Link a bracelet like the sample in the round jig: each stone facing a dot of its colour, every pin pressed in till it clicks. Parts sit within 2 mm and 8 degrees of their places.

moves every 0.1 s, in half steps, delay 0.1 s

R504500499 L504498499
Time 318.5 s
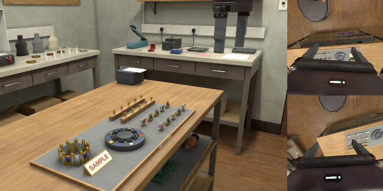C518 R586501500500600500437500423110e665441498 L548526402500600500436500423110e605453351

R504494499 L504494499
R504482501e496486499 L502482500e496482503
R504468501e496468503 L504466501e494466501
R504454499e495458497 L504454501e496456503
R506446499e494458485 L504446501e501452506
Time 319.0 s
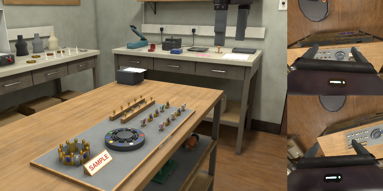C518 R586496500500600500437500423110e665438497 L548521402500600500436500423110e606450352

R504448499e494458487 L504446499e499454506
R504454499e495460495 L504454499e496456503
R504458501e496460499 L502458500e496458503
R502460502e496462501 L502460500e496458503
R504460501e496462501 L504458501e496458503
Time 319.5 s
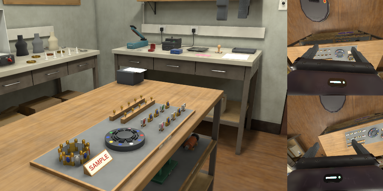C518 R586483500500600500437500423110e665426495 L548508402500600500436500423110e606437352

R504462499e496462503 L504460501e494460501
R504472499e496464515 L504470499e492464497
R504486499e496480513 L504486499e492480497
hold
hold
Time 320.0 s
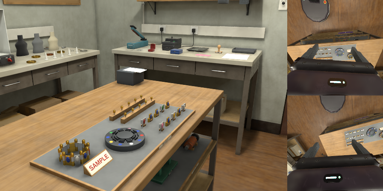C518 R586476500500600500437500423110e665416498 L548501402500600500436500423110e605428351

hold
hold
hold
B505501493
B516503481
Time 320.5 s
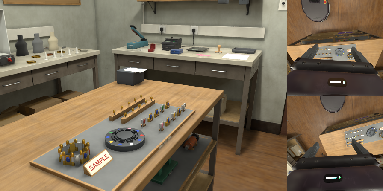C518 R586476500500600500436500423110e665416498 L548501402500600500436500423110e605428351

B528505467
B537507456
B542507448
B544507446
B542507449
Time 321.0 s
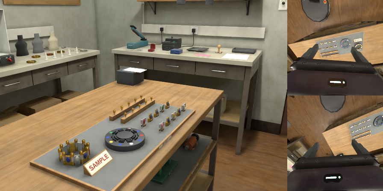C518 R581476522500600500425500433110e660416506 L529501431501600500425500433110e582428369

B535506457
B526504467
B515503480
hold
hold
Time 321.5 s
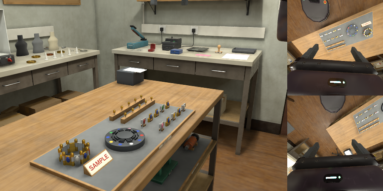C518 R581476541500600500418500443110e657416517 L518501458500600500417500444110e560428392

hold
hold
hold
hold
hold
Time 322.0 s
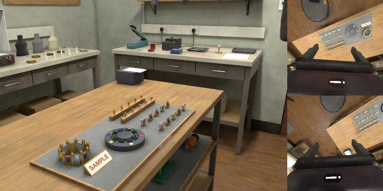C518 R581476540500600500418500443110e656416516 L518501456500600500418500443110e559428392

hold
hold
hold
hold
L500500500
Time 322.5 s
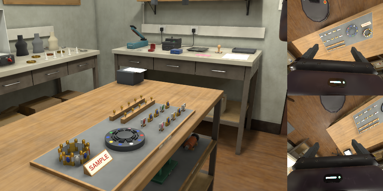C518 R581475540500600500418500443110e656416516 L518501456500600500418500443110e559428392

L494504496502500499500
L489506490506500499500
L486510484509500500500
L483514477509500500500e490528476
L481520476511502500500e485534472
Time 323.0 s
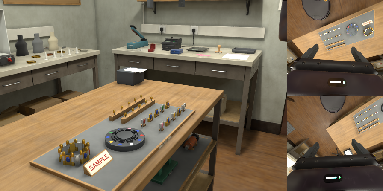C518 R581476540500600500418500443110e656416516 L515503454501600505418503443110e559431389

L476528476511504500500e484540470
L474538476513504499500e482546469
L477546477512506497500e480552469
L480554480512508497500e476558471
L483562486512510497500e475564474
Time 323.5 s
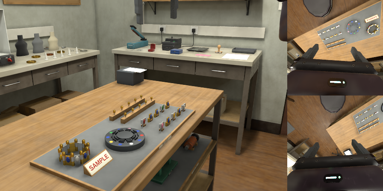C518 R581476540500600500418500443110e656416516 L508514448504599516415512448110e555443380

L486568493511514500500e471568480
L491574500508518499500e466572487
R504500500 L498580510508520499500e464572494
L504582518506524499500e463570501
L507582525504528500500e459568511
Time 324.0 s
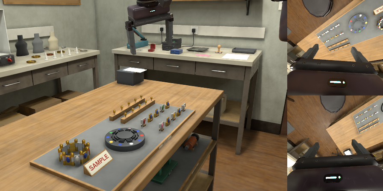C518 R581476540500600500418500443110e656416516 L504535448509596525409518464110e548462375

L511578530503532501500e458566519
L513574534500534504500e458560525
L513568536498536505500e457548536
L514562537497538508500e459538536
L513554534495538509500e461530541
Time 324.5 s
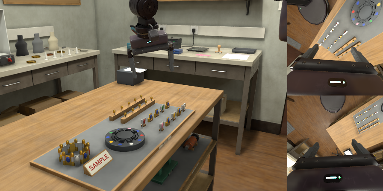C518 R581476540500600500418500443110e656416517 L506556457515597521401516495110e537478380

L509546531494536511500e463524545
L505540526492534512500e465518544
L502532523492534512500e468510542
L499526518490532513500
L497520512490528513500
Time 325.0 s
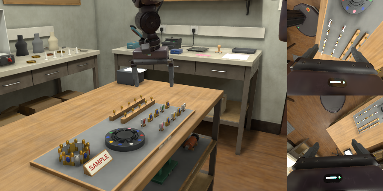C518 R581476540500600500418500443110e656416516 L507568465510599510404507528110e528484390

L493514510492526512500
L492508508493522510500e485500526
L493504505493516510500e486498524
Re492504497 L495504502494512507500e489490520
L498502501497508503500
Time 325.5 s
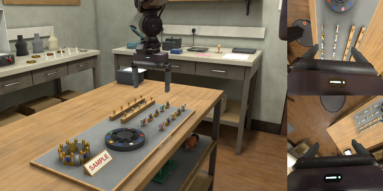C518 R581476540500600500418500443110e657415517 L505571467502600501412501547110e523484398

hold
L501496497499502503500
L504500498
hold
hold
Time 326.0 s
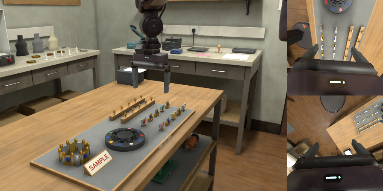C518 R581476540500600500418500443110e656416516 L504572467500600500413500550110e523483399

hold
hold
L505496498
hold
hold
hold
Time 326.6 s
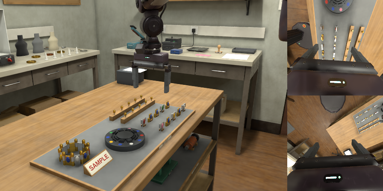C518 R581476540500600500418500443110e656416517 L504571467500600500413500550110e523483399

L503516501500500500460
L503536501500500500460
L504556498500500500460
L504568498500500500460
L504566498500498500460
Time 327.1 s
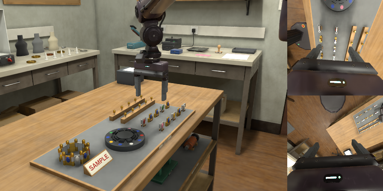C518 R581476540500600500418500443110e656416517 L504581467500600500413500550085e522484401

L504552498500500500460
L504534498502500499460
L503518501503500501464
L504506500
L504500498
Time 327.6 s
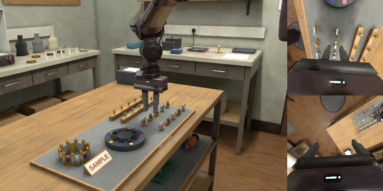C518 R581476540500600500418500443110e657416517 L504592467500600500413500549022e520486405

hold
hold
L503514501
L503528501498500501500
L502524499
L503512501500500500479
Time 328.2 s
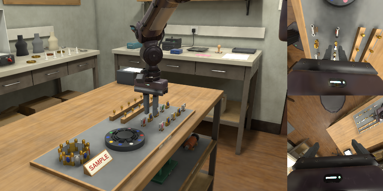C518 R581476540500600500418500443110e656416517 L504596467500600500413500549022e519486407

hold
hold
hold
L502498499
hold
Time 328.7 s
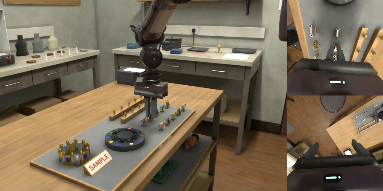C518 R581476540500600500418500443110e656416517 L504597468500600500413500549007e519487407

L502496499
L502484499
L504468498
L500450491
L497440477
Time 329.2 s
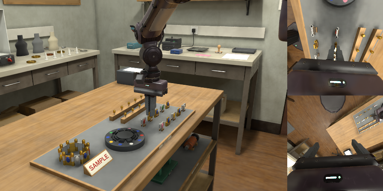C518 R581476540500600500418500443110e656416517 L504594467500600500413500549006e520486406

L486448443
L476466406
L471484384499500498500
L468494378e553512433
L470498387497500499500
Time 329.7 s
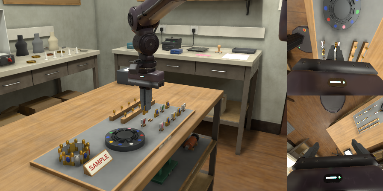C518 R581476540500600500418500443110e656416516 L499583449501600500413501549006e529485388

L474498406
L483500427
L489500450
L494502472
L500504489
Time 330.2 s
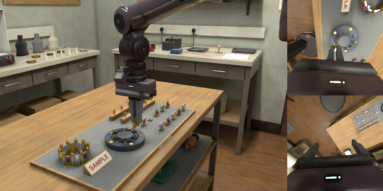C518 R581476540500600500418500443110e656416517 L492584425502600499413502549006e539487377

hold
hold
hold
L503512501
L502526504
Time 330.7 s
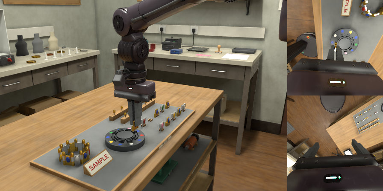C518 R581476540500600500418500443110e656416517 L492585424501600499413502549006e540487377

L502528504
L503522501
L502516499
L504510498
L504508500
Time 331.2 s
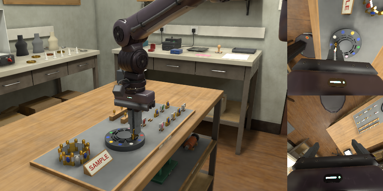C518 R581476540500600500418500443110e656416517 L492592425501600499413502549006e537486379

L504506500
L502502499
L502500499
hold
hold
L502500499500500500515
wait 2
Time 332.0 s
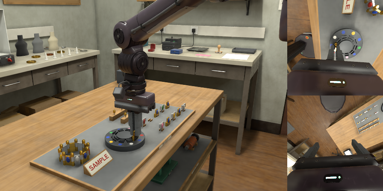C518 R581476540500600500418500443110e656416516 L492593425502600499413502549006e536486380

hold
hold
hold
L504490500
L504476500e507508495
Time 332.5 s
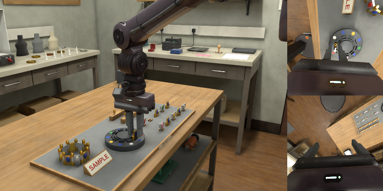C518 R581476540500600500418500443110e656416516 L492593425502600499413502549021e536486380

L511468510
L525470528
L543478549500498500500
L559488570
L572496584501498502500
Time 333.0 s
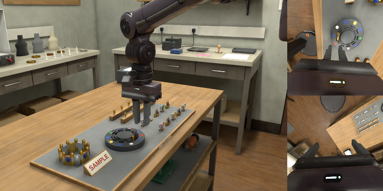C518 R581476540500600500418500443110e656416517 L498587433501600499413502548021e538487379

L576500589
L572500584
L565502574503498501500
L551508556
L534518537
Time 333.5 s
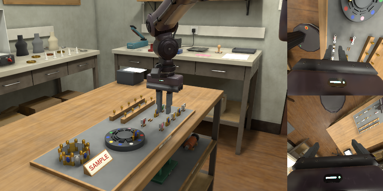C518 R581476540500600500418500443110e656416517 L516587455500600500412500547021e529486388

L520522520
L510518507
L504508500
L504502498
hold
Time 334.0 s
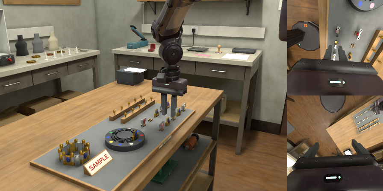C518 R581476540500600500418500443110e656416517 L520592459500600500412500547021e525486394

hold
hold
L500514500500502500500
L500528500500504500500
L502524499
L502512499500502500479
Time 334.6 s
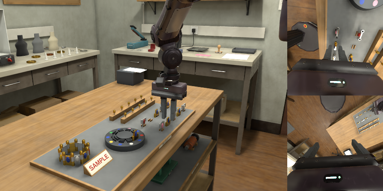C518 R581476540500600500418500443110e656416517 L519596459500600500413500549021e524486396

L502504499
hold
hold
hold
hold
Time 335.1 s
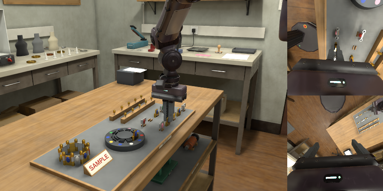C518 R581476540500600500418500443110e656416517 L519597459500600500413500549006e524486397

L503496501
L502484499
L502470499500496500500
L498450495500480500500
L488438488500460500500
L464450468498436501500
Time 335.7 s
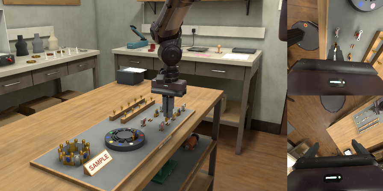C518 R581476540500600500418500443110e656416517 L519591459500600500410500543006e525486394

L440468448497414499500
L428484440499404498500
L428494440502404499500e521506478
L430498441500412500500e514508483
L436498445500424500500e508508492
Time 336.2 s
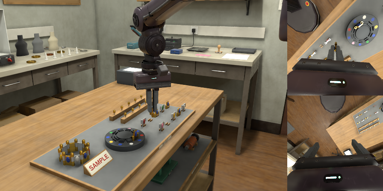C518 R581476540500600500418500443110e656416517 L503583446502600501406502467006e532486384

L450500456500450500500
L466500471500476500500
L485502485
L496502495
hold
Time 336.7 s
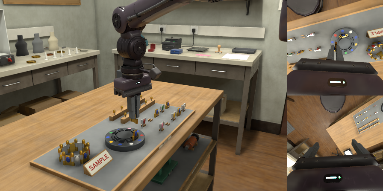C518 R581476540500600500418500443110e656416517 L490584435502600501426502432006e534487383

hold
hold
L504514498
L504528498
L502530499
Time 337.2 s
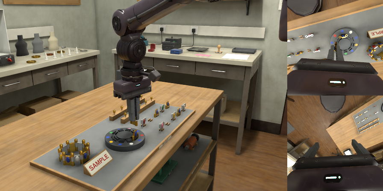C518 R581476540500600500418500443110e656416517 L490587435502600501426502433006e533487383

L502522499
L504514500
L504510500
L502508499
L502506499
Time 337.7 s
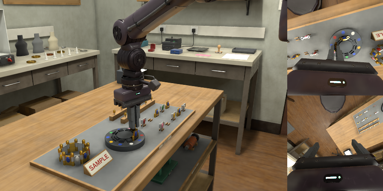C518 R581476540500600500418500443110e656416517 L490592435502600501426502433006e531486385

hold
hold
hold
L502502499500500500515
hold
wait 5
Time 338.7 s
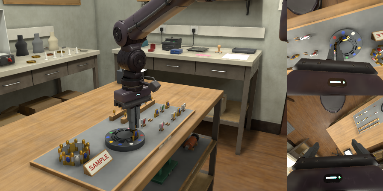C518 R581476540500600500418500443110e656416516 L490593435502600501426502433006e531486386

hold
L504496500
hold
L504488500
L502474499
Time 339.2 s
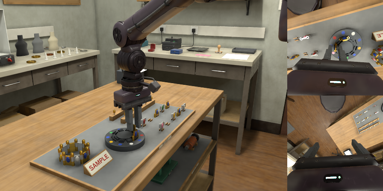C518 R581476540500600500418500443110e656416516 L490593435502600501426502433021e531486386

L508468514500510500500
L521472539500526500500
L534480568500550500500
L546490589499574503500
L551496600499590503500
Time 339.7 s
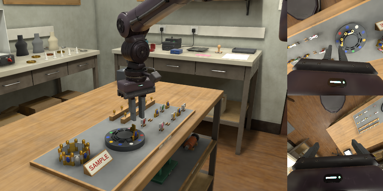C518 R581476540500600500418500443110e656416517 L494587443502600501414502449021e530486387

L551498600501596502500
L549498596501590502500
L547500591501582502500e463492580
L540508576500564500500
L527518551500540500500
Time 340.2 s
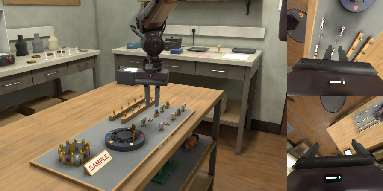C518 R581476540500600500418500443110e656416517 L507587470500600500405500531021e520485406

L518524527500520500500
L507518512
L503510501
L501502497503500501500
L504498498
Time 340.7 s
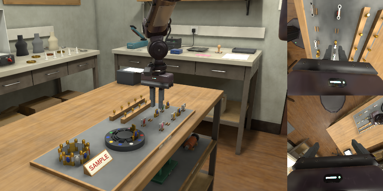C518 R581476540500600500418500443110e657415517 L510592478500600499413500549021e517485415

L504498500500500500500
hold
hold
L502514499
L502528499
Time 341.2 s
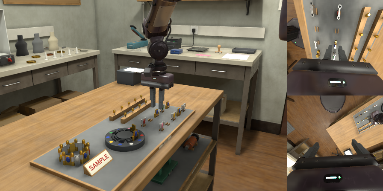C518 R581476540500600500418500443110e657415517 L510592478500600500413500549021e517486415

L504524498
L503512501500500500479
hold
hold
hold
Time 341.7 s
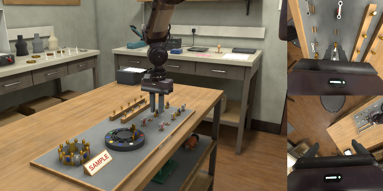C518 R581476540500600500418500443110e657415517 L510597479500600500413500549021e516487417

hold
hold
L502496499
L502486499
L502472499
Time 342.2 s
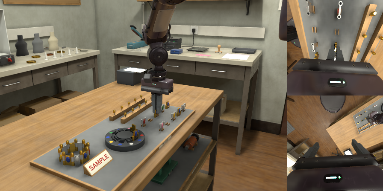C518 R581476540500600500418500443110e657415517 L510597478500600500413501549006e517487417

L500454496501508502500
L498442486500520500500
L482448455500534500500
L466462423500548500500
L455480404499560498500
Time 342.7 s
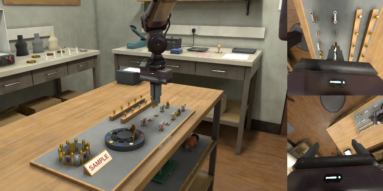C518 R581476540500600500418500443110e657415517 L508586474500600500421500561006e519484408

L450492395497568499500
L448498392498572501500e538510437
L450498391498574501500e540512443
L450498391498572501500e539512450
L450498395498566501500e534506459
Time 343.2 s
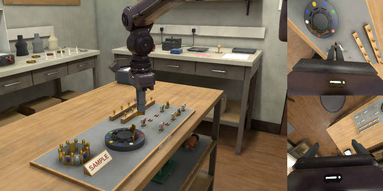C518 R581476540500600500418500443110e656416516 L494584446501600499472501596006e529486388

L457498407498554501500e522504475
L465498421498542501500
L475498443501528502500
L483500462500514500500
L493502479
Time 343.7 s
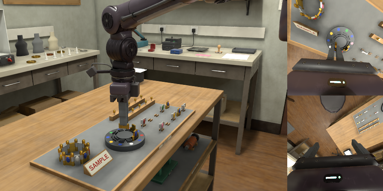C518 R581476540500600500418500443110e656416517 L483584422500600499518501598006e536487380

L499502494
L502502499
hold
hold
hold
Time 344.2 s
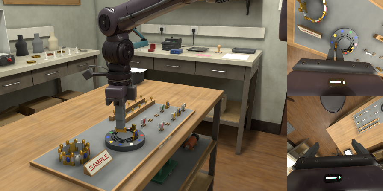C518 R581476540500600500418500443110e656416517 L481585420500600498519502598006e536487380

L504512500
L506526499499500503500
L506526499
L504520500
L502514499
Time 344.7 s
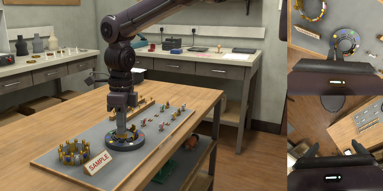C518 R581476540500600500418500443110e656416517 L482590420499600497519503598006e535487381

L502510499
L504508498
L504506498
L502502499
hold
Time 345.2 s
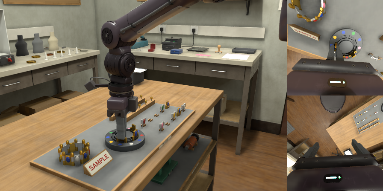C518 R581476540500600500418500443110e656416517 L482593420499600498519502598006e534487382

hold
hold
L503500501500500500515
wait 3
L504498498
hold
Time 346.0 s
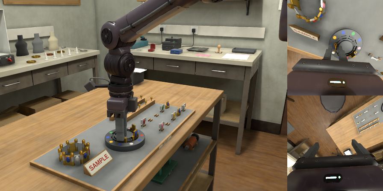C518 R581476540500600500418500443110e656416517 L482593420499600498519503598021e534487383

L504488498
L504474500
L512468512500496500500
L532472532500484500500
L553480560500470500500e499508503
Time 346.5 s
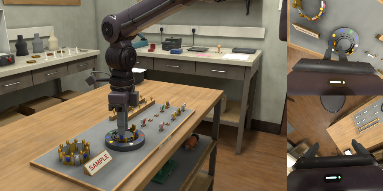C518 R581476540500600500418500443110e656416517 L483588422499600498517502599021e535487381

L569490581500456500500e490508511
L578496592502446499500
L584500596502440499500
L585500598503434501500
L585498598503432501500
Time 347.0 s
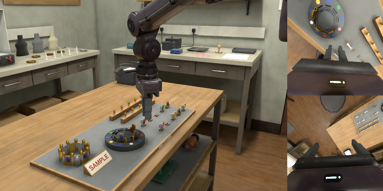C518 R581476540500600500418500443110e656416516 L503587445500600498470502595021e532487384

L584498596502432499500
L584498596502434499500
Re493500499 L580498594500440500500e454486594
L573500586500450500500e458486599
L558506568503462501500e472492585
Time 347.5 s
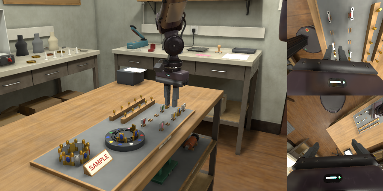C518 R581476540500600500418500443110e656416516 L524587472500600499422500563021e520485404

L542520545502474499500
L523522523500486500500
L510518509
L503510501
hold
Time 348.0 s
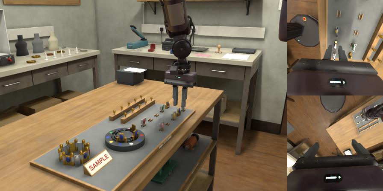C518 R581476540500600500418500443110e656416516 L532592481500600499413500549021e516484419

hold
hold
L503514501
L503530501
L504526498
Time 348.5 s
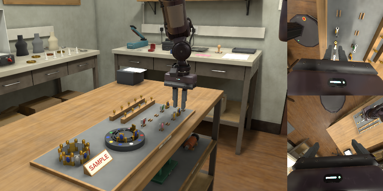C518 R581476540500600500418500443110e656416516 L532594481500600500413500549021e516485420

L504512498500500500479
hold
hold
L502498499
hold
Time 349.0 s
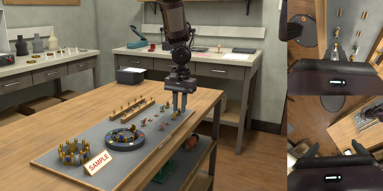C518 R581476540500600500418500443110e656416516 L532597481500600500413500549021e515486422

hold
hold
hold
L502496499
L502486499
L502472499500502500500
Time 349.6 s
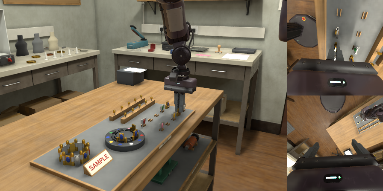C518 R581476540500600500418500443110e656416516 L532597481500600499413500549006e516486422

L498454496500514500500
L493442488500532500500
L468448466500556500500
L443462444500576500500
L432480434500588500500
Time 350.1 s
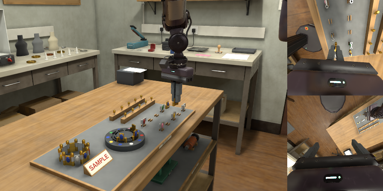C518 R581476540500600500418500443110e656416516 L526585476500600500433500574006e517483412

L431494432500592500500
L432498436498594501500
L434498439498594501500
L437498440498594501500
L436498439499594503500
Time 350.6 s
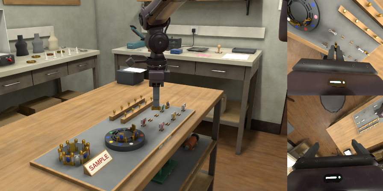C518 R581476540500600500418500443110e656416516 L507583458500600499513501599006e525485394

L435498437501594502500
L432498436500594500500
L431498432498594501500
L429498433499592503500
L432498436501582502500
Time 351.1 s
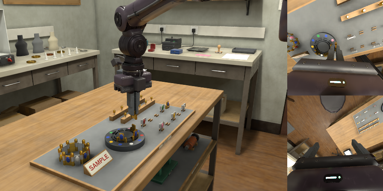C518 R581476540500600500418500443110e656416516 L488584440499600499585501553006e530486387

L440498443501568502500
L455498458499544503500
L473500473498522501500
L487502486
L498502495
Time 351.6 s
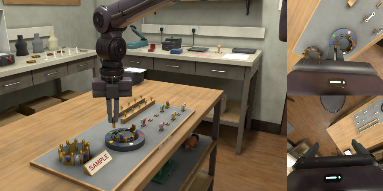C518 R581476540500600500418500443110e656416516 L475584428498600500599502511006e530486387

L502500499501500502500
hold
hold
L504512498
L504524498
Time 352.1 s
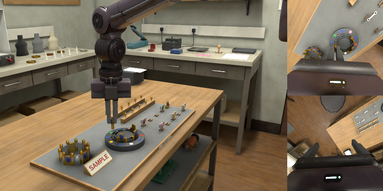C518 R581476540500600500418500443110e657416516 L474585428498600500599502511006e530486387

L504526498
L502520499
L504514498
L504510498
L504508500
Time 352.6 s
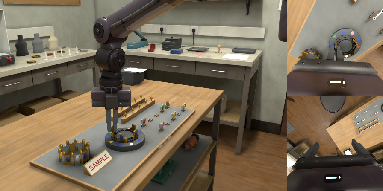C518 R581476540500600500418500443110e656416516 L474591427498600500599502511006e529486389

L503506501
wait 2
L504498498
hold
L504498498500500500515
hold
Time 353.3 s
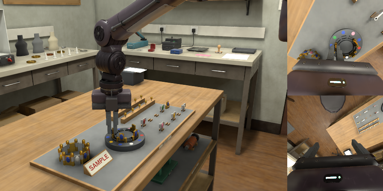C518 R581476540500600500418500443110e656416516 L474593428498600500599502512006e528486390

hold
hold
hold
hold
L503494501
L503482501
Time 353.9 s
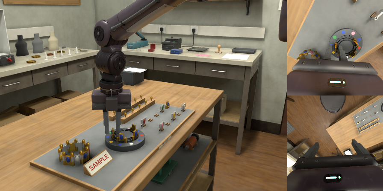C518 R581476540500600500418500443110e656416516 L474593427498600500599502512021e528486390

L506470504
L518470521500504500500
L534476542500508500500
L550486570500514500500
L563494588500520500500
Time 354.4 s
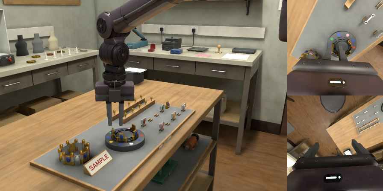C518 R581476540500600500418500443110e656416516 L477587432498600500600502508021e529485388

L568498599500524500500
L571498602499526498500
L573498601499528498500
L572498599499530498500
L572498599502530499500e465500574
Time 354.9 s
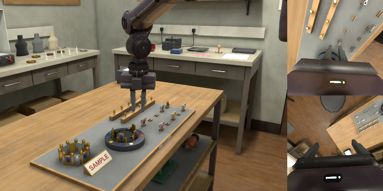C518 R581476540500600500418500443110e656416516 L495587459499600500599501486021e523486398

L571498602502528499500
L569496603500528500500
L571498598499526498500
L564500590499522498500
L555504574500516500500
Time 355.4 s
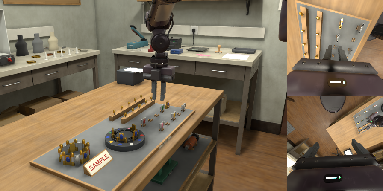C518 R581476540500600500418500443110e656416516 L514587487499600500591500460021e516486420

L540514552502512499500
L524522531502506499500
L512520512500502500500
L504512505
L503506501
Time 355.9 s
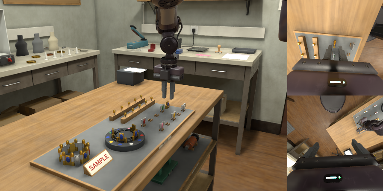C518 R581476540500600500418500443110e656416516 L523591500500600500587500451021e515489434

hold
hold
hold
L501514497
L501528497
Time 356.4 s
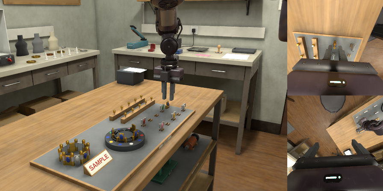C518 R581476540500600500418500443110e656416516 L523592500500600500587500451021e515489435

L503526497
L502512499500500500479
L503504501
hold
L504498498
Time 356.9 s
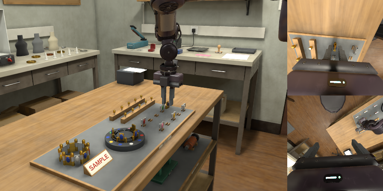C518 R581476540500600500418500443110e656416516 L523597500500600500587500451021e515492436

hold
hold
L502494499
L502484499e499488503
L502472499501498502500
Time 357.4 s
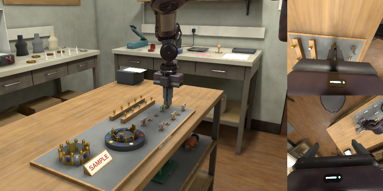C518 R581476540500600500418500443110e656416516 L523597500500600500587500451006e515491436

L500454496500486500500
L496442486500468500500
L476448460500444500500
L458462433500422500500
L450480421499412498500
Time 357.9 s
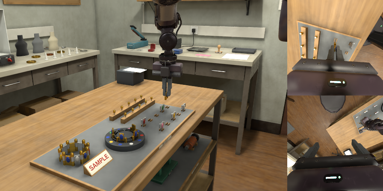C518 R581476540500600500418500443110e656416516 L520586496500600500596500474006e515487429

L447492420499410498500
L449498424500408500500
L453498429500408500500
L454498431500408500500
L453498427500408500500
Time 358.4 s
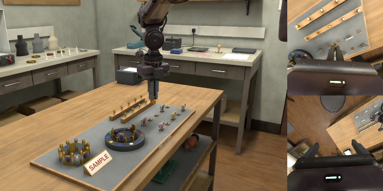C518 R581476540500600500418500443110e656416516 L506583475501600501583499556006e519487408

L452498425500408500500
L451498423500408500500
L448498422501408502500
L447498420499410503500
L451498423500420500500
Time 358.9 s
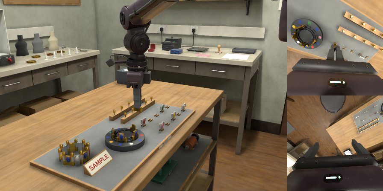C518 R581476540500600500418500443110e656416516 L491583454500600502509498600006e525485394

L455498432500434500500
L466500447500458500500
L478500466500482500500
L489502481499494503500
hold
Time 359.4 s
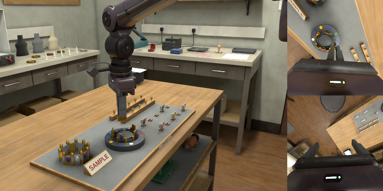C518 R581476540500600500418500443110e656416516 L480584438500600502459498591006e529484389

L504500498500500500500
hold
hold
hold
L504512500
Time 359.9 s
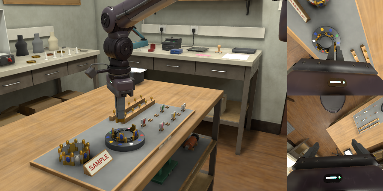C518 R581476540500600500418500443110e656416516 L479584437499600502458498591006e529484389

L504526500
L503528501
L503522501
L502516499
L504510498
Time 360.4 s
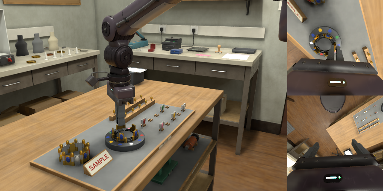C518 R581476540500600500418500443110e656416516 L479591437499600502458498591006e527485391

L504508500
L504506500
hold
hold
L502498499500500500515
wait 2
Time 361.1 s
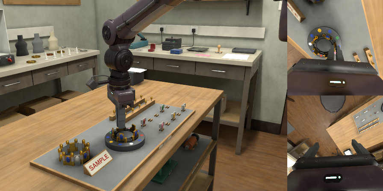C518 R581476540500600500418500443110e656416516 L480593437499600502458498591006e527485392

hold
hold
hold
L504496498
L504484498
L505472502
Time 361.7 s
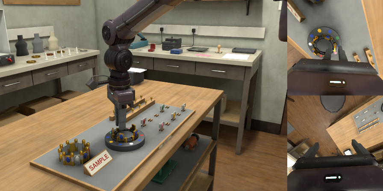C518 R581476540500600500418500443110e656416516 L480593437499600502458498591021e527485392

L517470514500490500500
L533472529500474500500
L551482547497454499500
L562494562497436499500
L563502564499436498500
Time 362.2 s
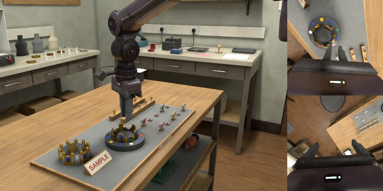C518 R581476540500600500418500443110e656416516 L486587443499600501441499581021e528485390

L554506553499446498500
L539514535500464500500
L524522520500480500500
L512520508
L505512502
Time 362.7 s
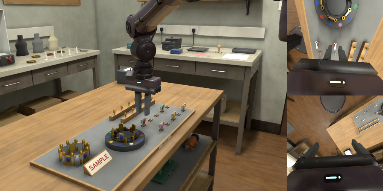C518 R581476540500600500418500443110e656416516 L498590456500600500413500550021e524486396

L504504500
hold
hold
L502498499
L502500499
L502514499
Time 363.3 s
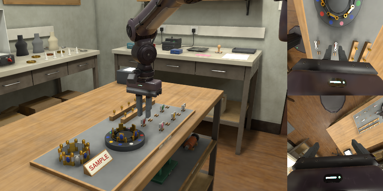C518 R581476540500600500418500443110e656416516 L498592457500600500413500549021e524487397

L502526499
L502522499
L503512501500500500479
hold
hold
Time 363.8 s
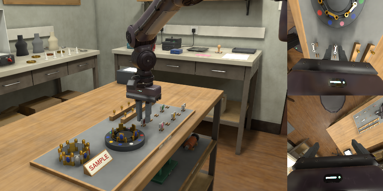C518 R581476540500600500418500443110e656416516 L498597457500600500413500549021e523488399

hold
hold
hold
L502496499
L503486501
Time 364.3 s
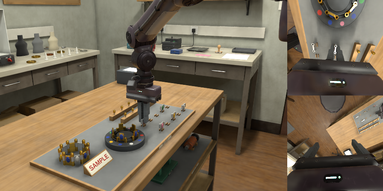C518 R581476540500600500418500443110e656416516 L498597457500600500413500549008e523488399

L502470499500498500500
L502452495500488500500
L503440481500474500500
L496448447499452498500
L491464414499436498500
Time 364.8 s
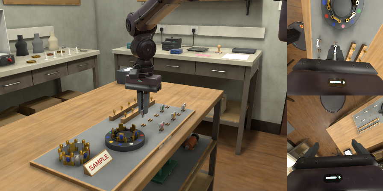C518 R581476540500600500418500443110e656416516 L498586454500600500407500536008e525486394

L489482406501436497500e539488446
L492494412501446497500e533496457
L493500433499466498500
L497500458500484500500
L501502478498494501500
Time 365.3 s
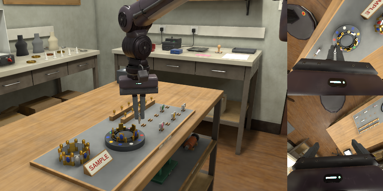C518 R581476540500600500418500443110e656416516 L495583432503600501401503490007e535482381

L501502493
hold
hold
hold
L503510497
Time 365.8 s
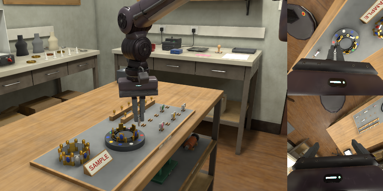C518 R581476540500600500418500443110e656416516 L494584430502600500401502488007e536482380

L502522499500498500500
L502524499
L500518500
L496510500
L493504499
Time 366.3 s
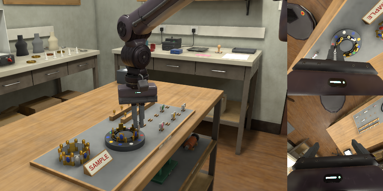C518 R581476540500600500418500443110e656416516 L494589430502600500401502488007e535482382

L495502498
L500504500
L502506499
L502508499
L504508498
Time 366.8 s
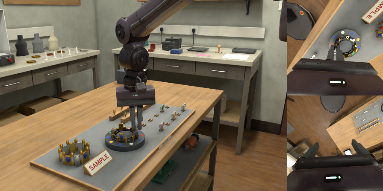C518 R581476540500600500418500443110e656416516 L492591430502600500401502488007e534483383

L504506498
hold
L503500501
hold
hold
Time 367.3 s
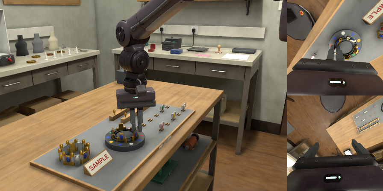C518 R581476540500600500418500443110e656416516 L493593430502600500401502487007e533483383

L503500501500500500514
hold
hold
hold
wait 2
L504494498
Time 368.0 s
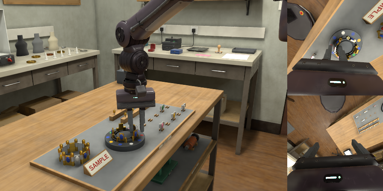C518 R581476540500600500418500443110e656416516 L492593430502600500401502487021e533483384

L504484498
L505472502501502502500
L519470513501512502500
L536476528500526500500
L557486545500546500500
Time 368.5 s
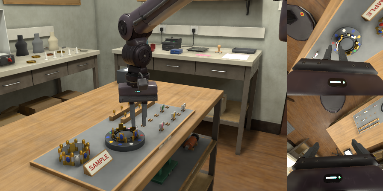C518 R581476540500600500418500443110e656416516 L495588432502600500400502494021e535482382

L569496557501564502500
L569502557501564502500
L561506550501554502500
L544514535501538502500
L526520519501520502500
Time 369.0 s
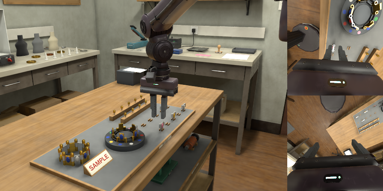C518 R581476540500600500418500443110e656416516 L511588446500600500410500545021e532482384

L512518508
L505512502
L504506498
L502500499500500500500
L502498499
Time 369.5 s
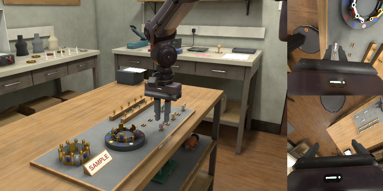C518 R581476540500600500418500443110e656416516 L513592448500600500413500549021e530483387

hold
L502500499
L503514501
L503526501
L503522501
L503512501500500500479
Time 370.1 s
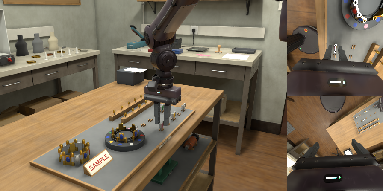C518 R581476540500600500418500443110e656416516 L513596448500600500413500549021e529484388

hold
hold
hold
hold
hold
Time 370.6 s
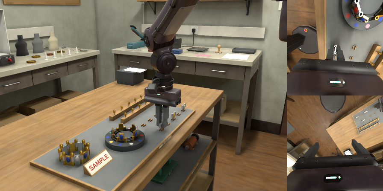C518 R581476540500600500418500443110e656416516 L513597448500600500413500549008e528484389

L502496499
L502484499
L502470499500494500500
L499454498500470500500
L492444497500442500500e512496482
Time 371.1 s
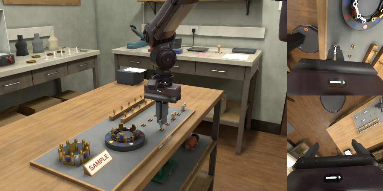C518 R581476540500600500418500443110e656416516 L513593448500600500411500545008e529484388

L479452492500418500500e510500487
L467466489499406498500e504502494
L457480486499404498500e498502501
L454490485500404500500e495502504
L454496485500402500500e495502504
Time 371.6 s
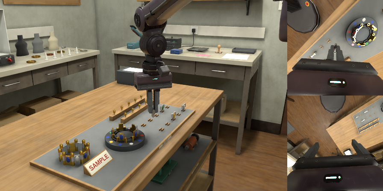C518 R581476540500600500418500443110e656416516 L504583445501600500406501466007e532483384

L456498484502402499500e494504507
L452498484502402499500e492504508
L449498483502408499500e490504511
L453500483500430500500e491504515
L461500486501456502500
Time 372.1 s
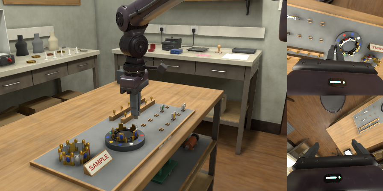C518 R581476540500600500418500443110e656416516 L490583441501600502467503406007e531484386

L477502493501480502500
L492502497
L502500499
hold
hold
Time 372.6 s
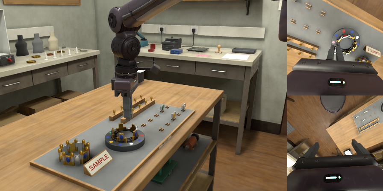C518 R581476540500600500418500443110e656416516 L486584440500600503480503402007e530484387

hold
L502510499500498500500
L504520498498498501500
L504522498
L504518498
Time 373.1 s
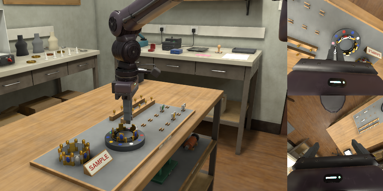C518 R581476540500600500418500443110e656416516 L486587439500600502481502402007e529484388

L501510493
L500504489
L502502490
L503502497
L502506499
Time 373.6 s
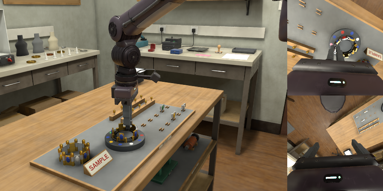C518 R581476540500600500418500443110e656416516 L485590438500600502481502402007e529484388

L503508501
L504508500
L504506498
L502502499
hold
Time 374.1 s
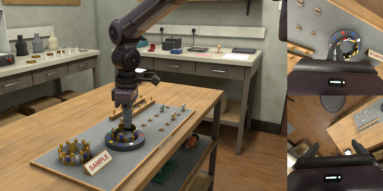C518 R581476540500600500418500443110e656416516 L485593438500600502481502402007e529485389

hold
hold
L502500499500500500514
hold
hold
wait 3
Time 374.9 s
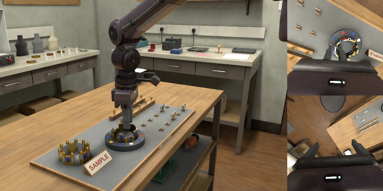C518 R581476540500600500418500443110e656416516 L485593438500600502481502402021e528485390

L504488500
L504476500
L514470507500510500500
L531472521500528500500
L548480536500550500500
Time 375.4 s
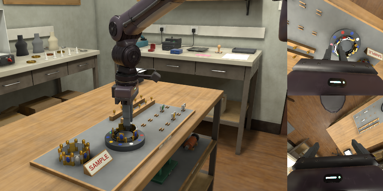C518 R581476540500600500418500443110e656416516 L486589439500600502478502402021e529484388

L560492546500572500500
L565498548498584501500
L564498546498588501500
L561498545500588500500
L561498543500588500500
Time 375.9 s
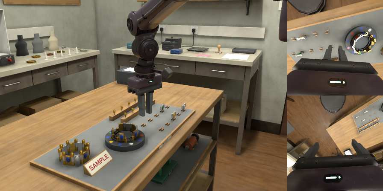C518 R581476540500600500418500443110e656416516 L501587450501600501422501437021e528484390

L561498543500588500500
L561498545501588502500
L562500547501586502500
L563502549500582500500
L553508540500564500500e476508545
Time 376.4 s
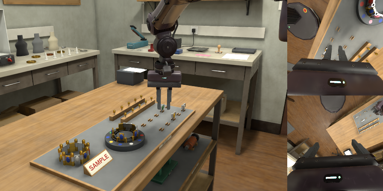C518 R581476540500600500418500443110e656416516 L517587463500600500401500516021e524487396

L538518527501540502500
L522520514501520502500
L512518501500508500500
L503510501
hold
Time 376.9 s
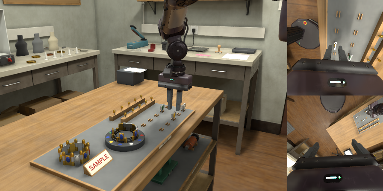C518 R581476540500600500418500443110e656416516 L525591470500600500413500549021e521488404

hold
hold
L504514498
L504526498
L502522499
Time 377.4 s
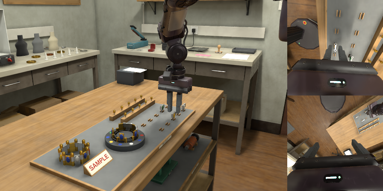C518 R581476540500600500418500443110e656416516 L526594470500600500413500549021e520489405

L502512499500500500479
hold
hold
L502498499
hold
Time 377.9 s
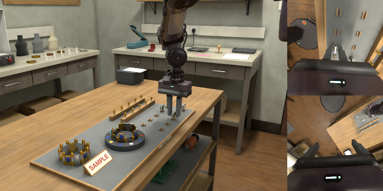C518 R581476540500600500418500443110e656416516 L526597470500600500413500549015e520490406

hold
L502496499
L502486499
L502470499500502500500
L498450495500514500500
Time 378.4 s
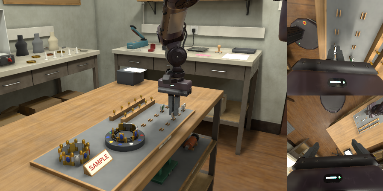C518 R581476540500600500418500443110e656416516 L525595470500600500413500550008e520490405

L488438483500532500500
L462448458500556500500
L433468433498578501500
L420484422498588501500
L420494422497592499500
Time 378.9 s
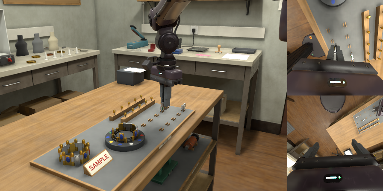C518 R581476540500600500418500443110e656416516 L514583459500600500447500585008e525485394

L423500425497594499500
L424500426498596501500
L425498424501594502500e514498478
L422496421501594502500e512500484
L424496422499586503500e504500494
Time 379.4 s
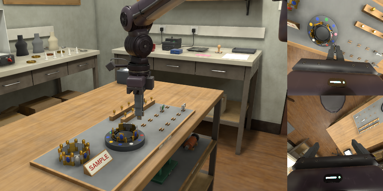C518 R581476540500600500418500443110e656416516 L492583438500600499531501595007e532483385

L428498427499574503500e498500501
L443498444499552503500
L461500460498530501500
L480502478
L494502492500504500500
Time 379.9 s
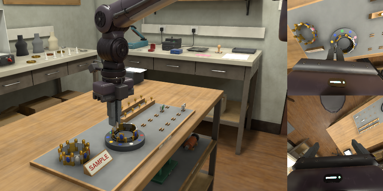C518 R581476540500600500418500443110e656416517 L476584422499600498573502568007e532483384

L501502497
hold
hold
hold
L504508498500498500500
L504518498
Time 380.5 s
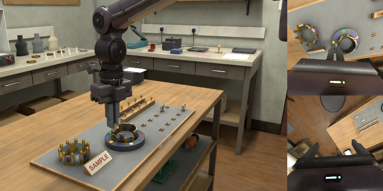C518 R581476540500600500418500443110e656416517 L475584421499600498574502568007e532483385

L504522500501498502500
L505518502
L509510505
L511504506
L509502505
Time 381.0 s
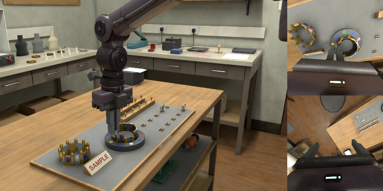C518 R581476540500600500418500443110e656416517 L476590422498600498573502569007e531483386

L505502502
L503506501
L502508499
L502508499
L502506499
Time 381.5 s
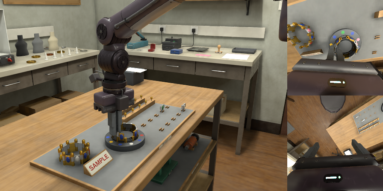C518 R581476540500600500418500443110e656416517 L477592423498600498573502569007e530484387

hold
hold
L504500498500500500514
hold
hold
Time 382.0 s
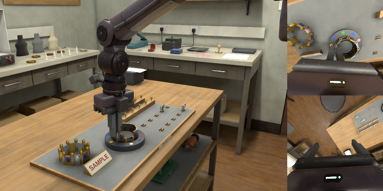C518 R581476540500600500418500443110e656416517 L477592423498600499573502569007e530484387

hold
hold
hold
L504488500
L503474501
L510468513500506500500
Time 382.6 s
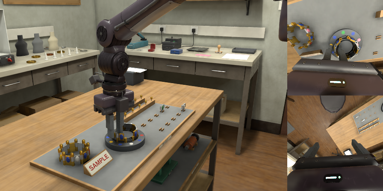C518 R581476540500600500418500443110e656416517 L477592423498600498573502569021e530484387

L525472537500516500500
L542484565500528500500
L555492590500542500500
L564498601499556498500
L566498606501562497500
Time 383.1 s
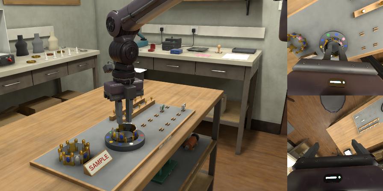C518 R581476540500600500418500443110e656416517 L484587436498600499585502552021e530483387

L567498608502566499500
L569498607500568500500
L569498607499566498500
L567498608501564497500e465516579
L565498603499558498500e469512584
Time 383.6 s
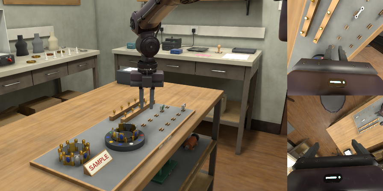C518 R581476540500600500418500443110e656416516 L502587466499600500600501492021e522488401

L558498592500550500500e475510583
L548508570500538500500e483510571
L532518547502522499500
L518522525502510499500
L508520509500504500500
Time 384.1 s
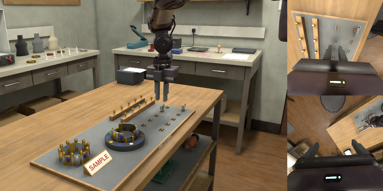C518 R581476540500600500418500443110e656416516 L516589488500600500588500452021e516490420

L505512502
hold
hold
hold
hold
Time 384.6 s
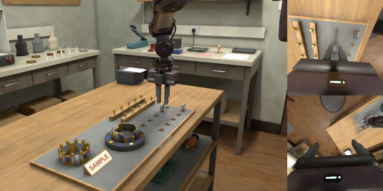C518 R581476540500600500418500443110e656416516 L516592489500600500587500451021e516492423

L501512497
L501526497
L502524499
L502512499500500500479
L502504499
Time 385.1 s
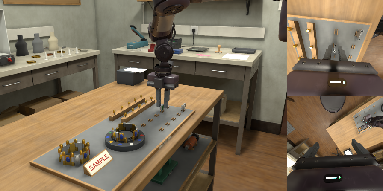C518 R581476540500600500418500443110e656416516 L516596489500600500587500451021e516493423

hold
hold
hold
hold
L502496499
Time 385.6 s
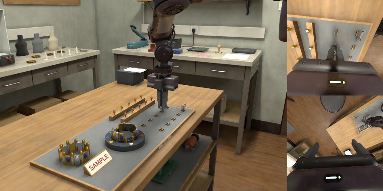C518 R581476540500600500418500443110e656416516 L516597489500600500587500451008e516493424

L502484499
L502470499501496502500
L498452496501478502500
L494440485500454500500
L479448468499430498500
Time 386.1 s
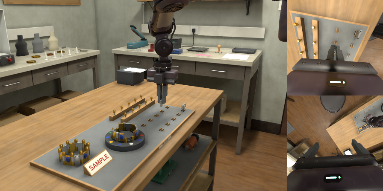C518 R581476540500600500418500443110e656416516 L515589489499600500592501461008e516492421

L465464450499414498500
L459482442500406500500
L459494442500404500500
L460498443500406500500
L461498445500406500500
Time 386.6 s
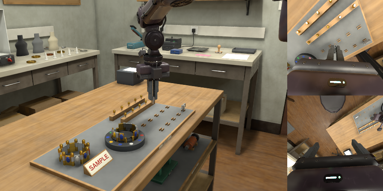C518 R581476540500600500418500443110e656416516 L505583475501600500590499543008e519489408

L462498449500406500500
L464498448500406500500
L462496449500406500500
L461498447500404500500
L461498445501404502500
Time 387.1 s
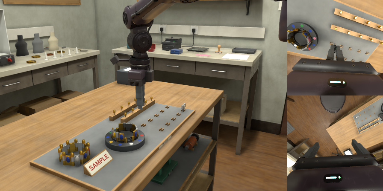C518 R581476540500600500418500443110e656416516 L494583460501600501523499597008e523487398

L461498445501406502500
L460498443501406502500
L456498441501406502500
L455498437500408500500
L456498439500416500500
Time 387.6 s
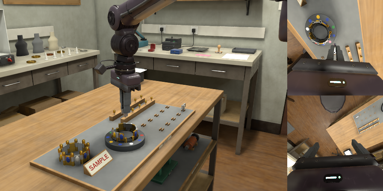C518 R581476540500600500418500443110e656416516 L482583444498600501437498578007e527484392

L465498450501442502500
L475500463501470502500
L489502481500488500500
L498502495
L502500499
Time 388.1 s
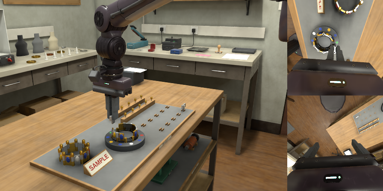C518 R581476540500600500418500443110e656416516 L474584434498600501413498549007e528484390

hold
hold
hold
L504510500
L504522500500502500500
L504524500
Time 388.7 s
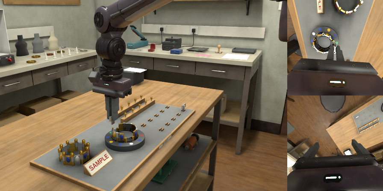C518 R581476540500600500418500443110e656416516 L474585434498600501413498549007e528484391

L504518500
L507510497
L513504494
L511502495
L507502497
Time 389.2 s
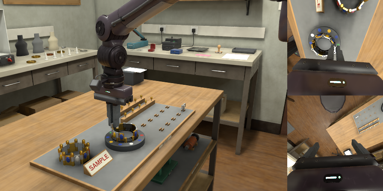C518 R581476540500600500418500443110e656416516 L475590434498600501413498550007e527485391

L504504498
L502508499
L502508499
L503506501
L503502501
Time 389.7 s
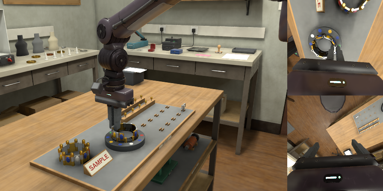C518 R581476540500600500418500443110e656416516 L475592433498600501413498550007e527485392

hold
hold
hold
L504500498500500500514
hold
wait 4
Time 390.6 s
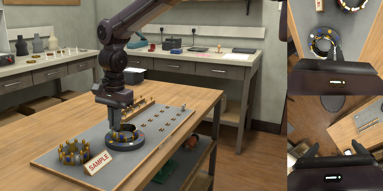C518 R581476540500600500418500443110e656416516 L475593434498600501413498550007e527485392

hold
hold
L503494501
L504482500
L505470502
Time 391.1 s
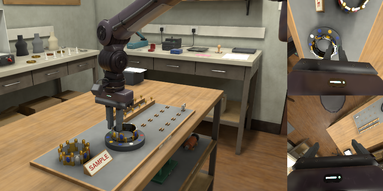C518 R581476540500600500418500443110e656416516 L475593434498600501413498550021e527485392

L521470517
L541474534
L564486555
L579494570499500498500
L587498580
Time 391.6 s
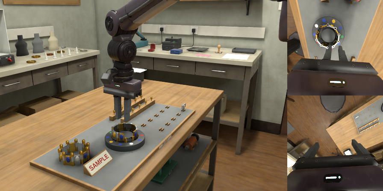C518 R581476540500600500418500443110e656416516 L483587441498600501413498550021e528484390

L590500581
L590498581
L593498582
L593498582499500498500
L590498581
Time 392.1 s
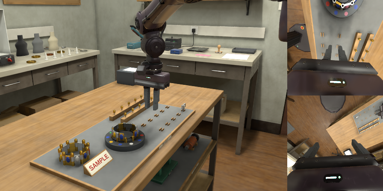C518 R581476540500600500418500443110e656416516 L507587463499600501413498550021e524487397

L591498582e472524576
L589500579
L580500572500498500500
L570504559
L549512542
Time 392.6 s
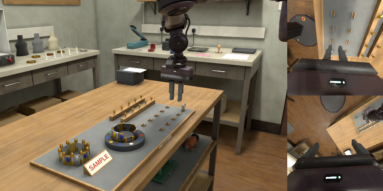C518 R581476540500600500418500443110e656416516 L531587485499600500413499549021e517495417

L530522524
L515522509
L505514502
L504506500
hold
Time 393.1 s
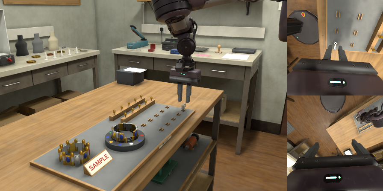C518 R581476540500600500418500443110e656416516 L538592492500600500413500549021e517499426

hold
L502514499
L502528499
L502524499
L502512499500500500479
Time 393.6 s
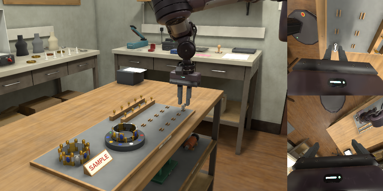C518 R581476540500600500418500443110e656416516 L538595492500600500413500549021e517501426

hold
hold
hold
hold
L502498499
hold
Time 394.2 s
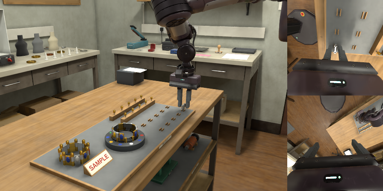C518 R581476540500600500418500443110e656416516 L538597492500600500413500549021e517501426

hold
hold
hold
L502496499
L502484499
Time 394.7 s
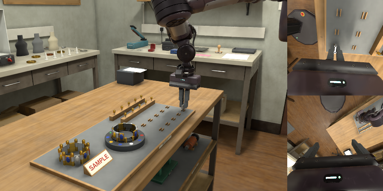C518 R581476540500600500418500443110e656416516 L538597492500600500413500549008e517501426

L502470499
L497450493500504500500
L491438480500510500500
L469448450500516500500
L446470417497520499500
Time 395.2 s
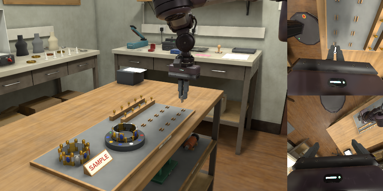C518 R581476540500600500418500443110e656416516 L536586489500600501416500554008e517497422

L433484398499524498500
L431494393500526500500
L429498394500528500500
L429500394498530501500
L429498394498530501500
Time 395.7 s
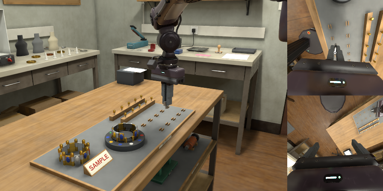C518 R581476540500600500418500443110e656416516 L516583460501600500431501572008e524486396

L432498395497530499500
L429498394498528501500e532482460
L430498395500526500500
L436498404500522500500
L446498417498518501500
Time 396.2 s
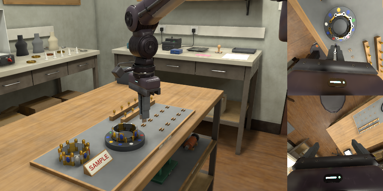C518 R581476540500600500418500443110e656416516 L497583431501600499451502587008e535479382

L460498439498512501500
L474500461
L489502479501502502500
L498502490
hold
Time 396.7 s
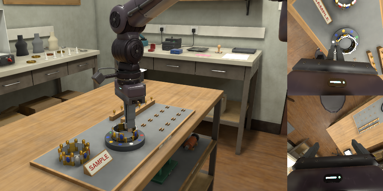C518 R581476540500600500418500443110e656416516 L488584419501600498458502591008e537477380

L503500501
hold
hold
L504508498
L504520498500498500500
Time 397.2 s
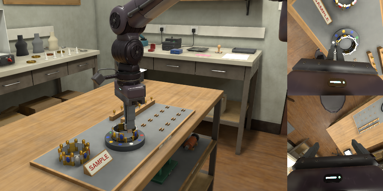C518 R581476540500600500418500443110e656416516 L488585419501600498458502591008e537477380

L503522501
L501518502
L501512506
L500504509
L501502506
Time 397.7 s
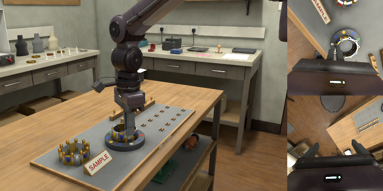C518 R581476540500600500418500443110e656416516 L487590420501600498457502590007e535478382

L502502504
L503506501
L504508498
L504508498
L504506498
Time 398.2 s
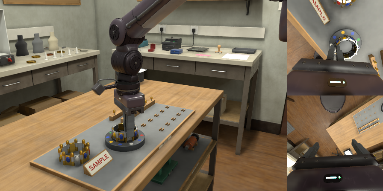C518 R581476540500600500418500443110e656416516 L487592420501600498457502590007e534479383

hold
hold
L502500499500500500514
hold
hold
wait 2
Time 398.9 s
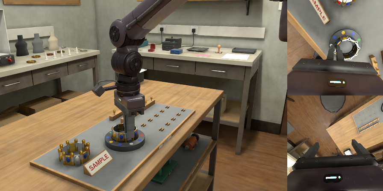C518 R581476540500600500418500443110e656416516 L487593420501600498457502590013e534479383

hold
L504490500
L504476500
L501468513501498502500
L498472536501494502500
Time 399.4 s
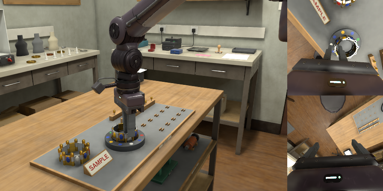C518 R581476540500600500418500443110e656416516 L487590421501600498457502590022e534479382

L494482566502488499494
L491492594502482499500
L487498609500478500500
L487498615501476502500
L489498610501476502500
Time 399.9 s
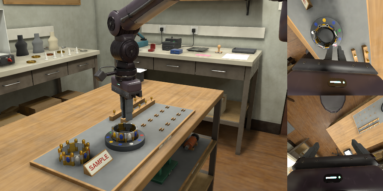C518 R581476540500600500418500443110e656416516 L484587443501600500444501583016e528484391

L494498596501480502500
L495502574501486502500e473520562
L497508552500492500500
L498512529500496500500
L503514512
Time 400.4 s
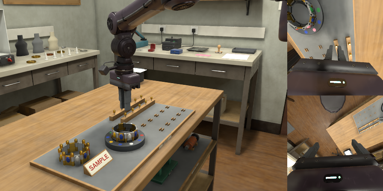C518 R581476540500600500418500443110e657416516 L482588465500600500433500574016e520491407

L503508501
hold
L504498498
hold
hold
L503510501
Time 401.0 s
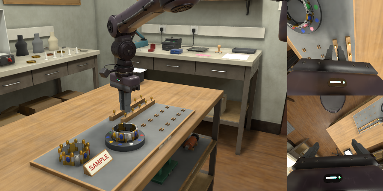C518 R581476540500600500418500443110e656416516 L482590465500600500432500574016e519492409

L503520501
L502518499
L502510499500500500485
hold
L504498500
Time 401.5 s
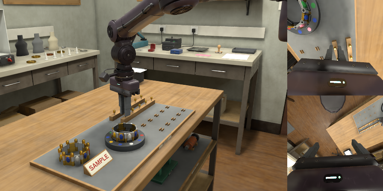C518 R581476540500600500418500443110e656416516 L481594466500600500432500574016e519493410

hold
hold
hold
L504496498
L504484498
L504468498
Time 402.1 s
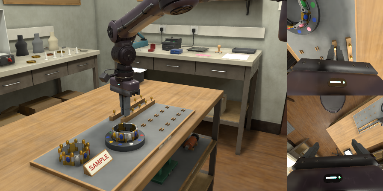C518 R581476540500600500418500443110e656416516 L481594466500600500433500574008e519493410

L504452498
L505442496
L507442482
L512452462
L518470431
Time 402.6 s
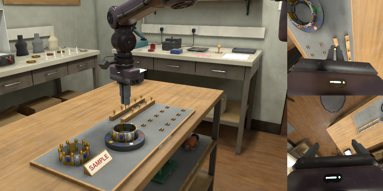C518 R581476540500600500418500443110e657416516 L482582464500600500432500574008e520489405

L526488401
L532498383
L532498379
L531498386e555474432
L526498401
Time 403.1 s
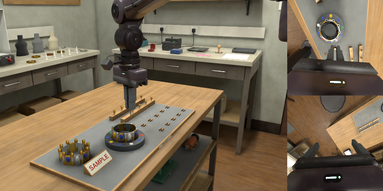C518 R581476540500600500418500443110e656416516 L488579438500600500432500574008e532481385

L521504428
L515512450
L508514474
L503510492
L502506499
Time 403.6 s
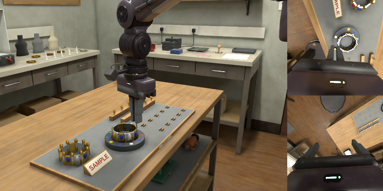C518 R581476540500600500418500443110e656416516 L493581420500600500433500574008e541476376

hold
hold
hold
L493496505
L485496511
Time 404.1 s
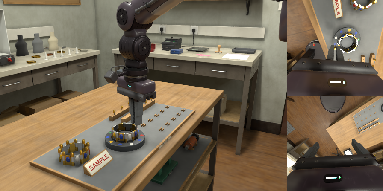C518 R581476540500600500418500443110e656416516 L493582420500600500433500574008e541477376

L487500510497500499500
L496504506
L501506502
L504508498
L504506498
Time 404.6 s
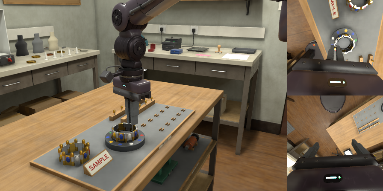C518 R581476540500600500418500443110e656416516 L490583422501600499432502574008e538478379

hold
hold
hold
L504508498
L504520498
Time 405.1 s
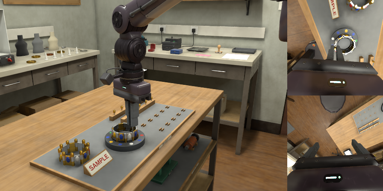C518 R581476540500600500418500443110e656416516 L490584422501600499432502574008e537478379

L504524498
L504524498
L504522498
L504520498500500500500
L504512498
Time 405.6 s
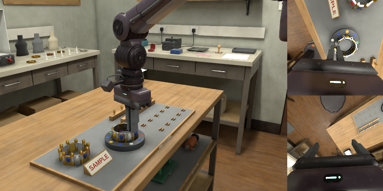C518 R581476540500600500418500443110e656416516 L490589422500600499432501574008e536479381

hold
hold
L504504498500500500510
L504500498500500500508
hold
L504496498
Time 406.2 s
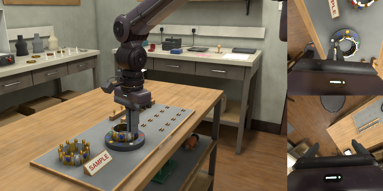C518 R581476540500600500418500443110e656416516 L490589422500600499432501574008e536479381

L504486498
L502474504
L495472524
L488478547
L475488572
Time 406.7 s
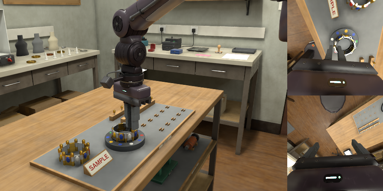C518 R581476540500600500418500443110e656416516 L489586423500600499432501574016e536479380

L468496591
L464498601
L463498604
L463498606503500501500
L466498602
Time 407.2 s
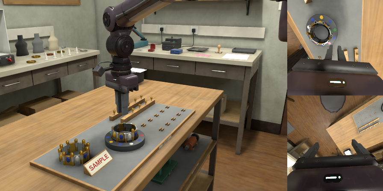C518 R581476540500600500418500443110e656416516 L479584448501600499432501574016e524487397

L471500589e468522591
L476508574
L482516549
L492524526
L498520510
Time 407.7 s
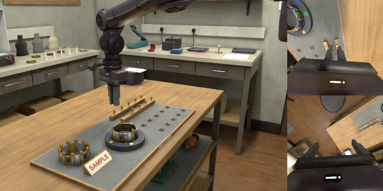C518 R581476540500600500418500443110e657416516 L471587471501600500432500574016e517493418

L503512501
L504506498
L504500500
hold
hold
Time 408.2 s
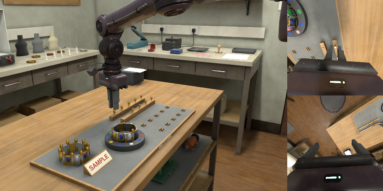C518 R581476540500600500418500443110e657416516 L471590472500600500432500574016e516494420

L502508499
L504518500
L504516500
L504510498500500500485
hold
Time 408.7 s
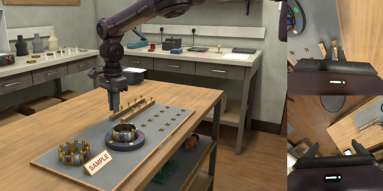C518 R581476540500600500418500443110e656416516 L471593472500600500432500574016e516495421

hold
hold
hold
hold
hold
hold
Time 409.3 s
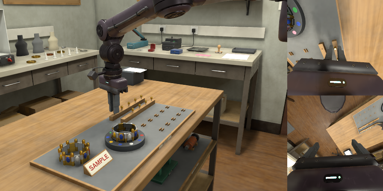C518 R581476540500600500418500443110e656416516 L471594472500600500432500574014e516496421

hold
hold
L504496500
L504484500
L504468500
L504452500
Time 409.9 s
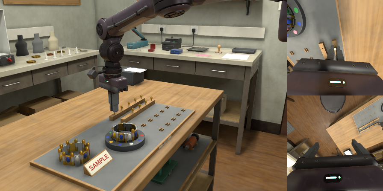C518 R581476540500600500418500443110e656416516 L471592472500600500432500574008e516495421

L505442496
L506442480
L507450457
L513470425
L518490396
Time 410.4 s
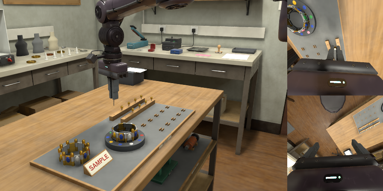C518 R581476540500600500418500443110e656416516 L472579466500600500432500574008e517490413

L521498388
L518498396
L516504421
L511510449
L507512475
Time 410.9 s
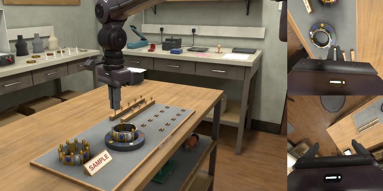C518 R581475540500600500418500443110e656416516 L476579440500600500432500574008e526485393

L503512492
hold
L504500498
hold
hold
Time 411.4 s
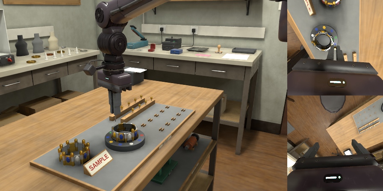C518 R581476540500600500418500443110e656416516 L476582438500600500432500574008e527484392

L508498492503500497500
L509498485503500492500
L508500488504500494500
L506502493
L505506498500500500500
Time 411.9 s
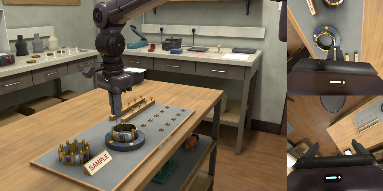C518 R581476540500600500418500443110e656416516 L477582436504600503432501574008e527484391

L504510498
L503518501
L503522501
L504524498
L504524498
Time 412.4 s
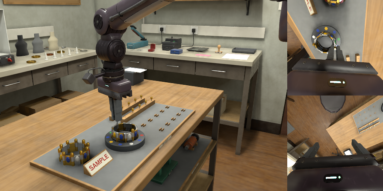C518 R581476540500600500418500443110e656416516 L477586436504600502432501574008e527485392

L504520498
L504516498
L504510498
hold
hold
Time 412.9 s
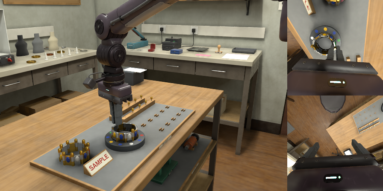C518 R581476540500600500418500443110e656416516 L477589436504600502432501574008e526485393

L504504498500500500510
L504500498500500500508
L504498498
L504496498
L504486498
L506472504
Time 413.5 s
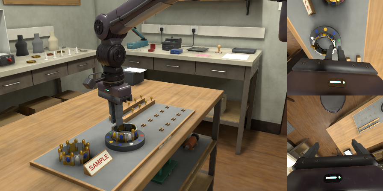C518 R581476540500600500418500443110e656416516 L477589436504600502432501574016e526485393

L510472524500492500500
L517480549498482501500
L523490577499470503500
L525496596497458503500
L529498605496450502500
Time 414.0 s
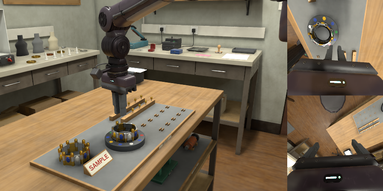C518 R581476540500600500418500443110e656416516 L480584446503600502423501564016e525486395

L531498606497448503500e470516566
L530502594499454503500
L523506577499462503500
L518518551498474501500
L511524530500486500500
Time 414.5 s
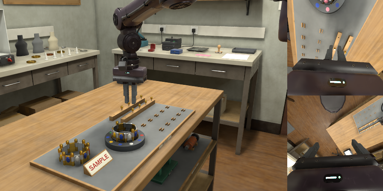C518 R581476540500600500418500443110e656416516 L486585472500600500403500526016e518490410

L505522511
L503514501
hold
L504500500
hold
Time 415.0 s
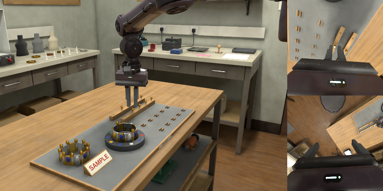C518 R581476540500600500418500443110e656416516 L487590476500600500402500520016e517493415

hold
L504510498
L504520498
L504518498
L503508501500500500485
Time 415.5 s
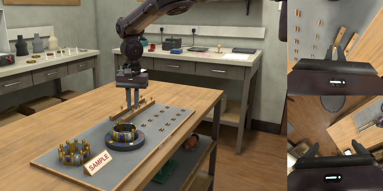C518 R581476540500600500418500443110e656416516 L488593477500600500402500520016e517494415

hold
L504498498
hold
hold
hold
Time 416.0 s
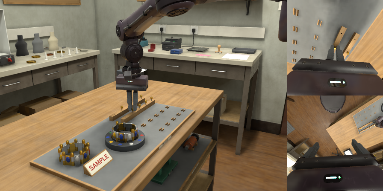C518 R581476540500600500418500443110e656416516 L488594477500600500402500520008e517494416

L504496498
L504484498
L504470498
L504452498
L503440497
L497440484
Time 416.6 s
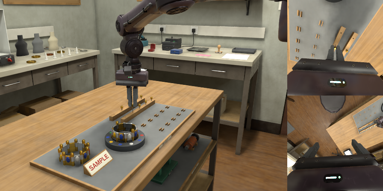C518 R581476540500600500418500443110e656416516 L488588476500600500402500520008e518492414

L488450464
L477470434
L469490404
L463498385
L461498382
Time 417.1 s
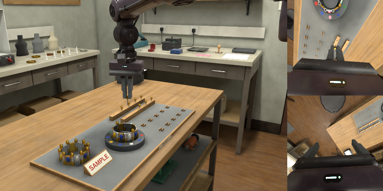C518 R581476540500600500418500443110e656416516 L483578463500600500402500520008e521488403

L464498389
L469498404
L477504427
L485510452
L493512475
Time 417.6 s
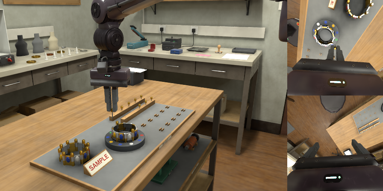C518 R581476540500600500418500443110e656416516 L473579435500600500402500520008e527484391

L500510491
L504506498
hold
hold
hold
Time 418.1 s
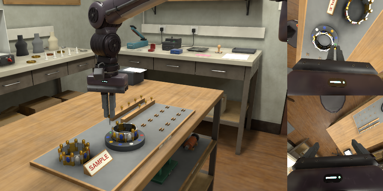C518 R581476540500600500418500443110e656416516 L472582432500600500402500520008e527484391

L510498498494500501500
L517498495489500500500
L515500495493500499500
L508502499
L504506498
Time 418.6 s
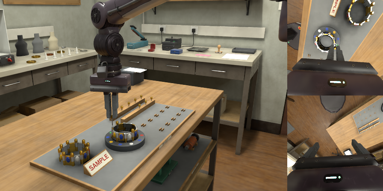C518 R581476540500600500418500443110e656416516 L474582431501600495402502520008e527484391

L504512498
L504518500
L504522500
L504522498
L504524498
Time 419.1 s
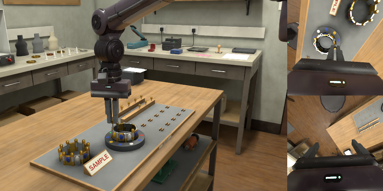C518 R581476540500600500418500443110e656416516 L474587431501600495402502520008e526485393

L504520498
L504516498
L504510498
hold
hold
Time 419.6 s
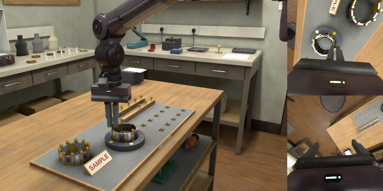C518 R581476540500600500418500443110e656416516 L474589431500600495402501519008e526486394

L504504500499500498510
L504500500499500498508
hold
L504496498
L504484500
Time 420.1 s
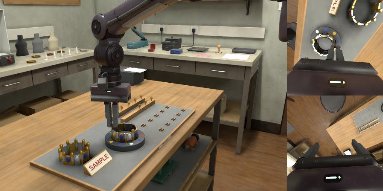C518 R581476540500600500418500443110e656416516 L474589431501600495402502519011e526486394

L503470507
L506470533501500502500
L507482565
L508492597503500501500
L509498619e467520569
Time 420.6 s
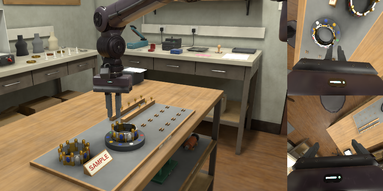C518 R581475540500600500418500443110e656416516 L475584441501600496402501520016e525486395

L510498627503500501500
L508496628505500502500
L511500615
L510502603504500500500
L508516573
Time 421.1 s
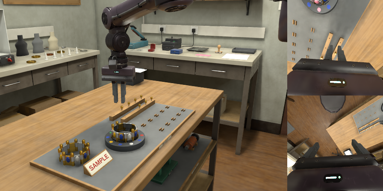C518 R581476540500600500418500443110e656416516 L476584474500600499402500519016e517492416

L506526543
L504524518
L502516505
L504508498
hold
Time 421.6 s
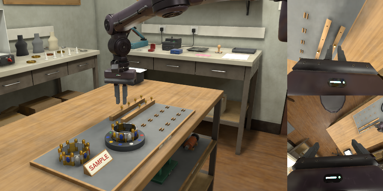C518 R581476540500600500418500443110e656416516 L477590483500600500402500519016e516495426

hold
hold
L502508499
L504518498
L504518500
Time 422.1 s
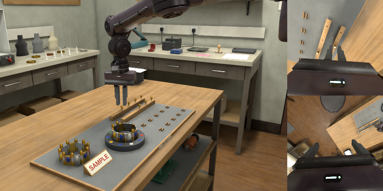C518 R581476540500600500418500443110e656416516 L477592483500600500402500519016e516496426

L504510500501502502485
hold
L503498497500500500500
hold
hold
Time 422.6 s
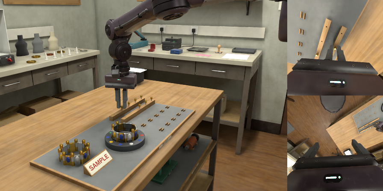C518 R581476540500600500418500443110e656416516 L477594483500600500402500520009e516497426

hold
L503496501
L504484500
L504468500
L504452500
L505440496
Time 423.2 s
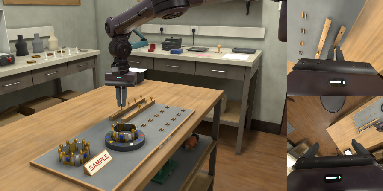C518 R581476540500600500418500443110e656416516 L477591483500600500402500520008e516496426

L507440482
L514450463
L526472434
L534488409
L540496388
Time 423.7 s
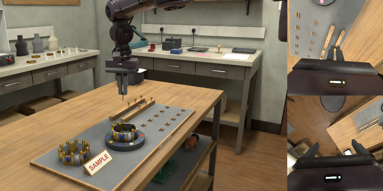C518 R581476540500600500418500443110e656416516 L480578475500600500402500520008e517491414

L543498380
L543500380
L543498385
L541498395e554472428
L534500409e552482440
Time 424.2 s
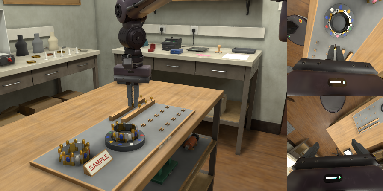C518 R581476540500600500418500443110e656416516 L491578444500600500402500520008e530482387

L525506432
L517510453
L511512475
L505510491
L502506499
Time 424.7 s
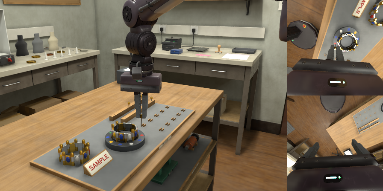C518 R581476540500600500418500443110e656416517 L496580427500600500402500520008e540478377

hold
hold
hold
L491498500503500497500
L479498498507500495500
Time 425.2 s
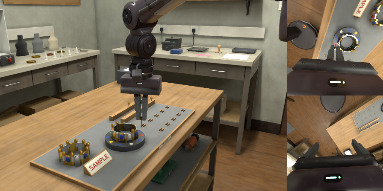C518 R581476540500600500418500443110e656416517 L496581427500600500402500520008e540478377

L484500498
L495504498
L502508499
L504510500
L504516500
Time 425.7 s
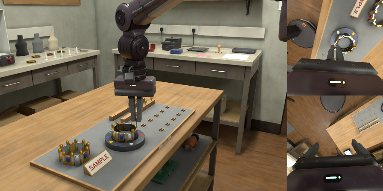C518 R581476540500600500418500443110e656416517 L493583427503600503402502520008e538479378

L502522499
L502524499
L502524499
L502520499
L502518499
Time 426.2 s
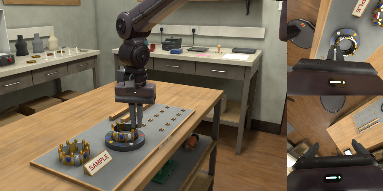C518 R581476540500600500418500443110e656416517 L493588427502600503402502520008e536479380

hold
hold
hold
L503504501499500498510
L504500500499500498508
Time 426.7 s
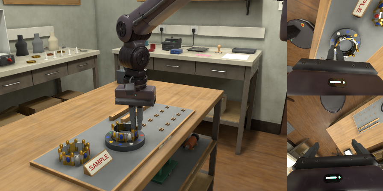C518 R581476540500600500418500443110e656416516 L493589427502600503402502520008e536480381

hold
L504496498
L504482500
L504468505
L504472529501494502500
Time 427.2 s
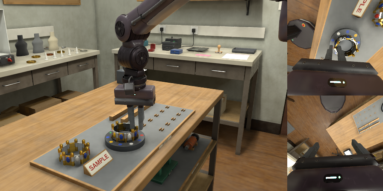C518 R581476540500600500418500443110e656416516 L493588427503600503402503520016e536479380

L503482557498486501500
L504492588498476501500
L503496610498468501500
L505498620498464501500
L506498622499460503500
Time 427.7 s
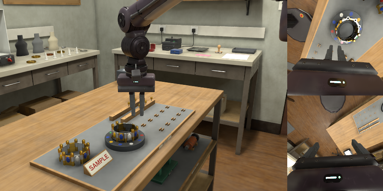C518 R581476540500600500418500443110e656416517 L493584445502600502400502503016e529483388

L507498621499458503500
L507498619498460501500
L506500609498466501500e467524600
L505506592498472501500e477518591
L504516564498482501500e487516569
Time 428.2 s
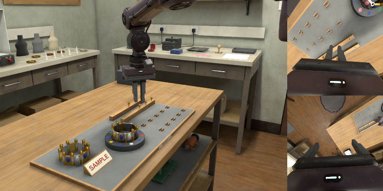C518 R581476540500600500418500443110e657416517 L494584478500600501405501467016e518491412

L503524536500490500500e493512544
L504522514e498512525
L503514503e499508513
L504506498501500502500
hold
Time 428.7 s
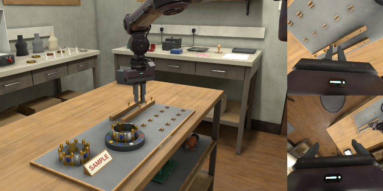C518 R581475540500600500418500443110e656416516 L494590488501600500409501458016e516494423

hold
hold
L503510501
L504520498
L504518498
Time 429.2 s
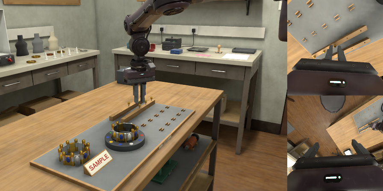C518 R581476540500600500418500443110e656416516 L494591488500600500409500458016e516494423

L504510498500500500485
hold
hold
L503498501
hold
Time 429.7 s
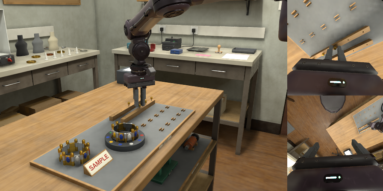C518 R581476540500600500418500443110e656416516 L494594488500600500409500458016e516495424

hold
L503496501
L503484501
L504470500
L504452498
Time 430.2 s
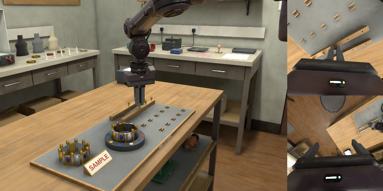C518 R581476540500600500418500443110e656416516 L494592488500600500409500458008e516495423

L503440497
L497442484
L492454466
L482472440
L474486415
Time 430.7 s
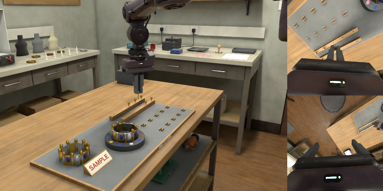C518 R581476540500600500418500443110e656416516 L492579483500600500409500458008e517490418

L468496398
L466498388
L465498386
L463498387
L464498389
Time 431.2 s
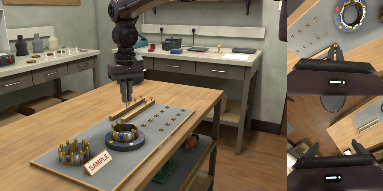C518 R581476540500600500418500443110e656416516 L482578454500600501409500458008e523486399

L465498391
L470498402
L475498417
L482504440498500501500
L490512463
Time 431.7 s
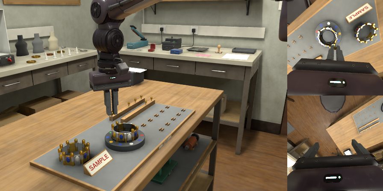C518 R581476540500600500418500443110e656416517 L473579428500600500409500458008e530482388

L497512484
L500510496
hold
hold
hold
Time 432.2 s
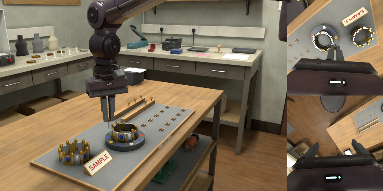C518 R581476540500600500418500443110e656416517 L472582425500600500409500458008e530482388

L513498501504500500500
L521498502508500499500e508502488
L516500502507500497500e504504494
L507502501504500498500e496504502
L504508500e494502507
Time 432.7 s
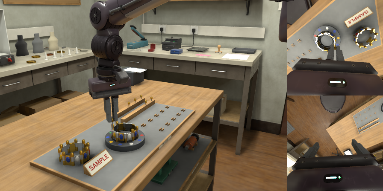C518 R581476540500600500418500443110e656416516 L475582425501600504409503458008e531482385

L503512501e492502508
L504516498e491506510
L504520498
L504524498
L504526498
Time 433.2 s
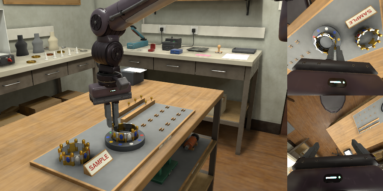C518 R581476540500600500418500443110e656416517 L475586425501600504409503458008e530483387

L504520498
L502518499
hold
L504510498
hold
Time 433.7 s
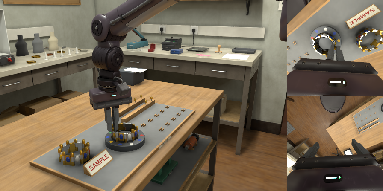C518 R581476540500600500418500443110e656416516 L475589425501600504409503458008e529483388

hold
L504504498500500500510
L504500498500500500508
hold
L504498500
L504482500
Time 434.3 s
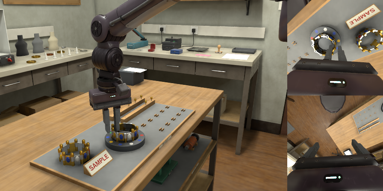C518 R581476540500600500418500443110e656416516 L475590425501600504409503458016e530483388

L504468505
L507472525
L510482552498500501500
L512490582
L514496601
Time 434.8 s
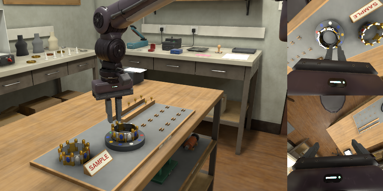C518 R581476540500600500418500443110e656416516 L476584433501600503409502458016e529483388

L516498611498500501500
L518498615
L518496616498500501500
L518498615498500501500
L518498615498500501500e471512594
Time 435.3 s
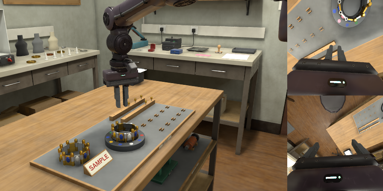C518 R581476540500600500418500443110e656416517 L479584464500600502409501458016e520489404

L516498611498500501500e477512597
L514500601498500501500
L517510582498500501500
L512516556
L507522532
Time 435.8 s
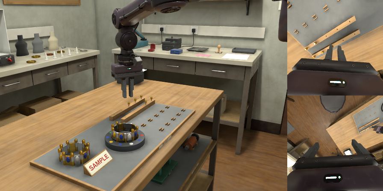C518 R581476540500600500418500443110e656416516 L483586491500600500409500458016e515492428

L505520511
L503514503
L502506499
hold
hold
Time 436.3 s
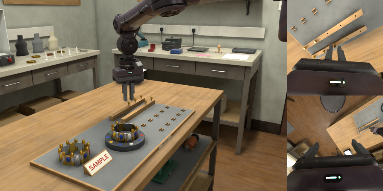C518 R581476540500600500418500443110e656416516 L483590494500600500409500458016e515495433

L504508500
L504518498
L504518498
L504510500500500500485
L504504498
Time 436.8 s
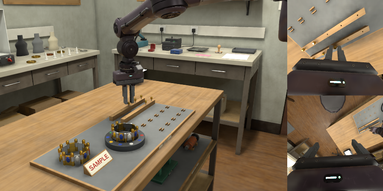C518 R581476540500600500418500443110e656416516 L483594494500600500409500458016e516496433

hold
hold
hold
hold
L504494500
L504484500
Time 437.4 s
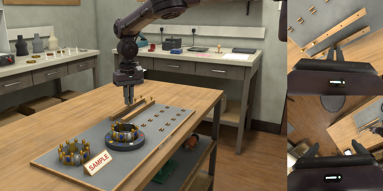C518 R581476540500600500418500443110e656416516 L483594494500600500409500458008e516497434

L504468500
L504452498
L503440497
L505442482
L510452463
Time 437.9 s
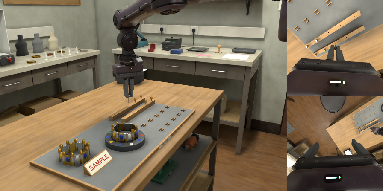C518 R581476540500600500418500443110e656416516 L483585494500600500409500458008e515493431

L515470430
L522488401
L525498384
L527498377
L528498376
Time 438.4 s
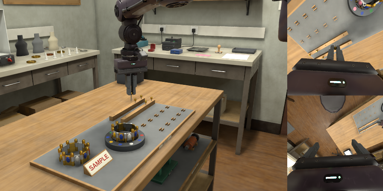C518 R581476540500600500418500443110e656416516 L487578473500600500409500458008e519489409

L529498378
L525498388
L522500401e545482434
L518506427e536490453
L512510453e522496475
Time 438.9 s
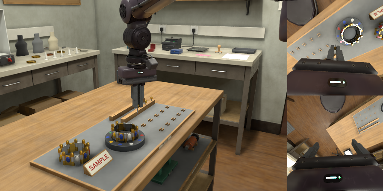C518 R581476540500600500418500443110e656416516 L494578441500600500409500458008e532482385

L507512475
L503510492
L502506499
hold
hold
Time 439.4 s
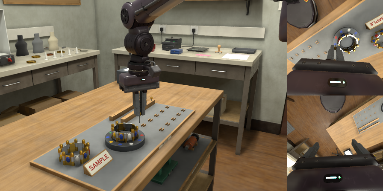C518 R581476540500600500418500443110e656416516 L495581435500600500409500458008e535481381

hold
L494498492501500497500
L485498485502500495500
L488500488
L496504495
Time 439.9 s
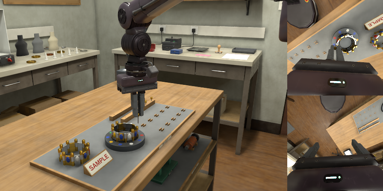C518 R581476540500600500418500443110e656416516 L493581433502600501409502458008e535481381

L501508497
L504510498
L502516499
L502522499
L503524501
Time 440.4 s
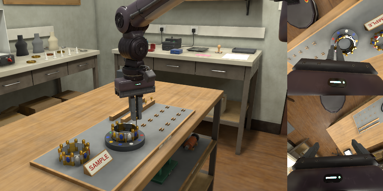C518 R581476540500600500418500443110e656416516 L492585433503600501409503458008e534482382

L504526500
L503522501
L503518501
hold
hold
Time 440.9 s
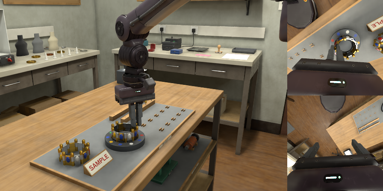C518 R581476540500600500418500443110e656416516 L492589433502600501409502458008e532482384

hold
L504504500502500499510
L504500500502500499508
hold
L504496500
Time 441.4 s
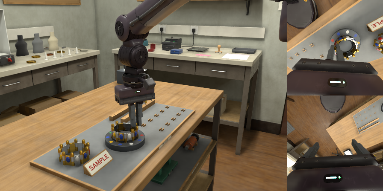C518 R581476540500600500418500443110e656417516 L492590433503600501409503458016e533482384

L504482500
L504468505501504502500
L508470527501518502500
L510482557500534500500
L511492585498558501500
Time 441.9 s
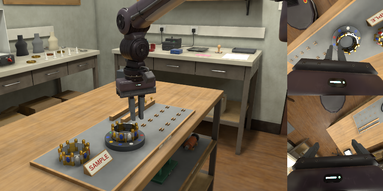C518 R581475540500600500418500443110e656416516 L493585437502600501406503467016e533482383

L514498601498578501500
L515498605499588503500
L516498600501592502500
L517498598501592502500e463514575
L517496598501592502500e468512582
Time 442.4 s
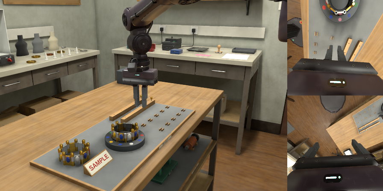C518 R581476540500600500418500443110e656416516 L496585464502600499409502542016e523487399

L515496598501594502500e472512586
L517500599500592500500
L515502598503582501500
L513506588503568501500
L510516563501548502500
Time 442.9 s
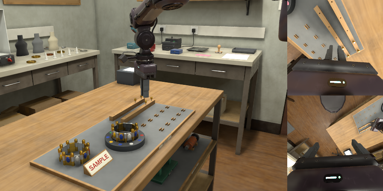C518 R581476540500600500418500443110e656416517 L499585491500600500470500595016e516491422

L507524536501528502500
L506522515502512499500
L503514503
L502506499
hold
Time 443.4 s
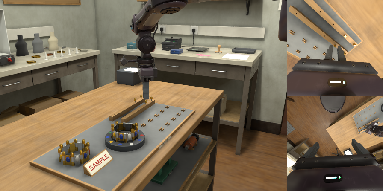C518 R581476540500600500418500443110e656416516 L500590499501600500489500599016e515493432

hold
L504508500
L504518500
L504518498
L503510497499500503485
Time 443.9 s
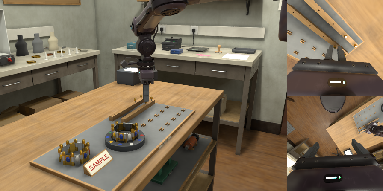C518 R581476540500600500418500443110e656416517 L500593499501600500488500599016e515494432

L503504497
L504500498500500500500
hold
hold
hold
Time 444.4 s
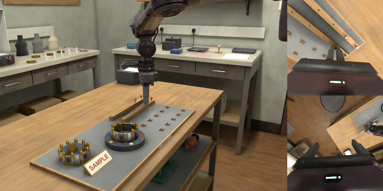C518 R581476540500600500418500443110e656416517 L500594499500600500488500599008e516495433

L502496499
L502484499
L503468501
L504452500
L503440497
L501442482
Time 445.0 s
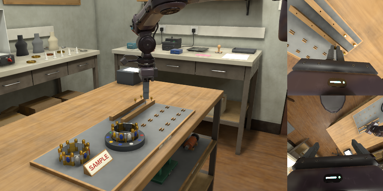C518 R581476540500600500418500443110e656416517 L500588499500600500488500599008e515493431

L497452464
L491472434
L486488408
L484496389
L481498382
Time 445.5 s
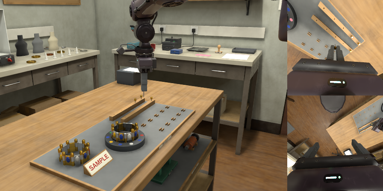C518 R581476540500600500418500443110e656416516 L498578485500600500488500599008e517489417

L482498379
L482498379
L483498381
L483498381
L480498380e546492436
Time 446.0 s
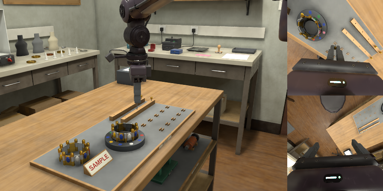C518 R581476540500600500418500443110e656416517 L492578452500600500488500599008e527484392

Re493502494 L481498382e546496445
L483498392
L487498410
L493506433
L494510457
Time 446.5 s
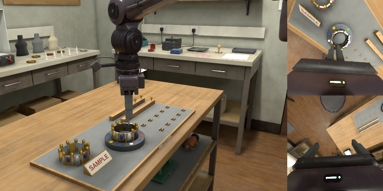C518 R581476540500600500418500443110e656416516 L487578422500600500488500599008e539482377

L498512477
L502510495
L503506501
hold
hold
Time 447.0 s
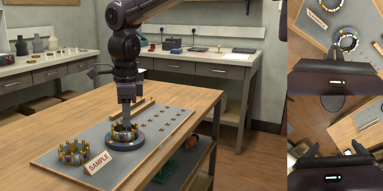C518 R581476540500600500418500443110e656416516 L486582416500600500488500599008e540481376

hold
L499498512501500497500
L496498521500500496500
L496500517
L499502507
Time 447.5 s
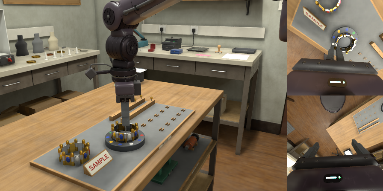C518 R581476540500600500418500443110e656416516 L485582419502600500489500599008e538481378

L503506501
L504512500
L504518498
L504522498
L504522498
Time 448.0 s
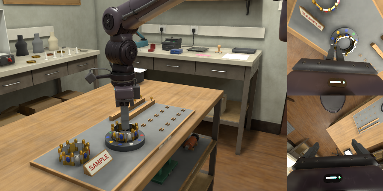C518 R581476540500600500418500443110e657416516 L485585420502600500488500599008e536482380

L504524498
L504520498
L504516498
hold
hold
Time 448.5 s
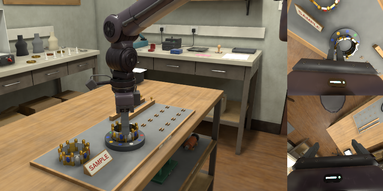C518 R581476540500600500418500443110e656416516 L485589420502600500488500599008e535482381

hold
L504504498500500500510
L504500498500500500508
L504498498
L504496498
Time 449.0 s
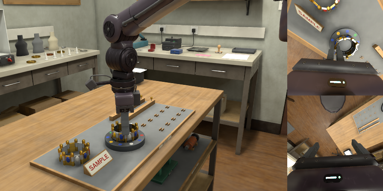C518 R581476540500600500418500443110e656416516 L485589420502600500488500599008e535482381

L504484498
L504472505
L506472528
L507480556
L507490586
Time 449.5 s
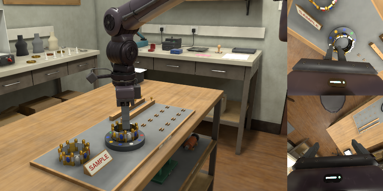C518 R581476540500600500418500443110e656416516 L485585423502600500488500599016e536482381

L507496606
L508500617
L509498619
L510498618501500502500
L513498619
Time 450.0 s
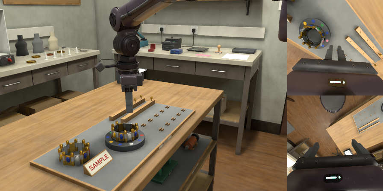C518 R581476540500600500418500443110e656416516 L486584454502600500488500599016e525486395

L511498620e463510595
L509496620501500502500
L507496621
L511500615
L511502604499502503500
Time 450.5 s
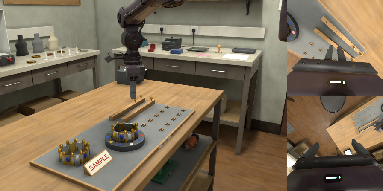C518 R581476540500600500418500443110e657416516 L488584487501600500488500599016e516489420

L509506586
L506516559
L504524533
L504522514
L503514503
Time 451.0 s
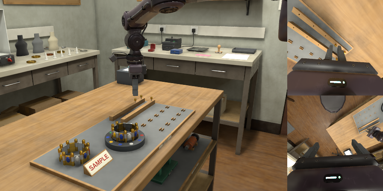C518 R581476540500600500418500443110e657416516 L489589505500600499489501599016e516493440

hold
hold
hold
L503508501
L504518500
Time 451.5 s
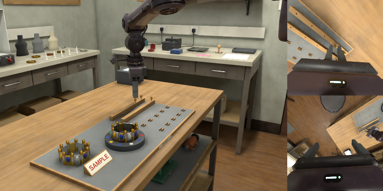C518 R581476540500600500418500443110e657416516 L489590505500600500489500599016e516494441

L504518498
L501510497500500500485
L504504498
hold
hold
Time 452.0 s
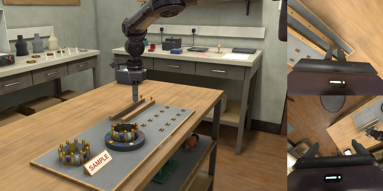C518 R581476540500600500418500443110e657416516 L489594505500600500489500599016e516495442

hold
hold
L502494499
L502484499
L504470498
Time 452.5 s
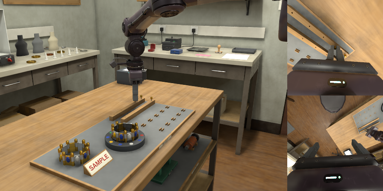C518 R581476540500600500418500443110e657416516 L489594505500600500489500599008e516495442

L504452498
L503440497e497470493
L502442484e497462484
Re491504500 L501452467e496468471
L498472440e496482451
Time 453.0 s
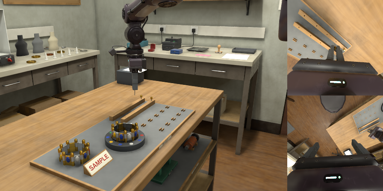C518 R581476540500600500418500443110e657416516 L489581503500600500489500599008e515489438

L495490415e503490427
L491496395
L489498387
L490498384
L493498385
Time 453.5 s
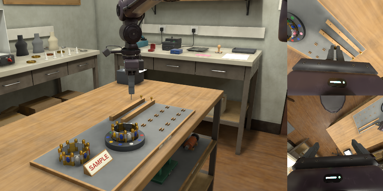C518 R581476540500600500418500443110e656416516 L486578477500600500489500599008e516486417

L492498388
L491498390
L491498401
L494498417
L497504443
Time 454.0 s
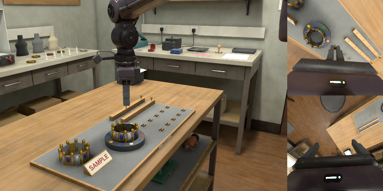C518 R581476540500600500418500443110e656416516 L484578448500600500489500599008e525485394

L499512463
L501514482
L502510495
hold
hold
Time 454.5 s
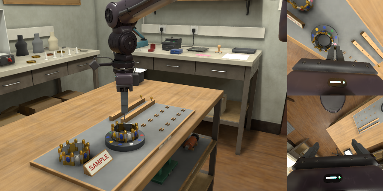C518 R581476540500600500418500443110e656416516 L483582441500600500489500599008e528485389

hold
L502498490504498498500
L502498484505498496500
L502500486503500497500
L502504495
L504508498
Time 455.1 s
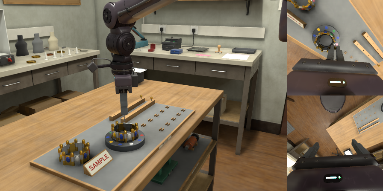C518 R581476540500600500418500443110e656416516 L483582438502600502488498599008e529485388

L504512500
L504516498
L502520499
L502524499
L502524499
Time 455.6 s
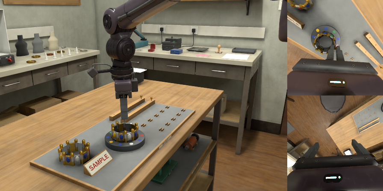C518 R581476540500600500418500443110e656416516 L483586438502600502489499599008e529485389

L502520499
L502516499
hold
hold
L504504498500500500510
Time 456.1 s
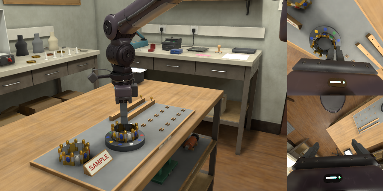C518 R581476540500600500418500443110e656416516 L483589438502600502488499599008e527485391

L504500498500500500508
hold
L504496498
L504484500
L504470505
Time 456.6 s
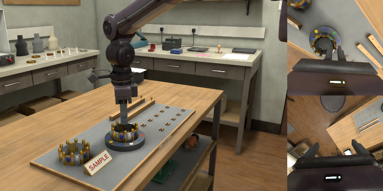C518 R581476540500600500418500443110e656416516 L483589438502600502488499599016e528485390

L512472527500506500500
L522480556500512500500
L532490587498518501500
L537496604499524503500
L541500613499530503500
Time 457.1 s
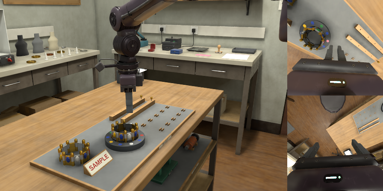C518 R581476540500600500418500443110e656416516 L487584453502600501499499600016e525486394

L542498615500532500500
L543496617500534500500e469502588
L544498616501534502500e473502597
L543498617501532502500e479504601
L543500612499530503500
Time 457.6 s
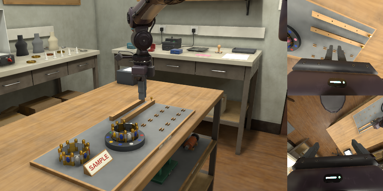C518 R581476540500600500418500443110e657416517 L498584485501600500530499595016e517487416

L537500604501526502500
L532504588501522502500
L525516561501514502500
L516524537500508500500
L508522514
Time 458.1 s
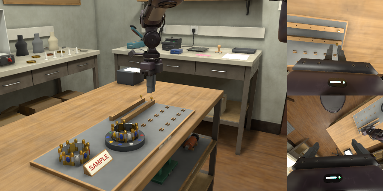C518 R581476540500600500418500443110e656416515 L506587509500600500548500588016e515489440

L503516503
hold
hold
hold
L504508500
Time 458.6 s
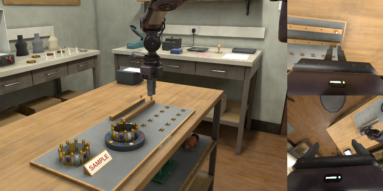C518 R581476540500600500418500443110e656416515 L506590510500600500549500587016e516491443

L504520498
L503518497
L504510498501500502485
hold
hold
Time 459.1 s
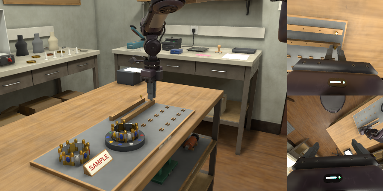C518 R581476540500600500418500443110e656416515 L507594510500600500549500587016e516493444

hold
hold
hold
L503496501
L503484501
L502468499
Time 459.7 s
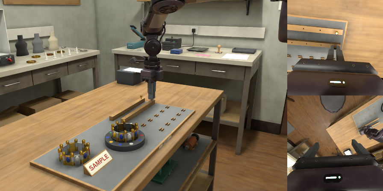C518 R581476540500600500418500443110e656416515 L506594510499600500549501587008e516493443

L504452498
L505442496
L499442483
L491452465
L483472436
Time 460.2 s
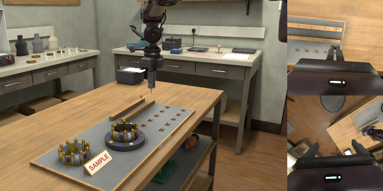C518 R581476540500600500418500443110e656416515 L506581508499600500549500587008e515488439

L474488411e500488426
L468496394e504488415
L468498387
L468500383
L468498383
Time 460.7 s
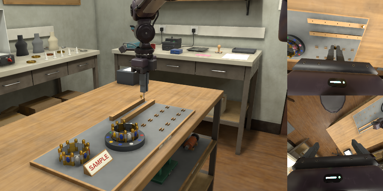C518 R581476540500600500418500443110e656416516 L497578481499600500549500587008e516485417

L466498384
L467498386
L466498384
L466498384
L466498384
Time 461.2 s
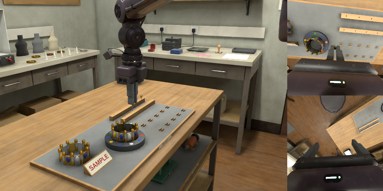C518 R581476540500600500418500443110e656416516 L488578449500600500549500587008e526485393

L467498386
L470498397500500500500
L476500415
L483504437e509502490
L489510459e505506498
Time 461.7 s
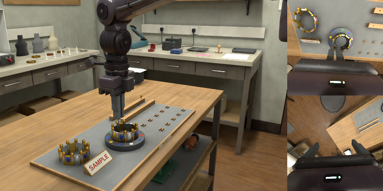C518 R581476540500600500418500443110e656416516 L479579421500600500549500587008e535484381

L496512480
L501510493
hold
hold
L504498500
hold
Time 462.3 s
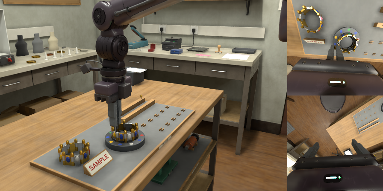C518 R581476540500600500418500443110e656416516 L478581417500600500549500587008e536485380

L503498501
L507498510504500498500
L511500519505500498500
L510502518
L506502508502500499500
L503506503
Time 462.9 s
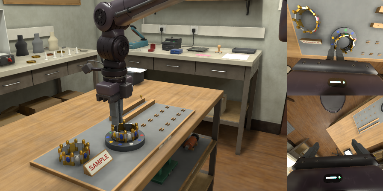C518 R581476540500600500418500443110e656416516 L479582420501600502549497587008e536485381

L502512499
L502516499501500502500
L504520498
L504524498
L504524498
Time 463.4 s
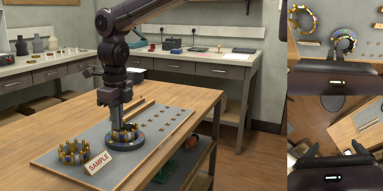C518 R581476540500600500418500443110e656416516 L479586421501600503549497587008e535485382

L504520498
L504516498
L502510499
hold
hold
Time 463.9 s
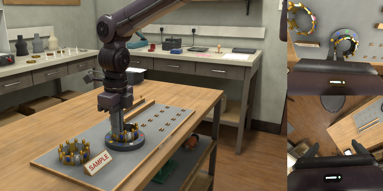C518 R581476540500600500418500443110e656416516 L479589421500600503549497587008e534485383

hold
L504504500500500500510
L504500500500500500508
hold
L504496500
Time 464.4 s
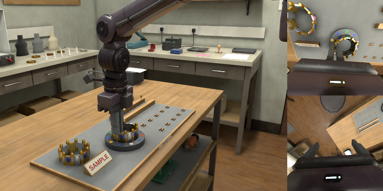C518 R581476540500600500418500443110e656416516 L479589421500600503549497587012e534485383

L504482500
L504470505
L509472525
L512480552
L516490580
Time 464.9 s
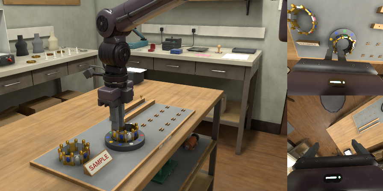C518 R581476540500600500418500443110e656416516 L480585423500600503549497587016e534485382

L518496601
L523498612498502501500
L525498616
L525498616498500501500
L524498614e456502585
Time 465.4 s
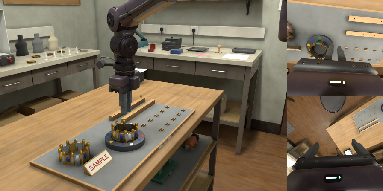C518 R581476540500600500418500443110e656416516 L484584450500600502550498587016e525486394

L524498614e461500591
L523496617500500500500e466502600
L525498616498500501500e475504603
L523498617e483504606
L522498615
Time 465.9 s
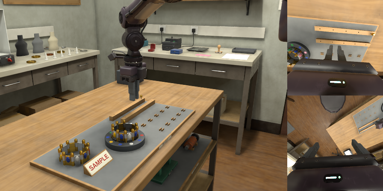C518 R581476540500600500418500443110e656416516 L490584482500600501549499587016e516486419

L523498612500500500500
L522502600
L517506584
L514516557
L510522533
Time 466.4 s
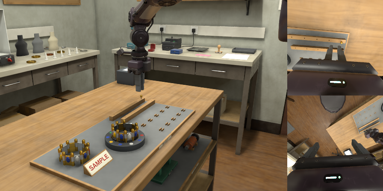C518 R581476540500600500418500443110e656416516 L494585511500600500549500587016e516488446

L504520514
L503514503
L504506498
hold
hold
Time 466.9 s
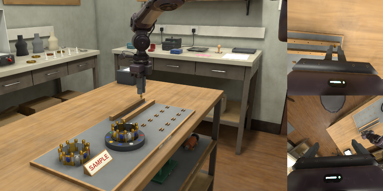C518 R581476540500600500418500443110e656416516 L495590516500600500549499587016e517491451

L504508498498500501500
L503518497
L503518497
L504510498501500502485
L504504498
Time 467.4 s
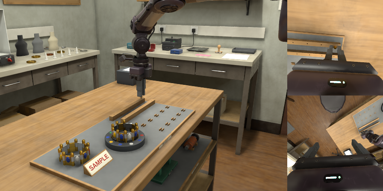C518 R581476540500600500418500443110e656416516 L495593516500600500549500587016e518493452

hold
hold
hold
hold
L504494500
L504484500
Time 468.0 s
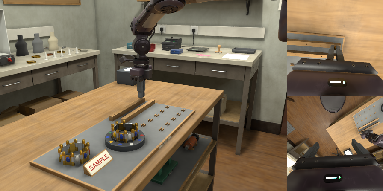C518 R581476540500600500418500443110e656416516 L495594516499600500549500587008e518493452

L504468500
L504452500
L503440497
L502442479
L501452458
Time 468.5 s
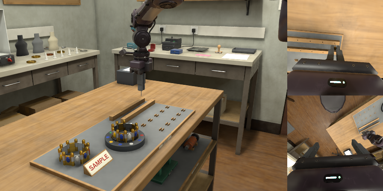C518 R581476540500600500418500443110e657416516 L495585516499600500549500587008e517489449

L497472425
L493488396e491486410
L492498377
L494498372
L495498369
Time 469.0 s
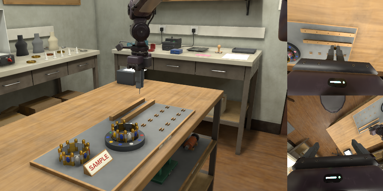C518 R581476540500600500418500443110e656416516 L494578494499600500549500587008e515484427

L494496372
L493498370
L494500372
L494498382
L493500396
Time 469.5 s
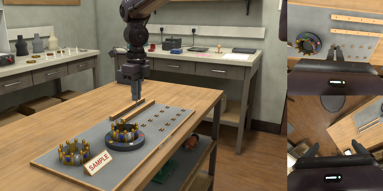C518 R581476540500600500418500443110e657416517 L491578458499600500549500587008e524485396

L496506421
L499510448
L500510476e508506494
L501510493e499508503
L502506499
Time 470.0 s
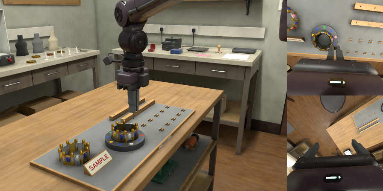C518 R581476540500600500418500443110e656416516 L490581439500600500549500587008e532485384

hold
hold
hold
L498496495500500496500
L491498489501500493500
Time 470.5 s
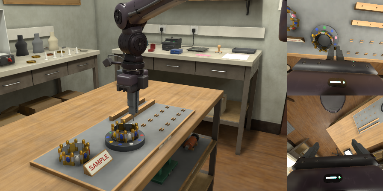C518 R581476540500600500418500443110e656416516 L490582439499600500549500587008e532486384

L492500491
L498504495
L501506497
L504510498
L504516500
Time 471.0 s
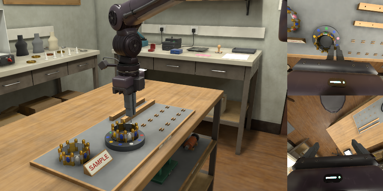C518 R581476540500600500418500443110e656416516 L488583437503600500549498587008e531486385

L504522500
L502524499
L502524499
L503520501
L503516501
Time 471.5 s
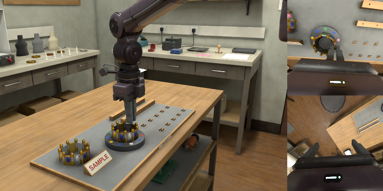C518 R581476540500600500418500443110e656416516 L488588437503600500549498587008e530485387

L503510501
hold
hold
L502504499500500500510
L502500499500500500508
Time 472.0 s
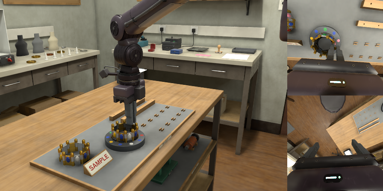C518 R581476540500600500418500443110e656416516 L488589437502600500549499587008e529486388

hold
L503498501
L503486501
L504468500500500500540
L507452495500500500540
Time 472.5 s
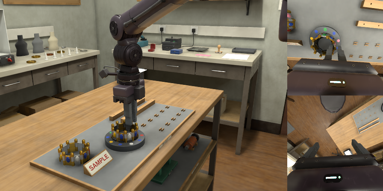C518 R581476540500600500418500443110e656416516 L488589437503600500549499587016e530486387

L509438490501500502540
L517428473501500502540
Re492502497 L526424454501500502540e542490455
Re492502497 L534432439499500503535e551476451
L538444433e553464457
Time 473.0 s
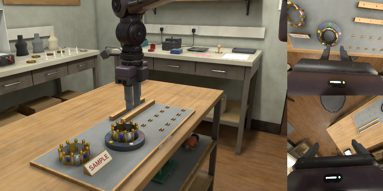C518 R581476540500600500418500443110e656416516 L491572432501600501549499587040e538484378

L531460442e545460467
L525474456500500500500e534470478
L519484470e528474483
L515490478e519482489
L510494487e507492497
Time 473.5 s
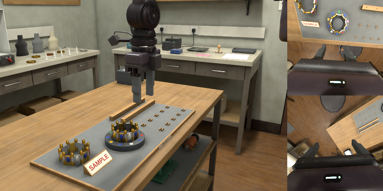C518 R581476540500600500418500443110e656416516 L498562418500600500549500587060e551475369

hold
hold
hold
hold
hold
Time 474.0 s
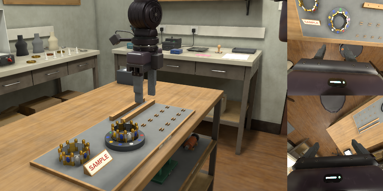C518 R581476540500600500418500443110e656416516 L499562416500600500549500587060e552474368

hold
hold
hold
hold
hold
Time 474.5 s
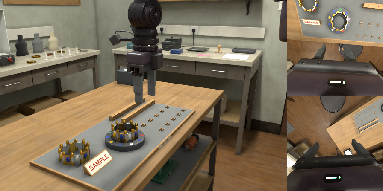C518 R581476540500600500418500443110e656416516 L499562416500600500549500587060e552474368

done
